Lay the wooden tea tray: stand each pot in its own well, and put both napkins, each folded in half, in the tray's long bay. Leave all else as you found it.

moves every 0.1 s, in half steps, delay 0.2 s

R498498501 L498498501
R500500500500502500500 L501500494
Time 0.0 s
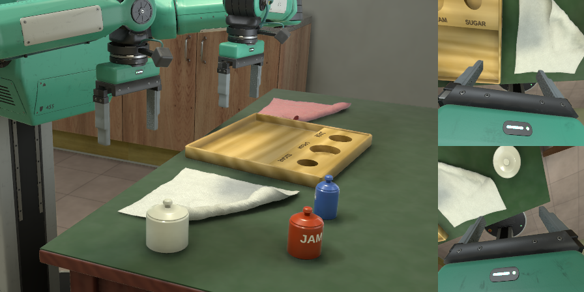C519 R461578502501600499441500419110e386536448 L512580571499600500441500419110e542535658

R503504498500506500500 L505502482500500500497
R507510493500514500500 L511506459
R511516488500522500497 L517510436500500500497
R516520484500528500500 L524514417
R519524482500534500497 L528516405499500498496
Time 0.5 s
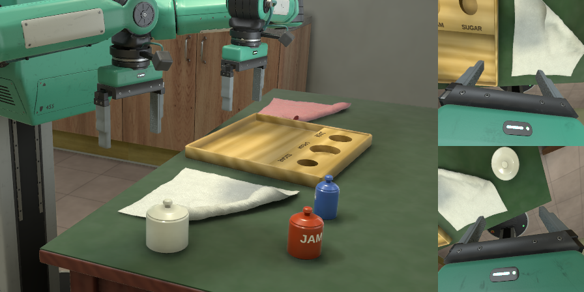C519 R462580501500600499435500424110e386536448 L514582565499600501441500419104e542536654

R521524481500536500500 L527516400
R521524481500536500500 L528516397499500498497e491506410
R521524481500536500500 L529518399e485504409
R522526483499536498497 L531518398497500499497e481504410
R522526483499536498500 L529516399
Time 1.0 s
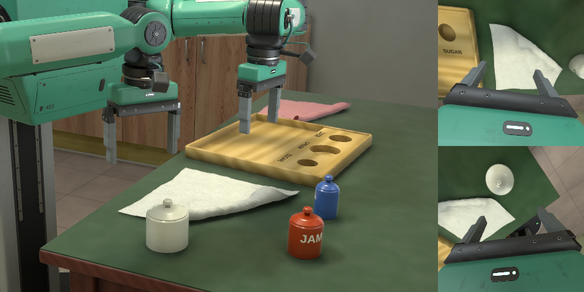C519 R468587496500600500415500448106e388539448 L521586539499600501441500419097e542538632

R522524483500536500500 L530514401499500498497
R521524481500534500500 L530516401
R521524481500536500497 L531518398497500499497
R521522484500534500500e514506503 L531518398
R519520485499530498500e511504502 L530516401
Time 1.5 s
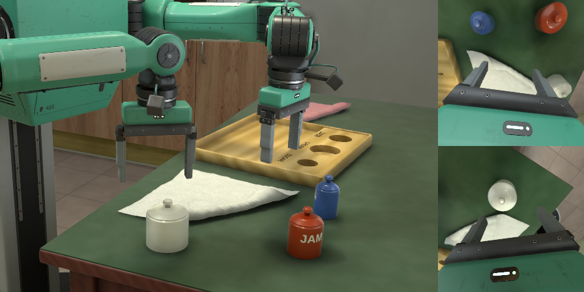C519 R475594490500600500402500479100e391543448 L530592511499600501441500419088e534540607

R514516488499522498500 L527518407
R507510496500516500500 L524522417
R504504499 L518524437
L511522466499500498497
L507516488
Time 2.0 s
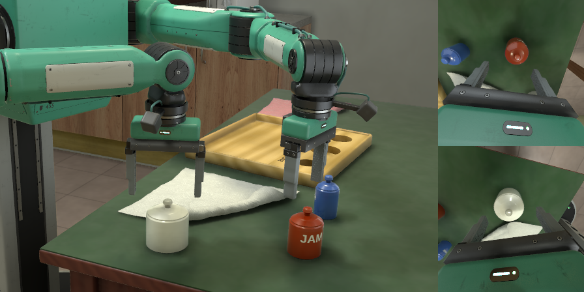C519 R478599486500600500400500501100e393544449 L537598486499600501441500419088e517543579

L502506499499500498500
hold
R501498502500502500500
hold
R499498503
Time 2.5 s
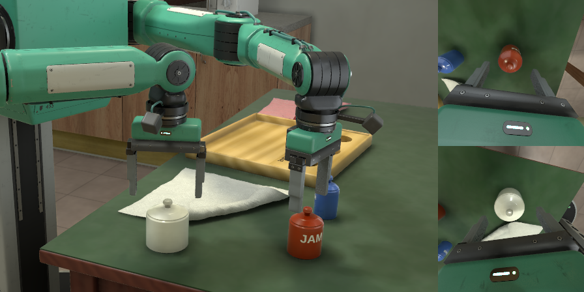C519 R479599487500600500400500501100e393544449 L538601482500600500441500419085e509545571

hold
hold
hold
L499498506
hold
R498496504
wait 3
R502506503 L498506504
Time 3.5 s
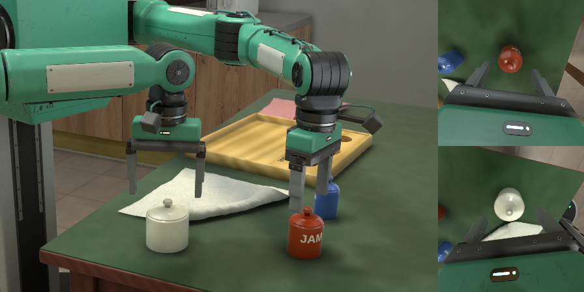C519 R479599487500600500400500502100e393544449 L538601482500600500441500419085e509545572

R502516503 L498518504
R502534503 L499536506
R501548502 L499548506
R501554502 L499554506
R501550502 L498552504
R499540503 L498540504
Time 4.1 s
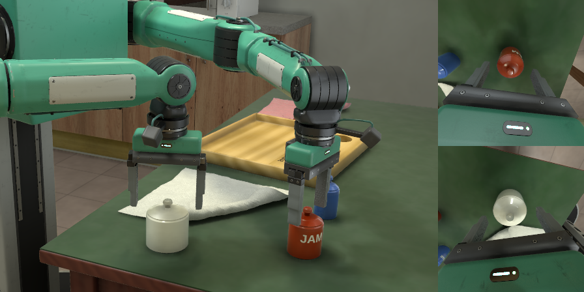C519 R479606487500600501400500502100e394548449 L538608483500600500441500419085e509549572

R499524503499500498460 L496526505500500500460
R499510503499500498460 L496510505500500500460
R499502503498500501460 L498502504500500500460
R499500503498500501460 L499498506499500498460
R499500503500500500490 L498498504499500498490
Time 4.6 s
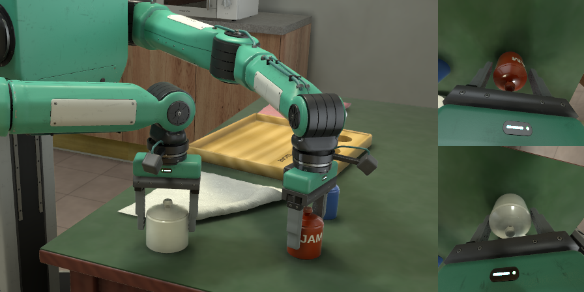C519 R480615487501600500400501502071e394552449 L538618483500600501441500419064e507554571

R499500503500500500490 L499498506500500500490
R498500501500500500490 L498498504500500500490
hold
hold
hold
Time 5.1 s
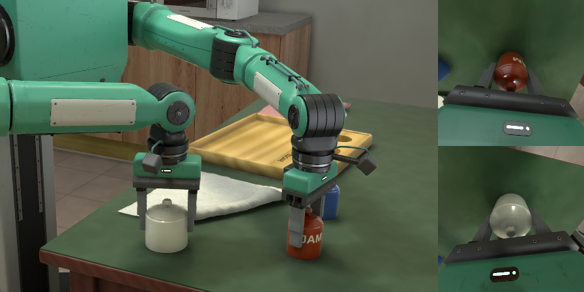C519 R479615487501600500400501502071e394552449 L538618483500600500441500419058e508554571

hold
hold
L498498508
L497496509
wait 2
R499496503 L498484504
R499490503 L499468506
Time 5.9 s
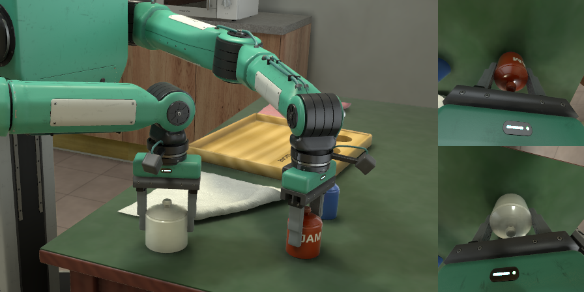C519 R479615487501600500400501502071e394552449 L538618483500600500441500419058e509555572

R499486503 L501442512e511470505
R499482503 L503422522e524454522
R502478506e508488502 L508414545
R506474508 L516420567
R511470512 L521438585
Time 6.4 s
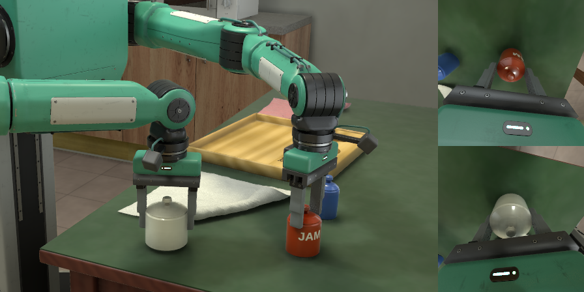C519 R479613487500600500400500502071e394552449 L538607485501600500441501419059e513548575

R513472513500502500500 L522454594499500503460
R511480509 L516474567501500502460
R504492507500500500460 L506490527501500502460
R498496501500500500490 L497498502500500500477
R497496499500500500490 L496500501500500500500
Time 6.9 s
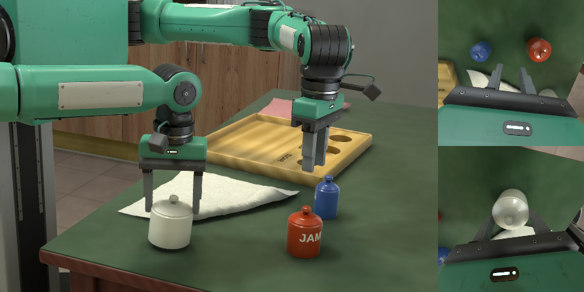C519 R482607489500600500400500503070e397548450 L543593504500600500441500419023e529541597

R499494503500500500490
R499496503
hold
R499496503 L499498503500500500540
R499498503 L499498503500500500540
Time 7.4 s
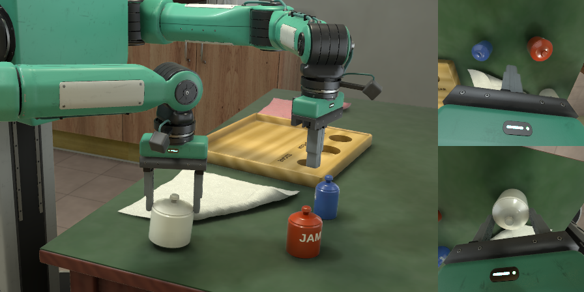C519 R482607489500600500400500503070e397548450 L543593504500600500441500419000e530541597

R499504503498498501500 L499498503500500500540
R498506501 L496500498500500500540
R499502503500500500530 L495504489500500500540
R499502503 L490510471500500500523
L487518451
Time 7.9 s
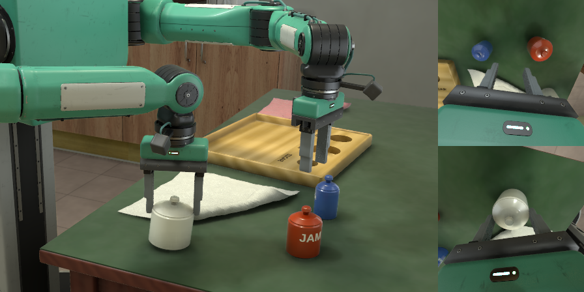C519 R482608489500600500400500502070e397549450 L543593504500600500441500419062e529541596

L481528436
L479536430
R494502499 L482546440
R489508495 L489556462
R491514497 L496564486
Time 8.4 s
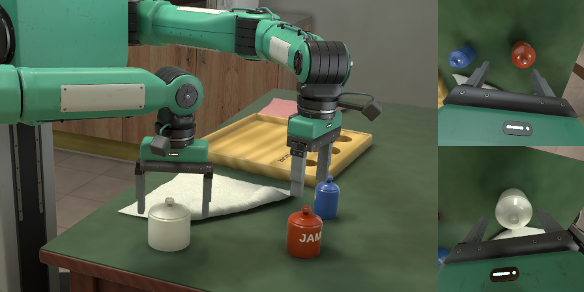C519 R482609489500600500400500502100e397549450 L539599490499600501441500419085e518545581

R496520501 L499564498
R499522503 L501554504
R499520503500500500460 L499536503499500498460
R499514503500500500460 L498518504499500498460
R499506503500500500460 L498506504498500501460
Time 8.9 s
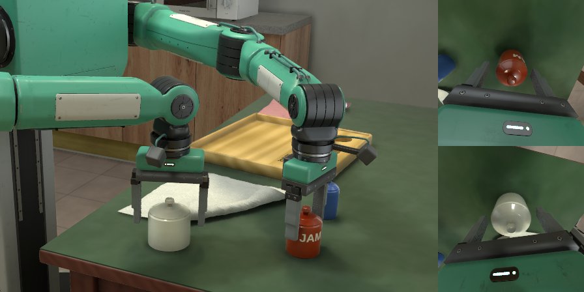C519 R481613488500600500400500502100e396551449 L538615484500600500441500419085e511554574

R499502503500500500460 L498500504498500501460
R499502503500500500490 L499500503500500500490
R499502503500500500490 L499500503500500500490
R499502503500500500490 L499500503500500500490
hold
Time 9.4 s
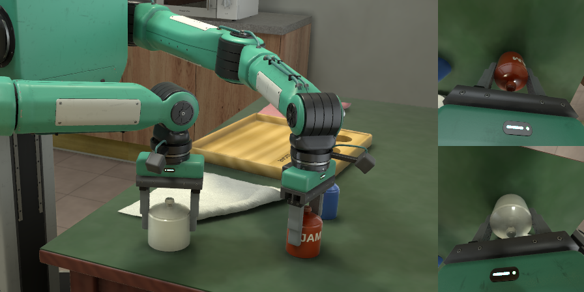C519 R480615488500600500400500502071e396552450 L538618484500600500441500419058e510555573

hold
R499498503 L499488506e498490494
R499494503 L499472506
R499488503 L501444512
R499482503 L502420521
R502478506 L507412543
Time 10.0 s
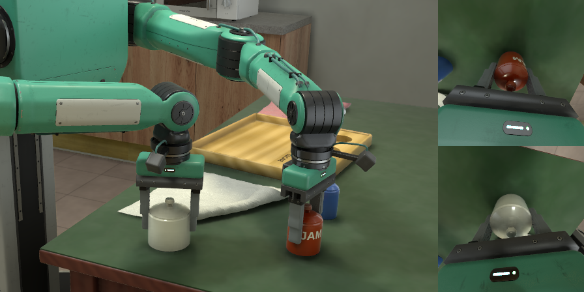C519 R481615488500600500400500502071e396552450 L538616484500600500441500419058e511553574

R506476508e504498499 L514418565e558458565
R509470511e514488503 L521434585e565466579
R513466513 L523450595e562478589
R519468518497502499500 L523466600e556488595
R528472527499504498500 L527476605e551494598
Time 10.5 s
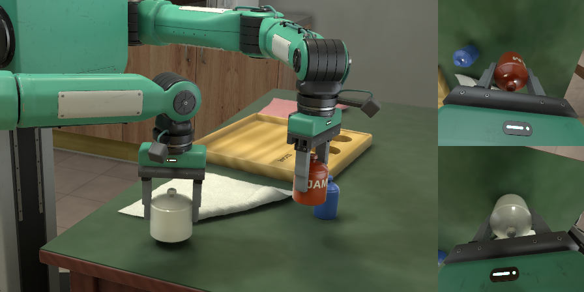C519 R482610489500600501400500502071e397550450 L541596496501600500441500419058e525543589

R542474537500506500500 L526484608e544498595
R552476545500506500500 L526490608e537500603
R563482554500508500500 L526496608e531504597
R569490560500508500500 L526500608e525508599
R571494563499508498500 L525500606e519506593
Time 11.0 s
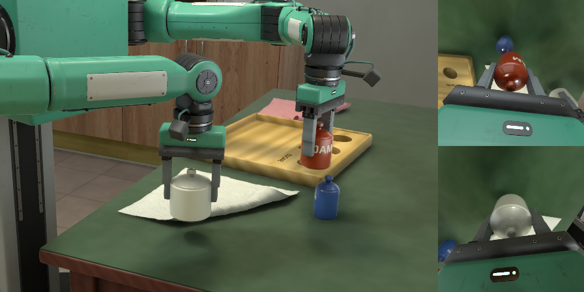C519 R491604496500600500400500506071e408547453 L548591523500600500441500419058e538540617

R574496564499510498500 L525500606500500500500e513504592
R576494567499510498500 L525498606e508506595
R576494567499508498500 L525498606e503506594
R576494567499508498500 L524498604e498504590
R578496566500510500500 L524498604e493508591
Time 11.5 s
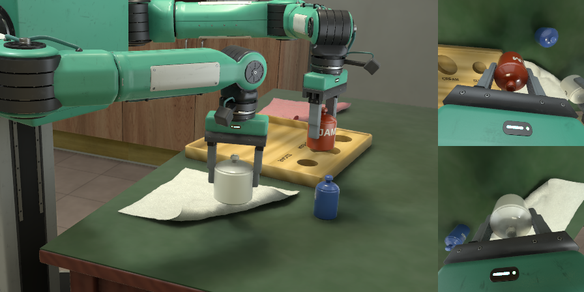C519 R511602513499600500401500515071e430546466 L555591551500600499441500419058e543541645

R577494564502510499500 L524498602e488506587
R574496564501510497500 L523498600e485504582
R568498558499508498500 L520496595e482504574
R558500548499506498500 L517494583e481500565
R538508532501504497500 L512498557
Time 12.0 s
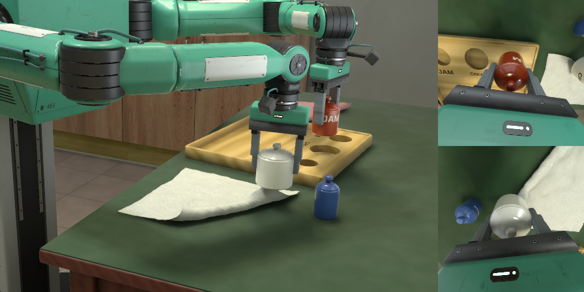C519 R532602532499600500403499523071e450546486 L562591579500600499441500419058e540542670

R520508516 L506496534
R505506504499502498500 L500496514
hold
R497496499500500500500 L497496499
hold
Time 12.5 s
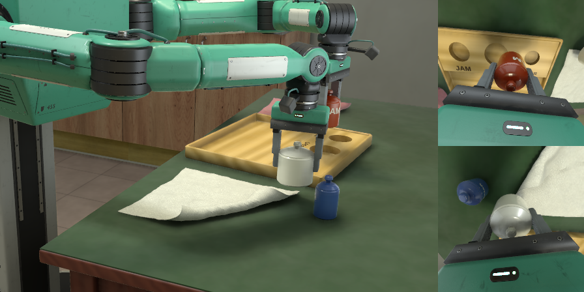C519 R541604540500600500404500527071e457548498 L565591593500600500441500419058e537543682

hold
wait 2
R494494499 L496496498
R493494497 L495496496
hold
R496496498 L496496498
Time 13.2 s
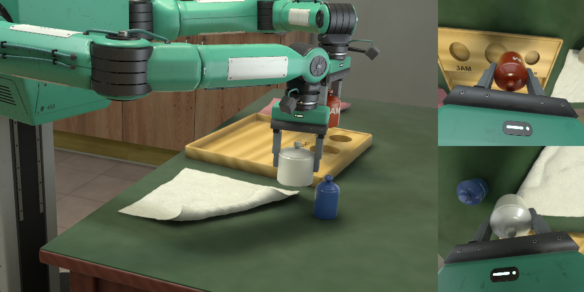C519 R541604540500600500404500527071e457547498 L566591593500600500441500419058e537543682

hold
hold
B500501502
B501508512
B501519528
B502531545
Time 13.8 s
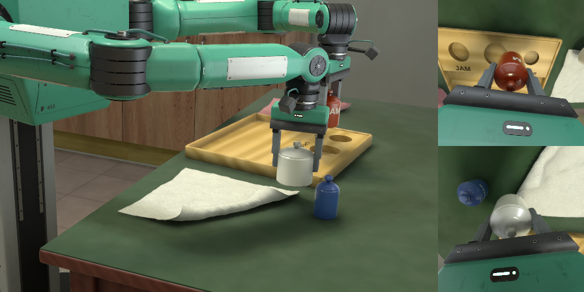C519 R541604539500600500404500527071e457547498 L565591593500600500441500419058e537543682

B502539557
B502543562
B502540558
B502533548
B501521532
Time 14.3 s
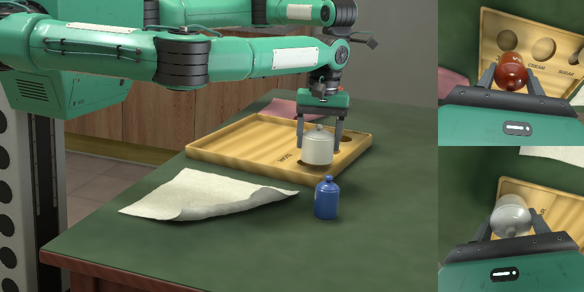C519 R561604579500600500401500510071e484547523 L576592636500600499455499410058e532543718

B500508513
hold
hold
hold
hold
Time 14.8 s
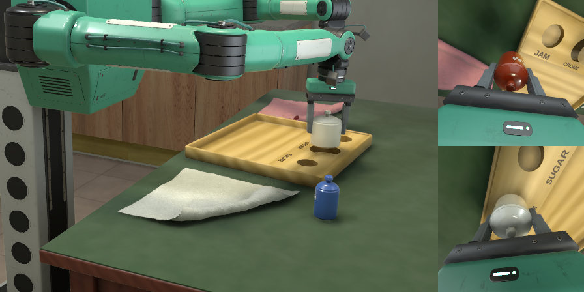C519 R568604602500600500400500500071e498547540 L577591660500600500464500407058e527543739

hold
hold
hold
hold
hold
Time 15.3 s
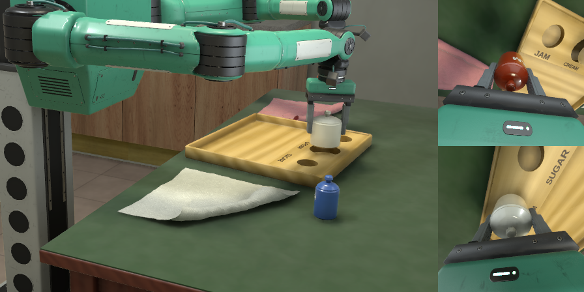C519 R568604603500600500400500500071e498547540 L577591661500600500465500406058e526543739

R501504509
R504514514
R502516511
R499514503
R496516498
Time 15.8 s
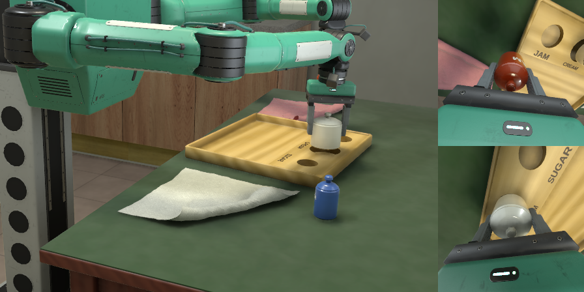C519 R569606604500600500400500500071e499548542 L577591661500600500465500407058e526543739

R496520498
R497522499
R497520499
hold
R496500498
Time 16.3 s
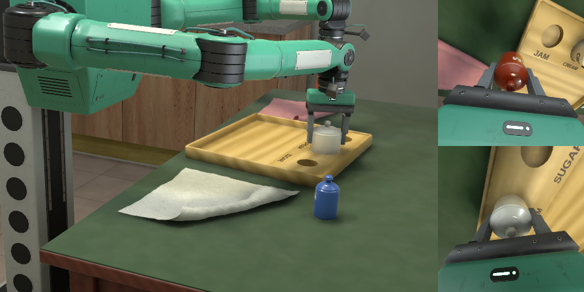C519 R569612605500600500400500500071e499551543 L577591661500600500465500407058e526543739

hold
hold
R497502499500500500519 L497496499500506500500
L497496499500514500500
L497496499500518500500
R496496498 L499496498500518500500
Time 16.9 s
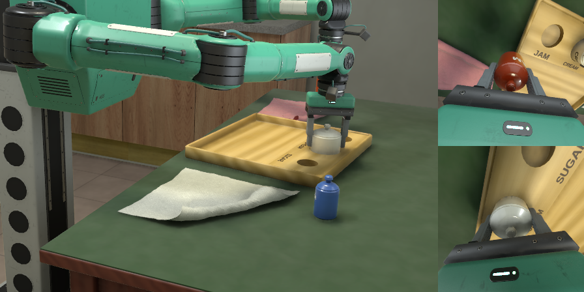C519 R569613605500600500400500500072e499552543 L577591661500600500463500407058e526543739

R496484498 L496496498502520499500
R497470499 L496496498502524499500
R499446498 L497496499500526500500
R498424494 L499496498500526500500
R493414476500498500500 L498496494500528500500
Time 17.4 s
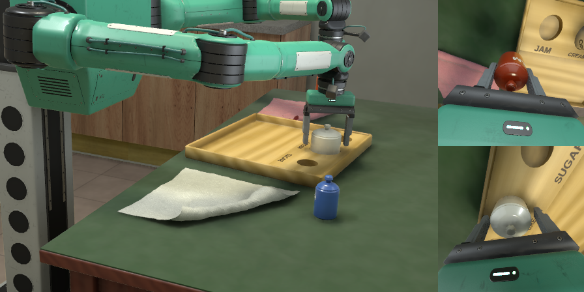C519 R569611605500600500400500500090e499551543 L577591661500600500446500416058e527543739

R489416455500496500496 L498498487500530500500
R484438426500494500500 L500500478500530500500
R481458410500492500495 L503502469501530497500
R478480399500492500500 L504502459501530497500e521496467
R477492397501492502500 L505504453500532500500
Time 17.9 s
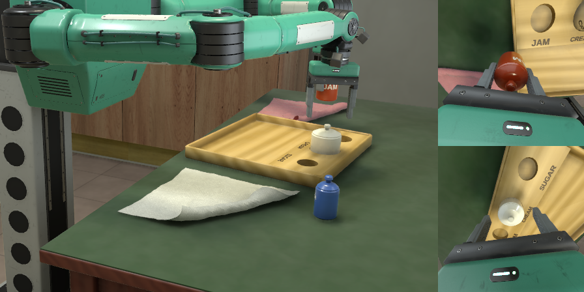C519 R568591596500600499400500498086e496541534 L578592658499600500426499433058e528544737

R477504397501490502500 L506506448500530500500
R478510395500490500495 L508508444500530500500
R479514396500492500500 L507508442500530500500
R477516397500492500500 L507510442500530500500
R478516399500490500500 L507516445499528498500
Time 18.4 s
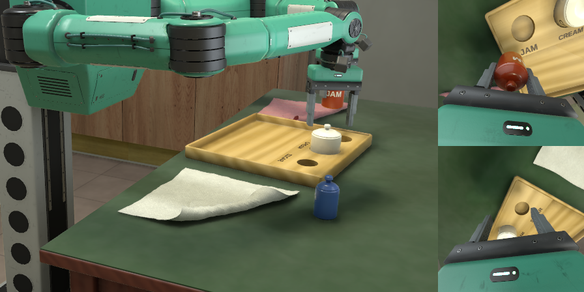C519 R563590568500600500401500489079e487541513 L580594646500600500410500457058e534544727

R479516396500490500496 L506520448499528498500
R478516399500492500500 L504524456502526499500
R478516399498492501500 L504530463502524499500e515508461
R480516405498492501500 L502532474499522498500
R482512418500494500497 L500528486499520498500
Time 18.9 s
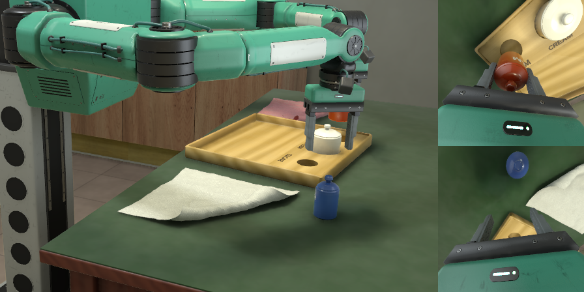C519 R558595541500600500402500481075e475544496 L582600632500600500402500482058e539546715

R486508442500496500500 L499520496500518500500
R491504465500496500500 L499510498500514500500
R494502484 L497504499500508500500
hold
hold
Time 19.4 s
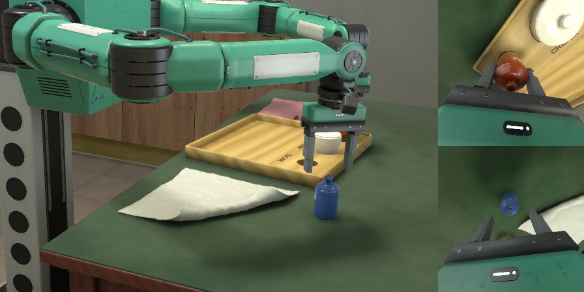C519 R554598522500600500403500475072e467546488 L583607628500600500400500500058e540549711

hold
hold
L498496501
R499498503 L499496503
hold
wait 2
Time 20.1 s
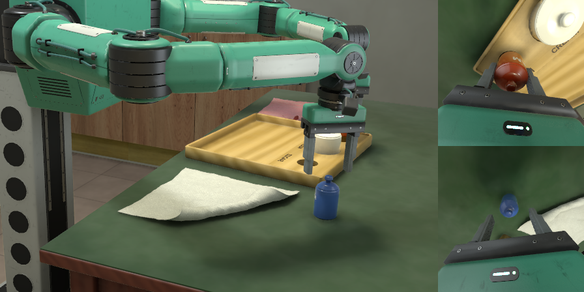C519 R554599521500600500403500475072e466546488 L583607628500600500400500501058e540549711

R498506501 L497504507
R499516503 L498510511
R502534503 L499514510
R502548503 L499514503
R501556502 L500518500
R498552501 L499520498
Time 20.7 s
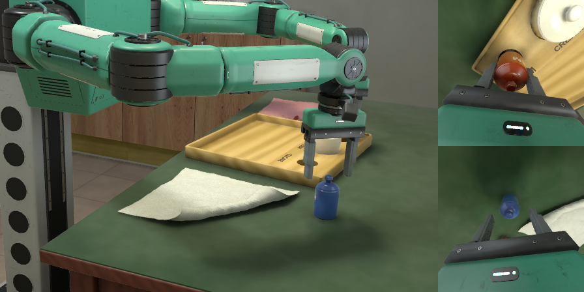C519 R555602522500600500403500475072e467548489 L583609630500600500400500501058e540550713

R497540499 L498522501
R497524499500500500460 L497518502
R498512501500500500460 L497510499
R498502501499500498460 L497502499
R497500499499500498460
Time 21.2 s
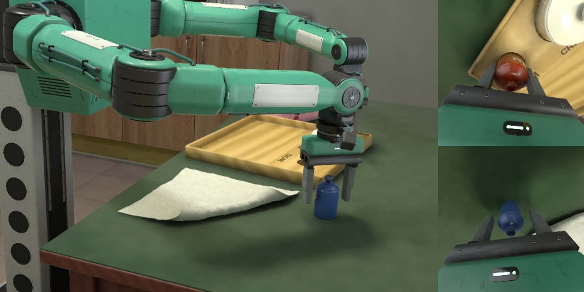C519 R555615522499600500403500475064e468553489 L583615630500600500400500501058e540553712

R497500499500500500490
R497500499500500500490
R497500499500500500490
hold
hold
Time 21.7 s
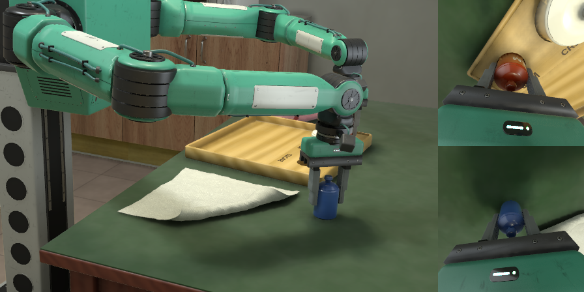C519 R555615522500600500403500475045e468554489 L583616630500600500400500501058e540553712

R497488499 L497500499500500500517
R498476501
R499454513500502500500
R498442530500504500500 L498496501
R498446559500508500500 L498484501
R496462584500510500500 L498468501
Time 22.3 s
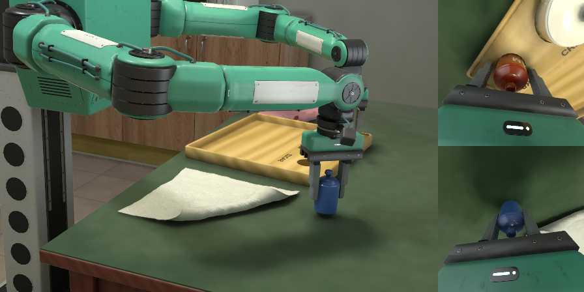C519 R555611523500600500403500476045e468552489 L583616629500600500400500501075e540553712

R496478599500512500500 L498440501e502470499
R497486600500514500500e538492539 L494416502500502500495
R497490600500514500500e538492542 L478408507500508500500
R497492603500514500500 L461414517500514500486
R496496602500514500500 L438446527500522500500
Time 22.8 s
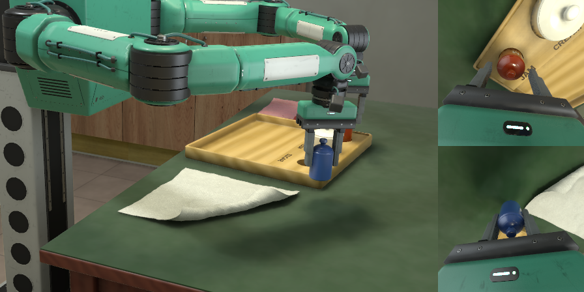C519 R555602544500600500401500486045e475548496 L583605630500600500400500501075e540547713

R497496600502512499500 L421478533500530500492
R496500592502512499500 L415502538500534500500
R496504577500510500500 L418512535500532500497
R497512550500506500500 L436512526501524502500
R497516524502504499500 L458508513501514502500
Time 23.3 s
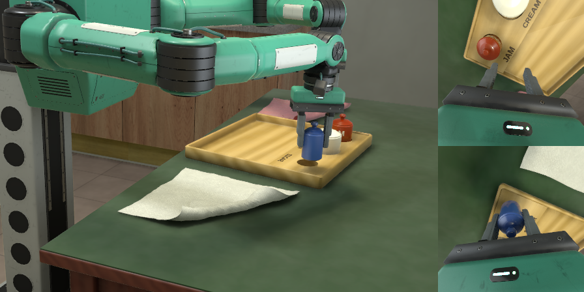C519 R555602571500600500400500498045e485547509 L567593637500600499403501523053e535543725

R498510504 L481504503
L493500500500502500500
L496498501
hold
hold
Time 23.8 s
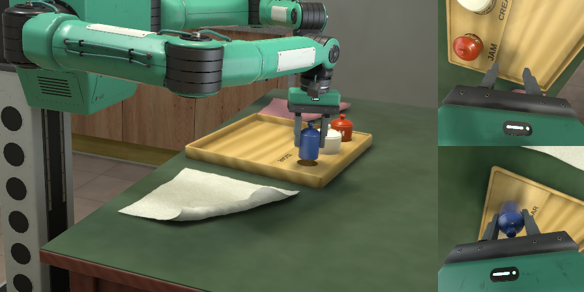C519 R554605578500600500400500502045e487549513 L558595641500600500406500535050e532545731

R497498499
L498498497
R496498498 L498498497
hold
hold
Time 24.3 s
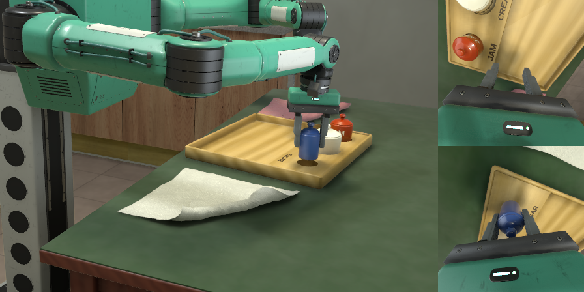C519 R554605578500600500400500501045e487549513 L558595641500600500406500535050e532545731

R497498499
hold
R498502504
R501506512
R502510513
R500514507
R497516499
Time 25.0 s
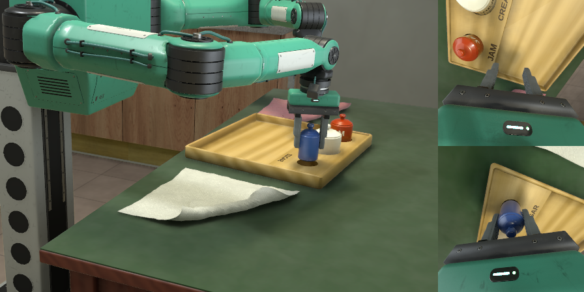C519 R555606580500600500400500501045e487549513 L558595641500600500406500535050e532545731

R496518498
R497520499
R497522499
R499518498
hold
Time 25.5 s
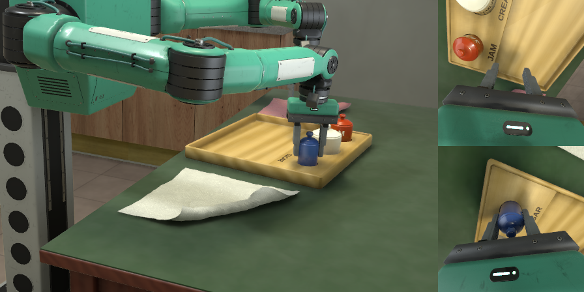C519 R555612580500600500400500501045e488552514 L558595641500600500406500535050e532545731

hold
hold
R497500499500500500517
hold
hold
hold
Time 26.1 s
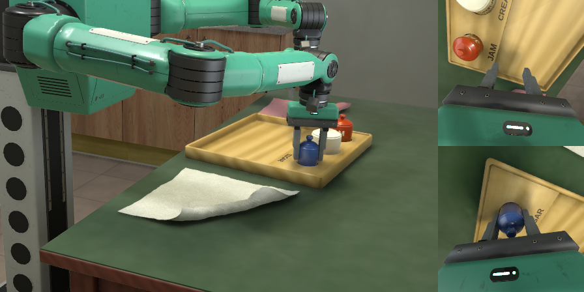C519 R555613580500600500400500501045e488553515 L558595641500600499406500535050e532545731

R497492499
R499480498
R499460498
R497438499
R488420493500502500496
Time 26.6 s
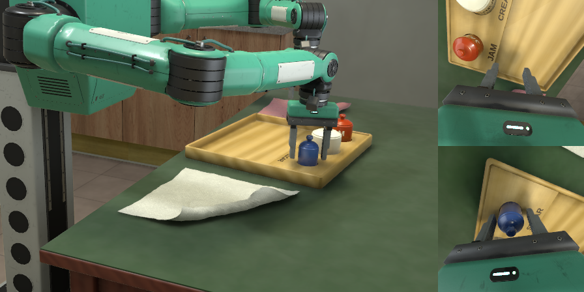C519 R555612580500600500400500501062e488553515 L558595641500600500406500535050e532545731

R476416482500504500500
R456430467500508500492 L494498492
R435450452500512500500 L487498480e509494482
R421474442500514500492 L477498458502502499500e518492466
R416492438500516500500 L464498435502504499500e527494446
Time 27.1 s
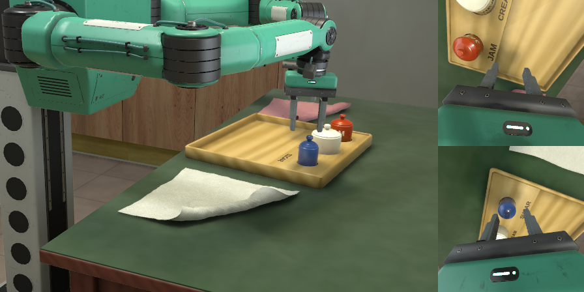C519 R550594577500600500400500504050e485543509 L557595640500600499406500535050e532545730

R413506438501516502491e436506430 L455500417
R413516438499516503500e430504431 L448498407500502500500e536500416
R417520440498516501492 L446496401500504500500e533504406
R415526441500516500500 L443502401498504501500e529504399
R417524440501516502492 L445498400498504501500
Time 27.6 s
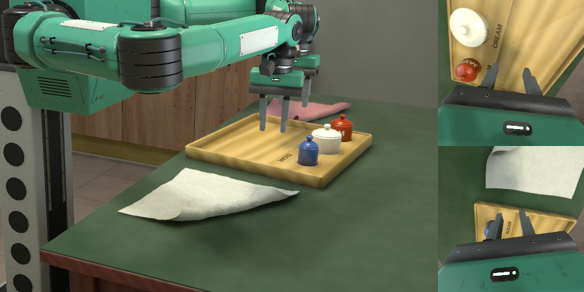C519 R529592560500600500402500519033e468542490 L548595623500600500407500537050e539543715

R417524440501516502500 L443498401500504500500
R418526442501514502492 L443500401500504500500
R416526443498514501500 L445500402499504498500
R421524447498514501497 L448500407499504498500
R429520451500514500500e412504469 L451500412498504501500e495496402
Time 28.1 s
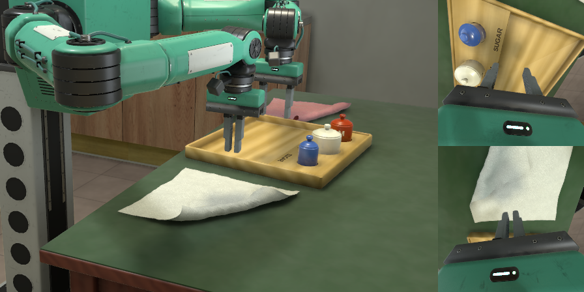C519 R507599544500600500405500533009e445547474 L534596596500600501409500541050e545543688

R445516460500512500495 L460498428
R462510475498508501500 L472498454
R479506490 L486500478
L496498493
R498498501
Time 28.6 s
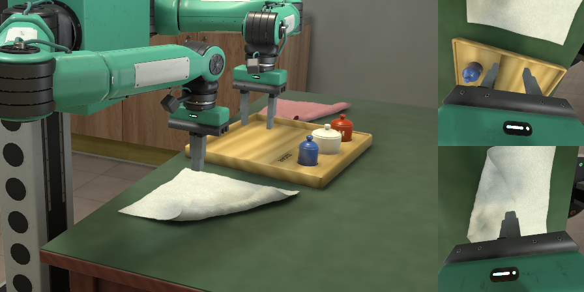C519 R491605532501600500410501543000e425548466 L522596575500600501410500543050e544542665

L499498503
L499498503500502500500
hold
hold
hold
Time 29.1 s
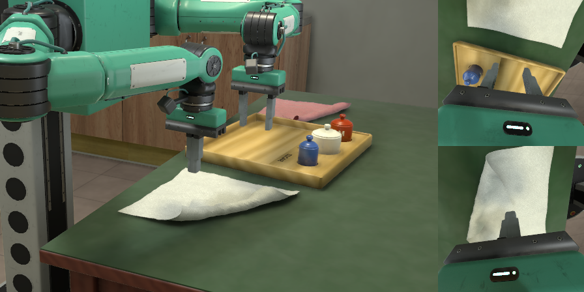C519 R490605531500600500410500543000e423549466 L522596574500600500410500543050e544543664

hold
R501498504 L500500507
hold
R501496504
hold
hold
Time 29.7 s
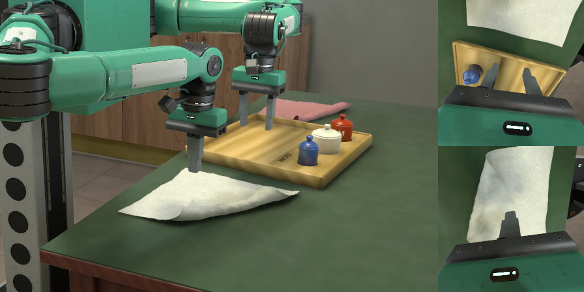C519 R490605532500600499410500543000e424549466 L522596574500600500410500544050e544543665

R499510503
R502526503
R503546505
R503560505
R501558504
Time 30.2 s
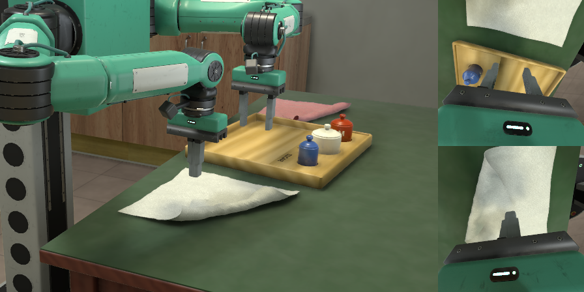C519 R491609532500600500410500543000e424550466 L522596574500600500410500544050e544543665

R499546503
R499532503
R498522501
R500510500
R501502497
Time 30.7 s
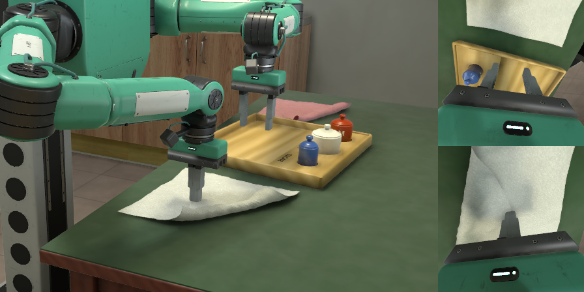C519 R491622532500600500410500543000e426556467 L522596574500600500410500544050e544543665

R507502488 L499498503
R513502477
R521502460e491492497
R527502443e488490496
R533502435
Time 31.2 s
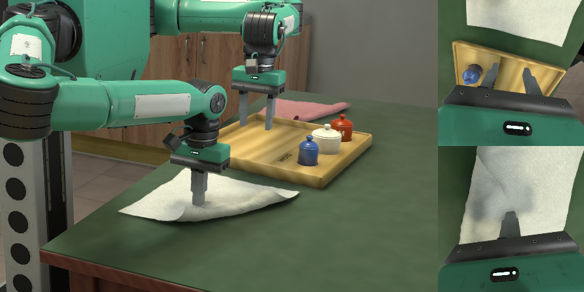C519 R493622529500600500410500543000e425556467 L522596574500600500410500544050e544543665

R534502432
R536502431
R536502431
R534502432
R534502432
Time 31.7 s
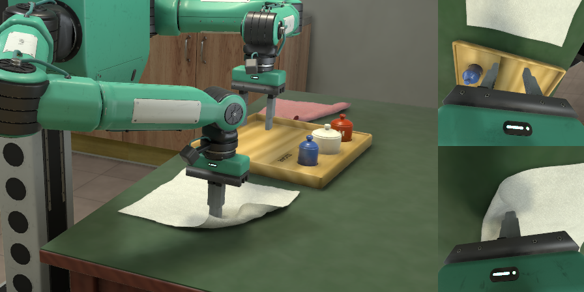C519 R502622512500600500410500543000e422554466 L522596574500600500410500544050e544543665

R534504432
R535504433
R532504433
R532502433
R528500441e519492504
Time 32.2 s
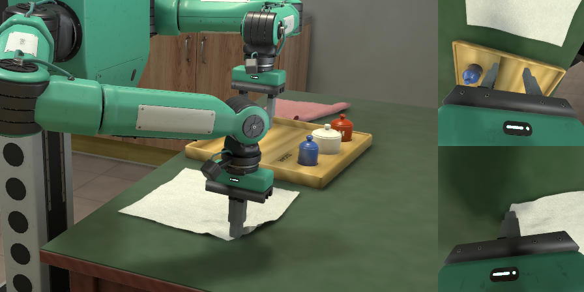C519 R512622494500600500410500543000e423554466 L522596575500600500410500544050e544543665

R526494449e519490504
R521474462e514490503
R511454476499500498510
R492446496499500498508
R472452516500500500520 L497498502
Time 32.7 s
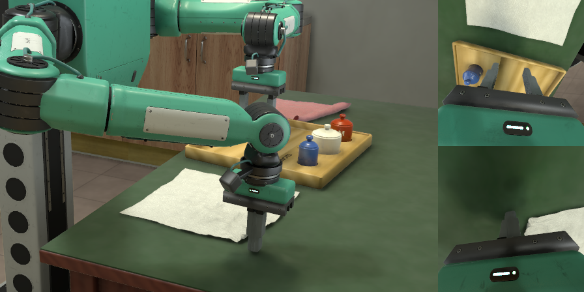C519 R518619481500600500410500543000e426553467 L522596574500600500410500544050e544543665

R450462540 L496504493
R432472557500500500529 L492510484
R421476565 L485520467
R419478566500500500540 L478526452
R424480563 L475532445
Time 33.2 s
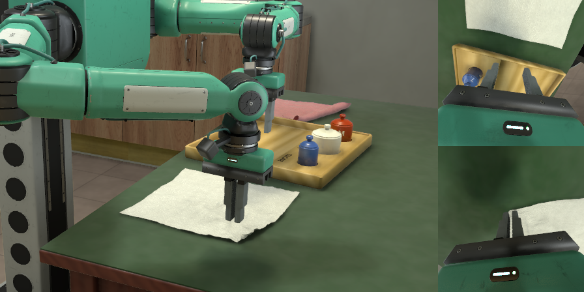C519 R507609489500600500410500543008e418549465 L521597572500600500410500544050e544543663

R432482557501500502510 L476530446
R451486542 L482522459
R468490528 L489512476e491500472
R486494514 L496504491e496498491
hold
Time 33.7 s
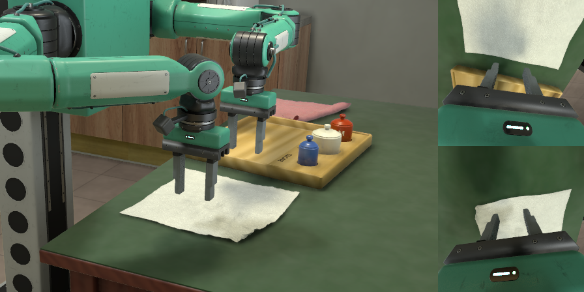C519 R490605502500600500410500543050e405549464 L515605558500600501410499544050e540548649

hold
hold
R506506501
R516516502
R533536502
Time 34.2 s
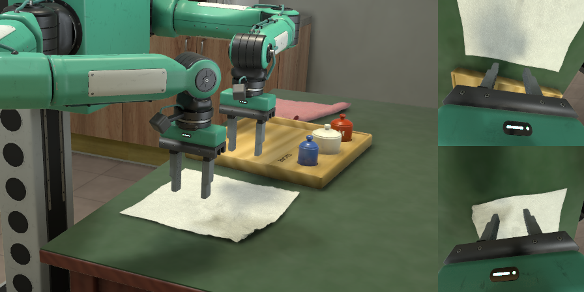C519 R489605503500600500410500543050e404548464 L515605558500600500410500544050e540548648

R545550499 L499500503
R547552498
R539546493
R528534484
R521524474
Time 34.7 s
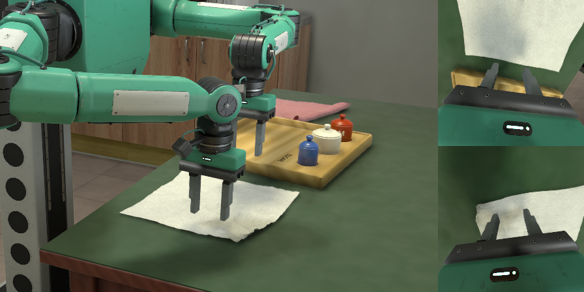C519 R499617502499600500410499543050e413551465 L515605558500600500410500544050e540548648

R521512467
R523502463
R523498463
R522498461
R521496462e516492502
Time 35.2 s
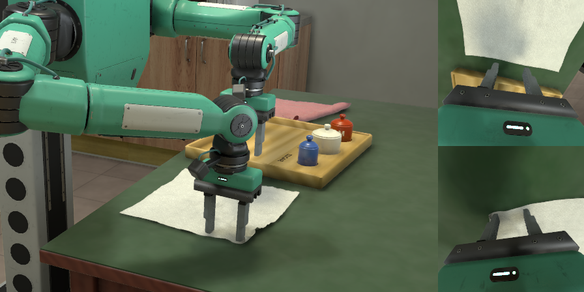C519 R506621494500600501410499543050e418553465 L515605558500600500410500544050e540548648

R519490468e516490502
R514472478e508494502
R504458492e500492500
R482456512e486488497
R461458531e472490494
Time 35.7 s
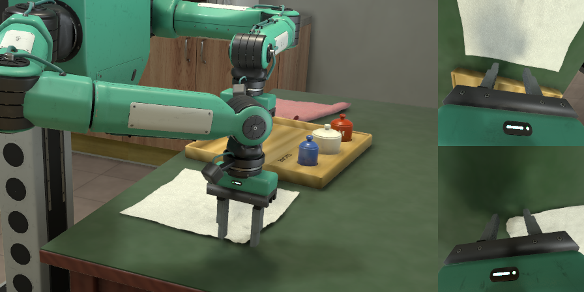C519 R511618485500600501410499543050e420552466 L515605558500600500410500544050e540548648

R441462549e462488494
R428466562
R430468561
R437474554
R455480540
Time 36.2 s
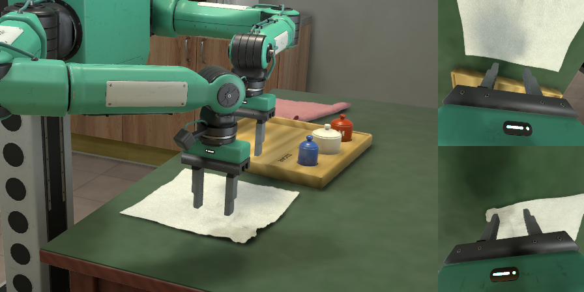C519 R498608496500600500410500543050e411549464 L515605558500600500410500544050e540548648

R471488524
R486494512
R494496506
hold
hold
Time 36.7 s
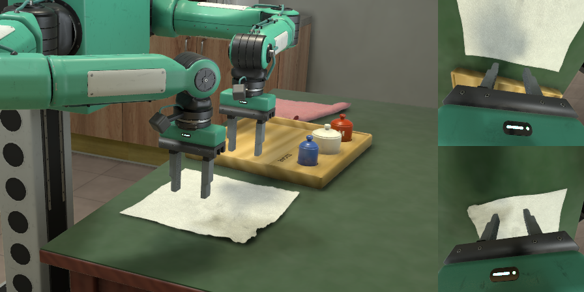C519 R489605503500600500410500543050e404548464 L515605558500600500410500544050e540548648

R499510503 L495510503500498500500
R499524503500496500500 L490526507500496500500
R498546501500492500500 L487552509500492500500
R498560501500492500500 L485568510499492498500
R498558504 L490568507499494498500
R499544503499498498500 L495554503
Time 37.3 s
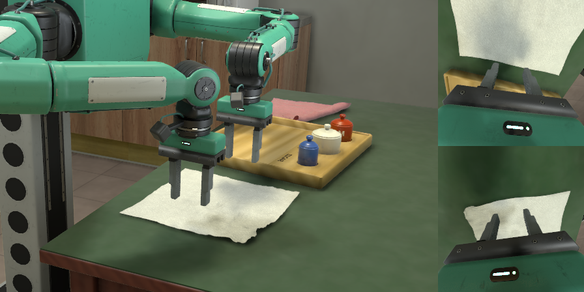C519 R489610503500600500409500540050e404549464 L514611558500600500409500541050e540551648

R498532501 L497538502
R498524501e507502500 L498526501e498512497
R498510501 L501514502e500504500
hold
L501510502500500500500
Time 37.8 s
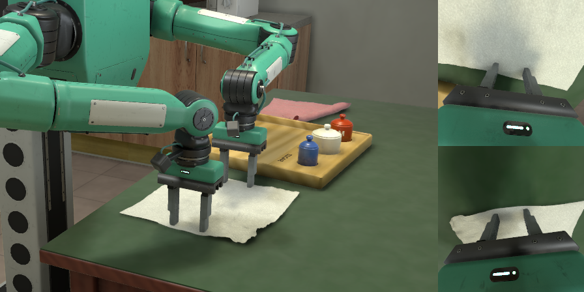C519 R489622503500600500408500538049e405552464 L512624559500600500408500538050e539558648

hold
R498504501501500502490 L499510503499500498490
hold
R498506501501500502490 L501510502500500500490
R498506501500500500490 L503510501500500500490
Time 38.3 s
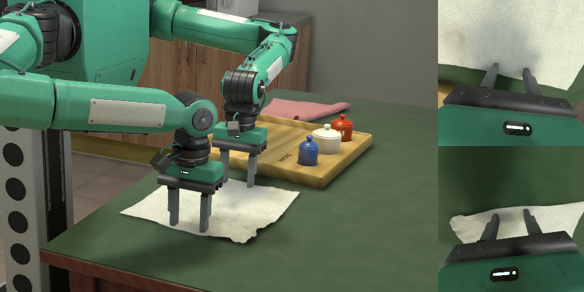C519 R489622503501600500408501538043e406552464 L512624559500600500408500539042e539558648

R497504502501500502490 L503508501499500498490
R497504502501500502490 L501506502499500498490
R498502501499500503490 L501506502500500500490
R498500501498500501490 L501504502500500500490
R498500501500500500493 L501504502499500498493
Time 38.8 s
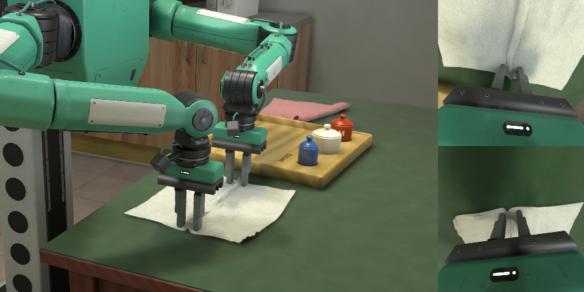C519 R489622503501600500408500538022e405552464 L512624559500600500408500539023e539558647

R497498502500500500494 L499502503499500498493
hold
R498500501 L499498503500500500495
R498496501501502502500 L499494503
R498486501 L498484504
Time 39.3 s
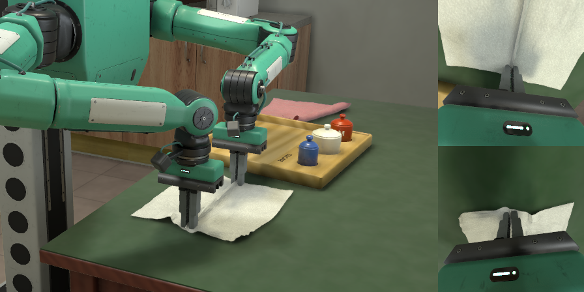C519 R489622503501600499407501538005e406552464 L512624559500600500408500538004e539558648

R497478502 L498476504
R497482502500500500495 L499482503
L499492503
hold
hold
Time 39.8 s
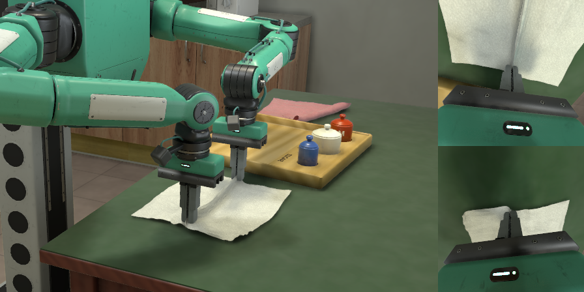C519 R489619503500600500408500539002e405551464 L512621559500600500408500538002e539557648

hold
hold
R499484503 L499486503
R501468502 L499470503
R500444500 L499444503
R499424503 L498426504
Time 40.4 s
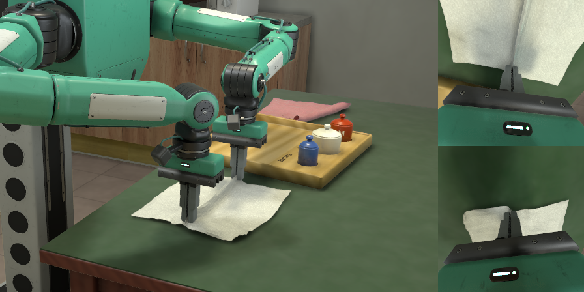C519 R489618503500600500408500538002e405551464 L512620559500600500408500538002e539556648

R499410503 L497410502e502448496
R499404503e504472499 L499404503e498446497
R499402503 L499402503e498448497
R504402507 L501402509e498452501
R511412524 L512412526e503456519
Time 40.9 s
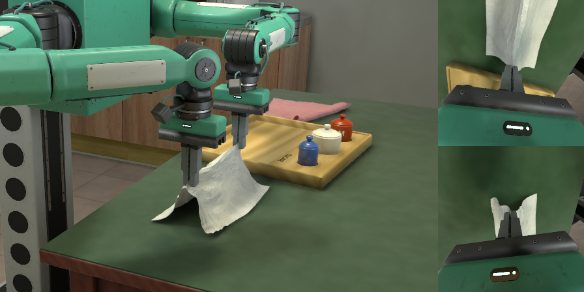C519 R489598503500600500408500538002e404546464 L512601559500600500408500538002e540545648

R523426545498502501500 L524426544500502500500e510464544
R534450569498504501500 L540450567500504500500e515480562
R543470587500504500500 L549472585500504500500e518494582
R546488594500504500500 L555488593500504500500e518506596
R547498596500504500500 L555498593500504500500e513506595
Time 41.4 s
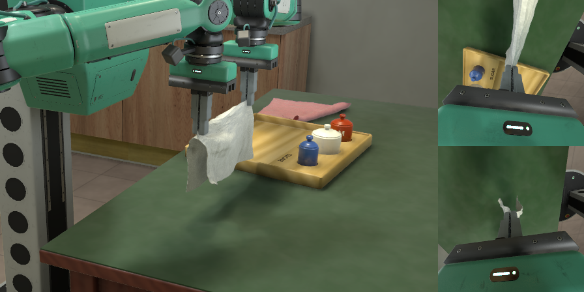C519 R493577512500600500408500540002e415539465 L517580567500600500408500540002e542535657

R546502594500504500500 L555502593503504501500
R546502594500504500500 L555502593503504501500
R546502594499506498500 L555502593502504499500
R547504596 L556502595502504499500
R547504596500504500500e592490554 L556500595502506499500e488508594
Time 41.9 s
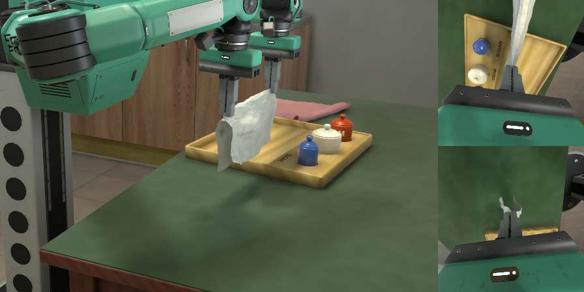C519 R506576537499600500410499543002e440535472 L532579591500600500410500543002e545536683

R546504594500506500500e585488559 L557500592e486506591
R546502594e583492563 L554500592502504499500e481510587
R546504594500504500500e580496569 L555502593502504499500e479510584
R548504593500504500500e575496573 L557502592502504499500e476508576
R547504592499506498500 L557500592502504499500e472506574
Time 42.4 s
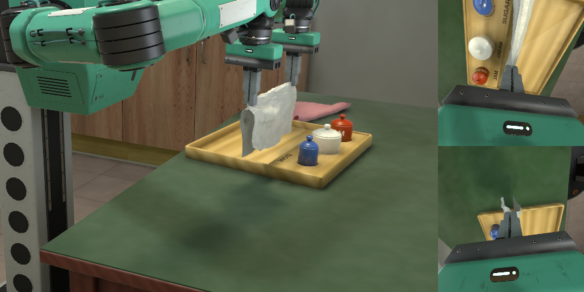C519 R519577563500600500412500547002e465532488 L548580616500600500412500547002e541539708

R542502585 L552500585500504500500
R537502574500504500500 L543500575502504499500
R527502552 L531498554
R516502531 L519498533502502499500
R507502510 L509498513
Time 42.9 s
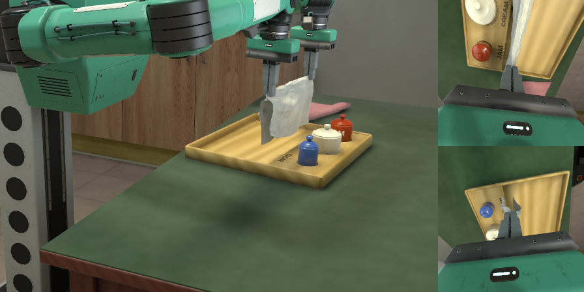C519 R531578587499600500414500550002e482530507 L562580639499600500414500550002e534541727

hold
hold
hold
hold
hold
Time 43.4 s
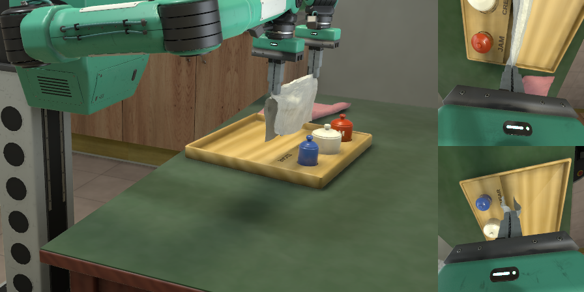C519 R534578592499600500414500551002e485530512 L565580644500600500414500551002e532541730

hold
R496500493
hold
R496504493 L496502498
R496514493 L494512499
R494530494 L493528500
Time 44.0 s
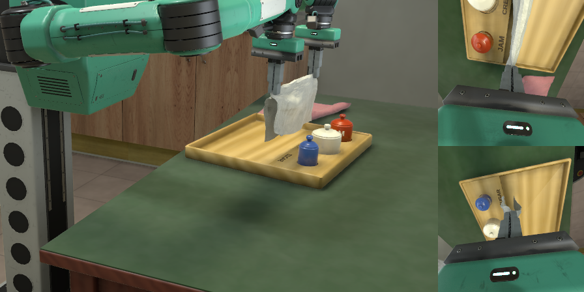C519 R533578592499600500414500551002e485530512 L565580644500600500414500551002e532541730

R487550499 L488548503502498499500
R478562503 L478560507
R465562509 L467560515
R457554514 L458554521
R451552521 L453550524e479514533
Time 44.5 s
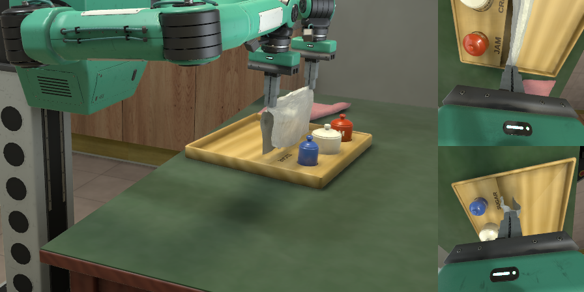C519 R531588593500600500414500551002e486536511 L562590645500600500414499551002e531546732

R450550522 L450548526
R450548522 L452544525
R448548520 L452546525
R448548523 L452546525
R450546522 L450546526
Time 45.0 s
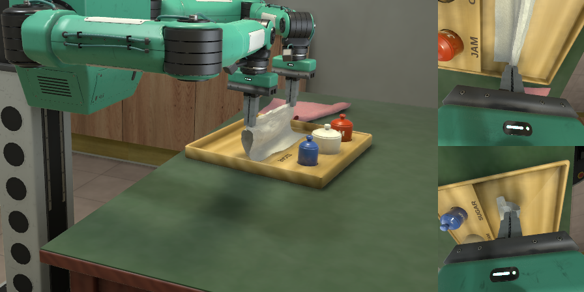C519 R520601599500600500414500551002e487542512 L551604652500600500414500551002e525550741

R450548522 L450546526
R453544519 L456542524
R461534514 L466532518
R472522509500498500510 L476520511499500498510
R481514503500498500508 L483512507500500500508
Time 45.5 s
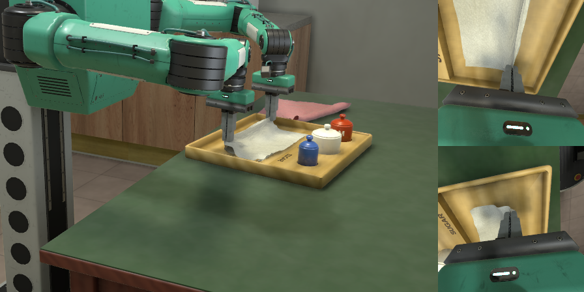C519 R508613606500600500414500551002e489549515 L538616659500600500414500551002e518554749

R484506501500500500520 L486504507502500499520
R483498504 L483498504
R483490507500500500522 L482490505500500500514
R486474507 L484474506
R491462504e503472505 L489462505
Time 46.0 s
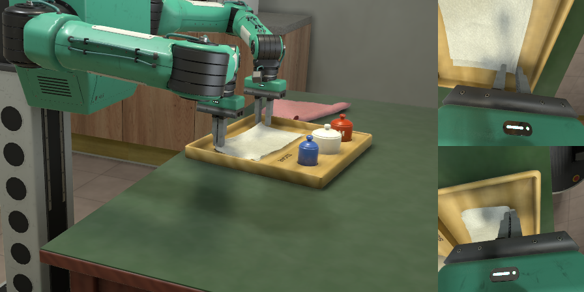C519 R503617608500600500414500551005e489552517 L534619662500600500414500551022e515555752

R496462501 L494462502e500484500
R497462499 L497462499
R503454501 L502452499
R516446509500500500495 L512446504500498500506
R543450524500498500500 L537448516
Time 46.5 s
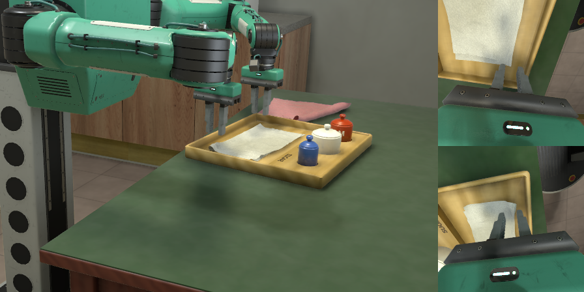C519 R501608610500600500414500550024e490546517 L532611663500600500414500551024e513551754

R567464539500496500494 L564458527500496500506
R584476550500494500500 L582470537500494500500
R590486553500494500496 L590478538500494500507
R593490553499494498500 L592482540502494499500
R592494552501496497493 L590486538502496499505
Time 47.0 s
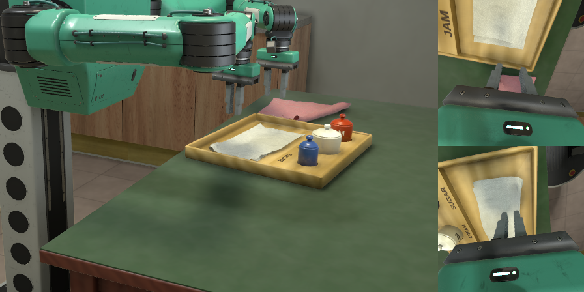C519 R514597617500600500412500548013e494540527 L545599668500600500412500548036e512548755

R584494547501496497500 L584488536499496498500e512492489
R573496541501496497500 L569490528499496498500
R550496529501496497500 L547492519502496499500
R528498517 L527494511
R511498505 L509494503
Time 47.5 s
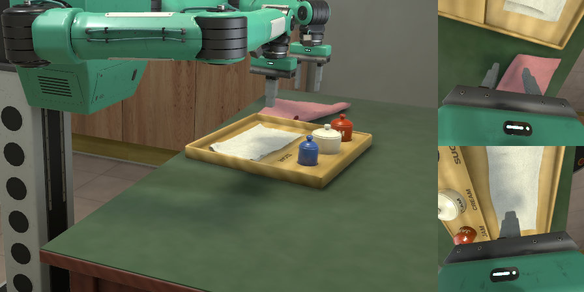C519 R538596631499600500410500544000e499540546 L568596678499600499410500544048e514547754

L500496500501500497503
hold
hold
hold
hold
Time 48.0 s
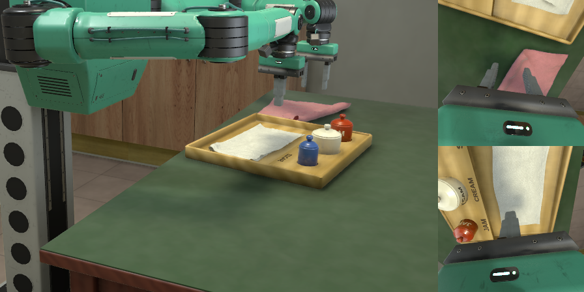C519 R542595633500600500410500543000e500540550 L572596680500600500410500543051e514547753

hold
hold
R496498498 L498496497
R495498496 L497496495
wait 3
B500501500
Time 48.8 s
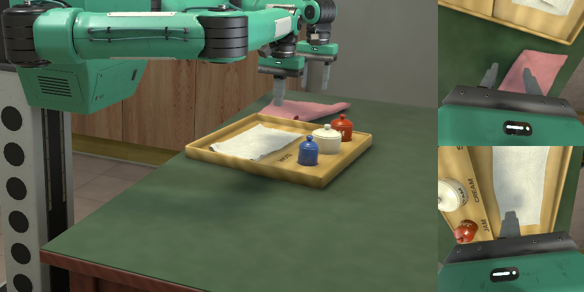C519 R541596633500600500410500543000e500540549 L572596679500600500410500543051e515547753

B499506500
B498517501
R498498501 B496529502
B495540503
B494549503
B493556504
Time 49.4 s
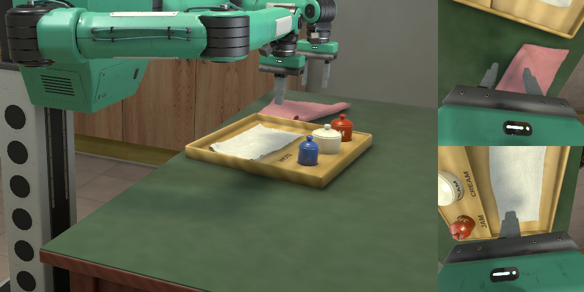C519 R543595639500600500410500543000e502540556 L573595685500600501410500543051e516547760

B492559504
B492563504
B492562504
B492558504
B493552504
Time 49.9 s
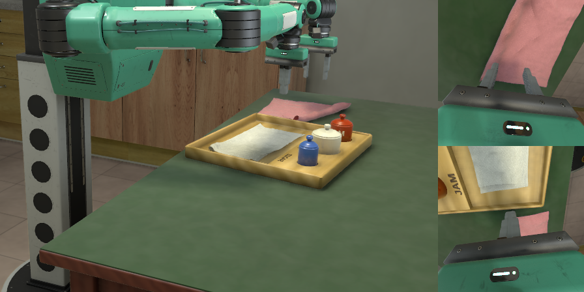C519 R550595671500600500409500542000e509540587 L579596718500600500409500542051e521547790

L496496493500500500500 B494545503
B496535503
B497524502
B499512501
hold
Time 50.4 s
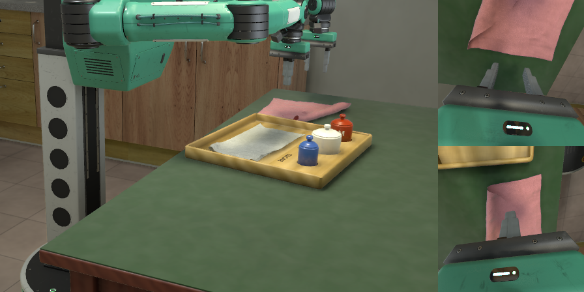C519 R555596699500600499409500541000e516540613 L584596746500600500409500541051e525547817

hold
L497496499
hold
hold
hold
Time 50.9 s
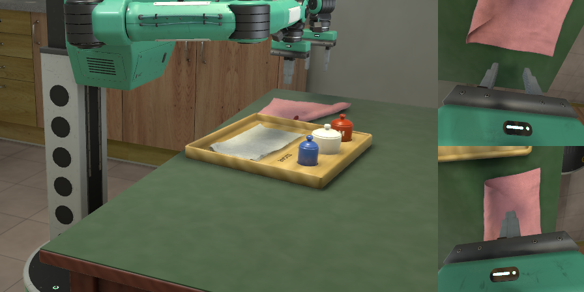C519 R556595701500600500409500541000e517540616 L585595748500600500409500541051e526547820

hold
R497508499500498500500
R498524504500496500500
R499548510500494500500
R501566512500492500500
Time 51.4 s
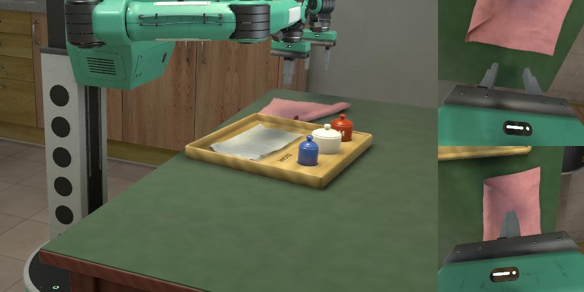C519 R556596702500600500408500540000e517541617 L585596749500600500409500541051e525547821

R499580510500492500500
R500580507502494499500
R499564503
R497544499
R497530499
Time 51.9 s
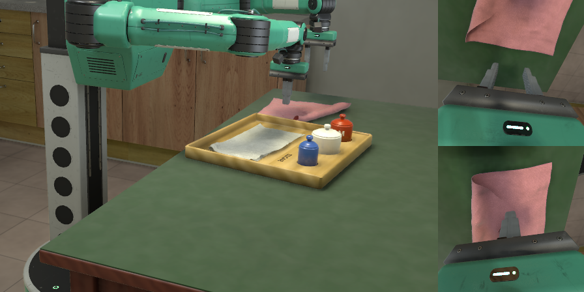C519 R557614704500600500406500534000e517550620 L585596749500600500409500541051e525547821

R497522499
R499510498
R501504494
R510504486
R519504475
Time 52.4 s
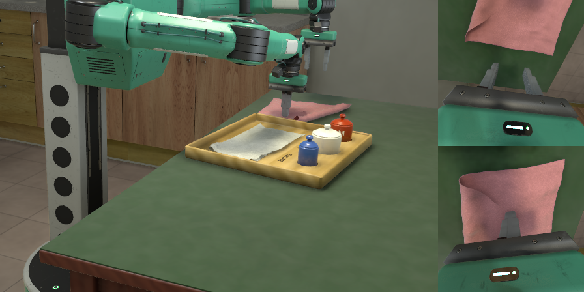C519 R556622705500600500406500534000e517555621 L585596749500600500409500541051e525547821

R533504459500500500500
R543504445
R550504438
R552504437
R552504437
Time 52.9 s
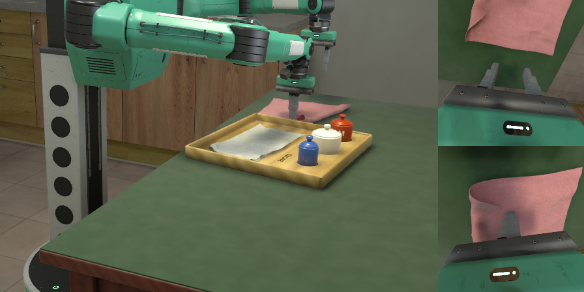C519 R563622698500600501406500534000e517555617 L585596749500600500409500541051e525547820

R550504435
R550504435
R552504437
R552504437499500498500
R550504435
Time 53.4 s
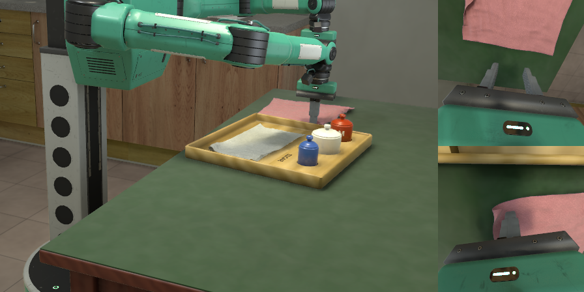C519 R576622682500600501406499534000e516555611 L585596749500600500409500541051e525547821

R550504435
R548504439
R544500444
R537494451
R527474465
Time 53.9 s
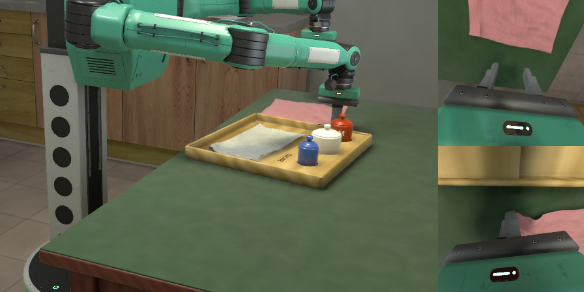C519 R590622667500600501406500533000e516555610 L585596749500600500409500541051e525547821

R515454476499500498510
R496448493499500498508
R473452511499500498519
R446464534500500500500
R423472551500500500520 L498500497
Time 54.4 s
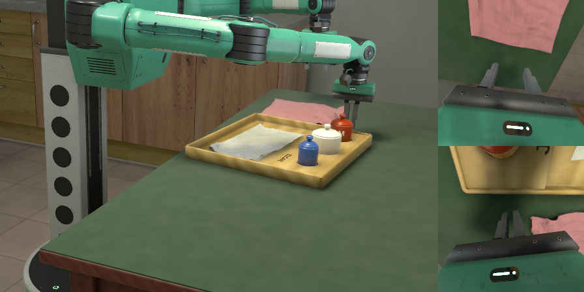C519 R596615659500600500406500534006e516552610 L585596749500600500409500541051e525547821

R410478560 L498506489500498500500
R410478563501500502512 L498516479500496500500
R416480558 L499528462500492500500
R426482552501500502504 L500538450500490500500
R445486537 L500534457502492499500
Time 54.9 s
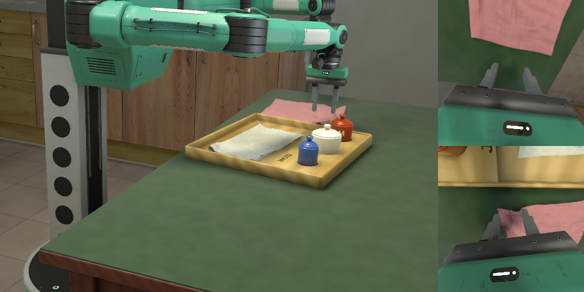C519 R577608672501600500406501533046e514546602 L585598747500600500408500539051e526548820

R465490523 L499522469
R481494511 L499508484499498498500
hold
L497498499
hold
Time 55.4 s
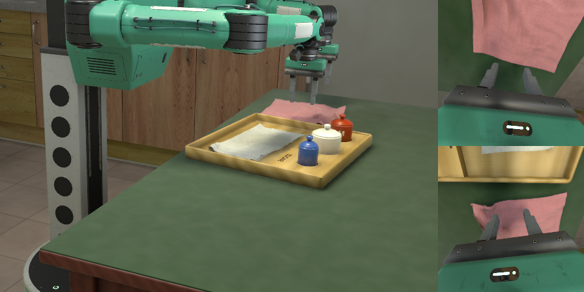C519 R565605681500600500406500533050e514545602 L585605738500600500406500534051e532550814

R499500498 L497500499
R498510501 L496510501500498500500
R499524503500498500500 L494526499
R501546504500496500500 L493550497500498500500
R502562506 L493568497500496500500
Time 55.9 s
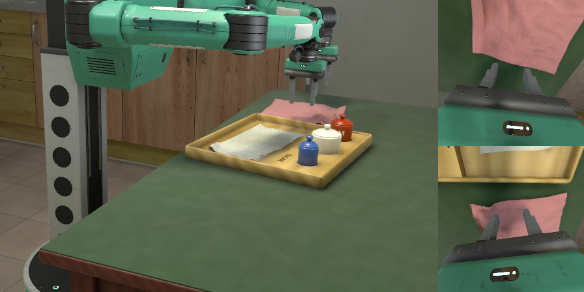C519 R565607681500600500406500533050e514545602 L585607738500600500406500533051e531551814

R501562504 L494568499
R498548501 L494554499e502514496
R497534499 L497538499e504506495
R496524498 L497526499
R497512499 L497514499
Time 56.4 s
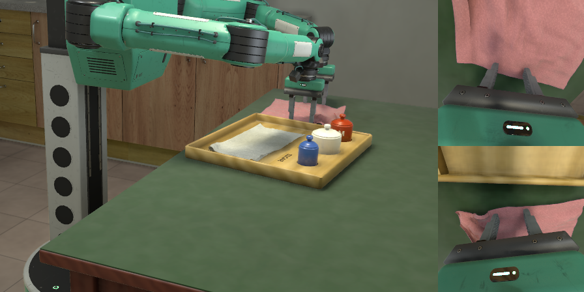C519 R566621682500600500405500532050e515553605 L584623738500600500405500531051e531555814

R497510499500498500500 L497508499500500500497
hold
hold
hold
hold
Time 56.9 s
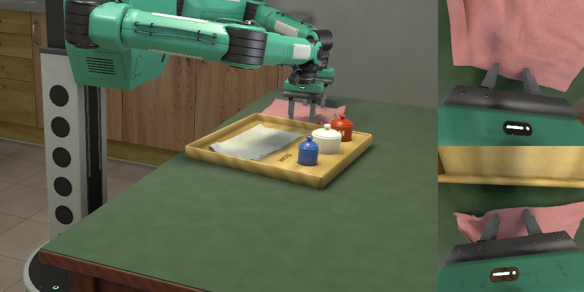C519 R566622682500600500405500531050e515554605 L584624738500600500405500531049e532556814

R497508499500500500490 L499506498500500500490
R497506499500500500490 L499506498500500500490
R497506499500500500490 L499504498499500498490
R499504498500500500490 L499502498499500498490
R499504498500500500490 L499502498500500500490
R499502498500500500490 L501500497500500500490
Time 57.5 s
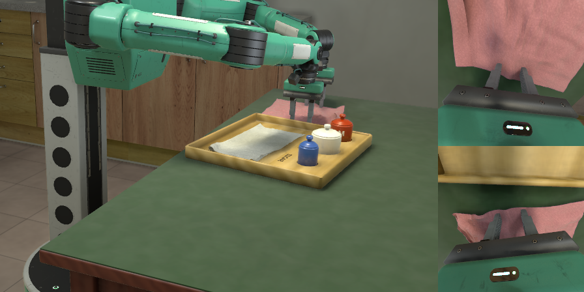C519 R566622682500600500405500532032e515554605 L584624738500600500405500531030e532556814

R498502497500500500490 L499500498499500498490
R498500497500500500490 L499498498499500498490
R496500498500500500490 L497498499500500500490
R497498499500500500494 L499496498500500500495
R497496499500500500494 L497494499
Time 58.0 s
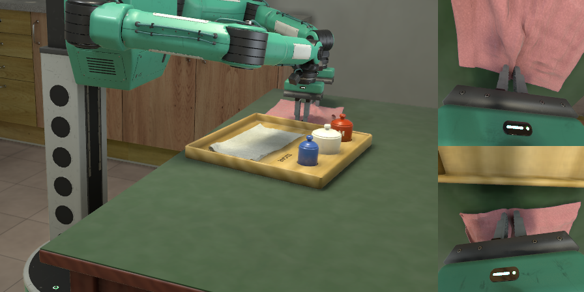C519 R566622682500600500405500532012e515554605 L584624738500600500405500531008e532556814

R497492499 L497492499
R497482499502500499495 L497484499
R496476498 L497476499
R496482498 L497480499
hold
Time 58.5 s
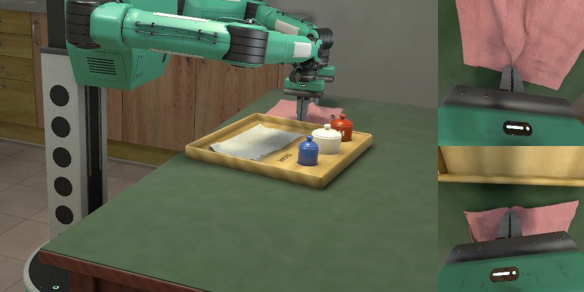C519 R566620682501600500405500531002e515553605 L584622738500600500405500531002e532555814

hold
hold
hold
R499484498 L497486499
R499468498 L497470499
R499444498 L497442499
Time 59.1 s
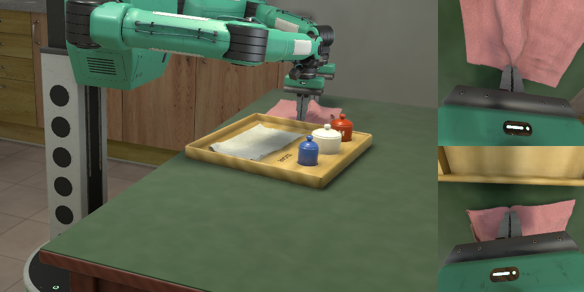C519 R566619682500600500405500532002e515552604 L584621738500600500405500531002e531555814

R496422498 L497420499
R496406498 L497406499
R496402498 L497402499
R499400498 L497400499e508468494
R497400495 L498400497e508464490
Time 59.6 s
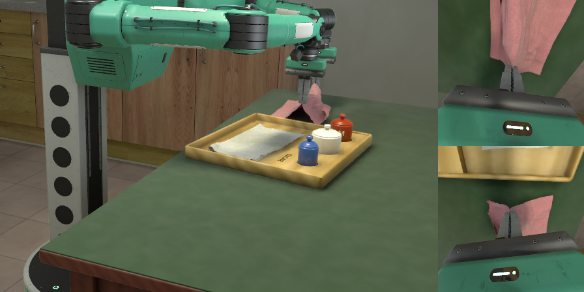C519 R566603682501600500405501532002e514543603 L584605738500600500405500531002e531551815

R493408483 L494406484500502500500
R487416466500502500500 L489416466
R475440437500504500500 L485440438500504500500
R467464414500506500500 L480464412500506500500
R462486400501506502500 L476484396500506500500
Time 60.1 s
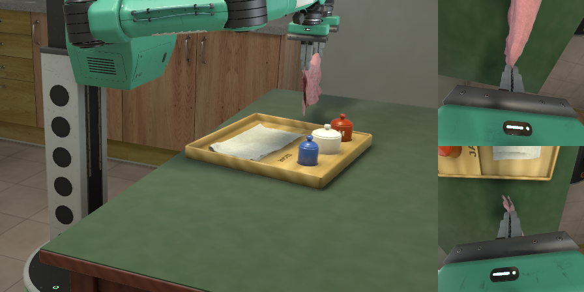C519 R564578678501600500405501532002e512530600 L583580735500600500405500532002e534542812

R461498398499506503500 L474496392500506500500e548490425
R461502398498508501500 L475504394500508500500e544490425
R461502398498508501500 L475502394500508500500
R461502398500506500500 L475502394500506500500
R461504398500506500500 L474502392500506500500
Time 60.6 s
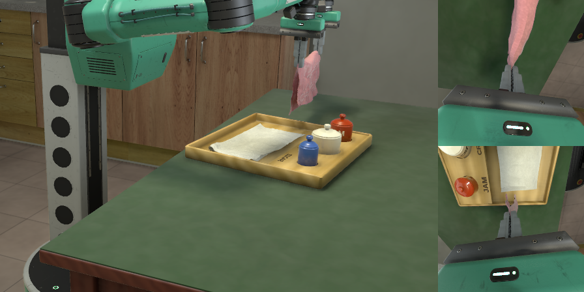C519 R555574653500600500407500537002e502529577 L578576709500600500407500537002e546539794

R460502397500508500500 L474502392500508500500
R461502398500508500500 L474502392500508500500e527490403
R461502398500506500500 L475502394499506498500
R461502401499506503500e430506441 L476500396499506498500
R461502401499506503500 L475502394498506501500
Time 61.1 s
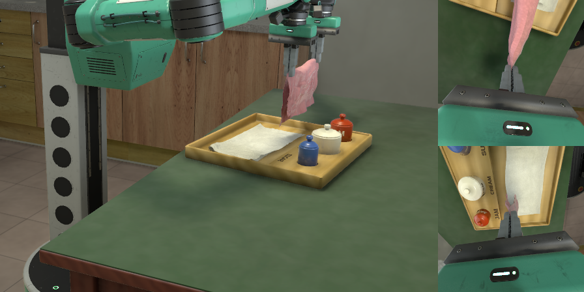C519 R546575626501600500410501543002e485532555 L572577680500600501410499543002e555538770

R463502402498508501500 L475502394498506501500
R466502410500508500500 L476502403499506498500
R468500420500506500500 L479502415499506498500
R477500443 L486500440
R485500467497502499500 L491500465500504500500
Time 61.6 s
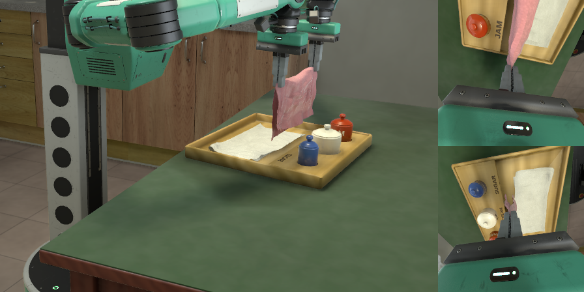C519 R536576599500600500413500549002e465534541 L566578652500600501412499548002e558537743

R494498487 L496498486
hold
L499498503497500499500
hold
hold
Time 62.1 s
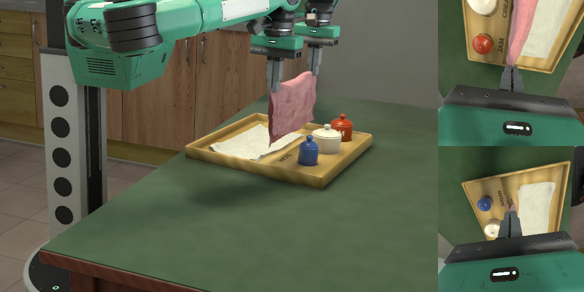C519 R533576590500600500414500550002e457536537 L564578642500600501414499551002e557537734

hold
hold
R501498504 L499498506
hold
R499498506 L499498506
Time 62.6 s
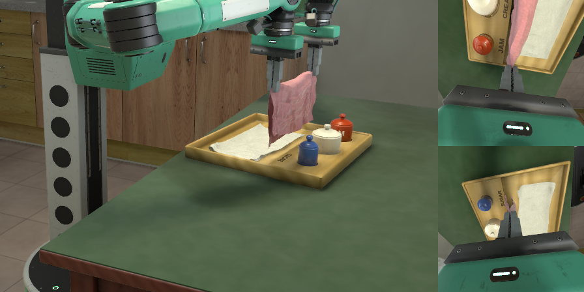C519 R533576590500600500414500550002e457536537 L564579642500600500414500551002e557537734

Le499492498
L499498503
hold
hold
R499498503
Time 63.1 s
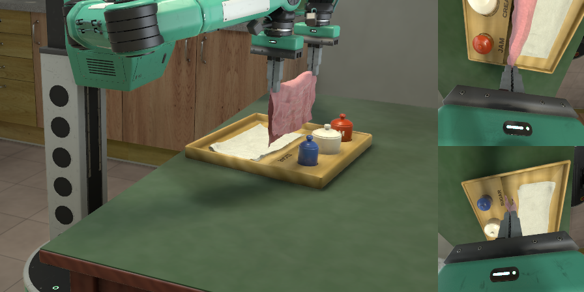C519 R533576590500600500414500550002e458536537 L564578642500600500414500551002e557536735

hold
hold
R497510502e499502498 L498510504
R495526503e499506498 L493526504500498500500
R490546507e494518494 L488546508
R483558511500498500500e494528494 L482558512
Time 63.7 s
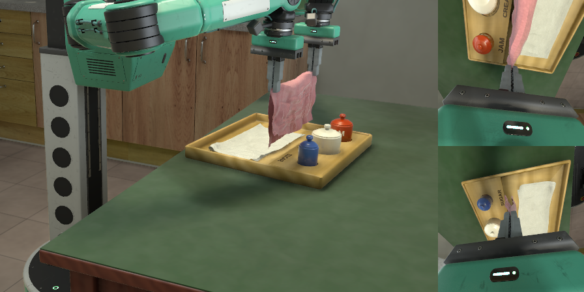C519 R533577590500600500414500550002e458536537 L564579643500600500414500551002e557537735

R472558519e487526492 L472560519
R461552524e486520493 L461556524
R454546528 L453548527
R452544529 L452544529
R452544529 L454544528
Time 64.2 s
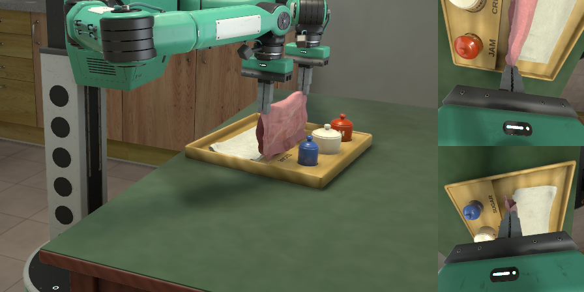C519 R528591594500600500413500550002e455541535 L558594646500600500413500550002e558544739

R451546530 L454546528
R451544530 L451546528
R452542529 L452544529
R453544527 L452544529
R455542526501500502500 L456542527
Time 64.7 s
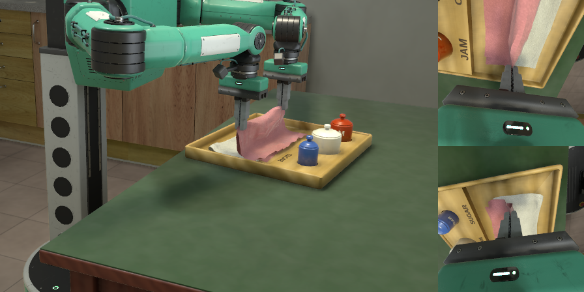C519 R515604601501600499413501550002e451547534 L545606653500600500413500550002e558552746

R462532523 L466534521
R473520518500500500510 L477524516500500500508
R483512511500500500508 L482512512
R488504508500500500518 L487504509500500500516
R487498509 L486498507
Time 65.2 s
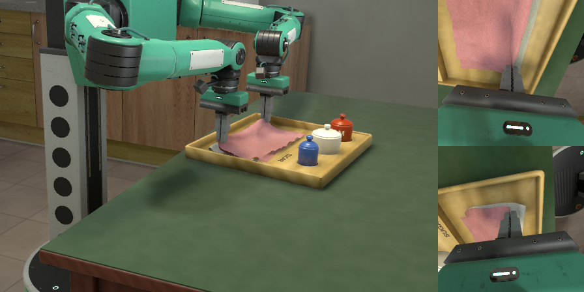C519 R505614607500600500413500550004e448552533 L535617659500600500413500550006e558558749

R483490511500500500513 L485492510
R485476510e499486498 L487476509
R490462507500500500508e499480498 L488462508500500500510
R496460505e502478499 L493460504
R498462504500500500522 L497462502500500500522
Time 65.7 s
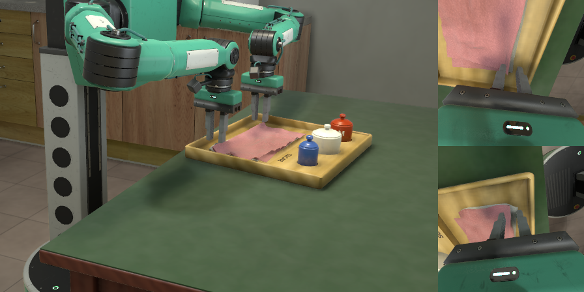C519 R501613609500600500413500550024e448551533 L532615661500600500413500550022e558558750

R501442502 L498442501
R500420500500500500528 L497420502500500500528
R498402501e499480498 L499402503e502442496
R498396501500500500528e503456505 L498394504500500500528
R501398502e503442505 L498398501
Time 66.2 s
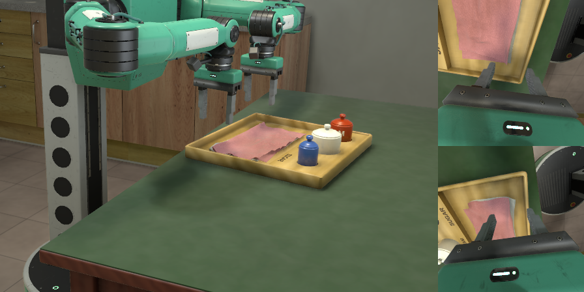C519 R501598609500600500413500550075e447544533 L531601661500600500413500550074e558550750

R501406502498500501509 L498408501500500500509
R499434503 L499434503
R499460503 L498460501
R499480503 L498482501
hold
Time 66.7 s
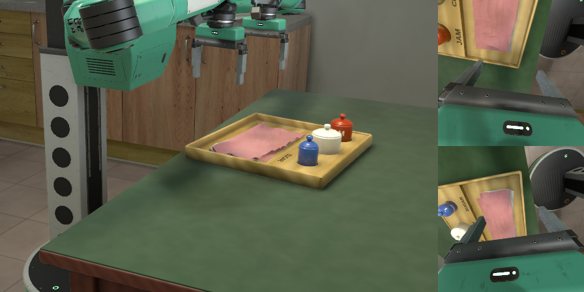C519 R501574609500600500413500550110e448533534 L531577661500600500413500550110e558536749

hold
hold
hold
hold
hold
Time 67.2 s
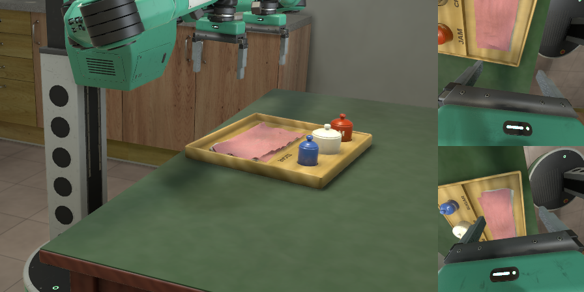C519 R501572609500600500413500549110e448532534 L531574661500600500413500550110e557535749

hold
hold
hold
hold
hold
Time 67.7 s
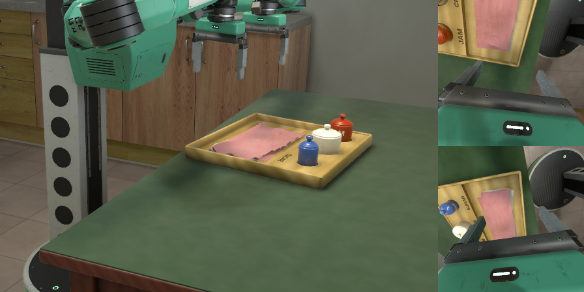C519 R501572609500600500413500549110e448532534 L531575661500600500413500550110e558535749

done
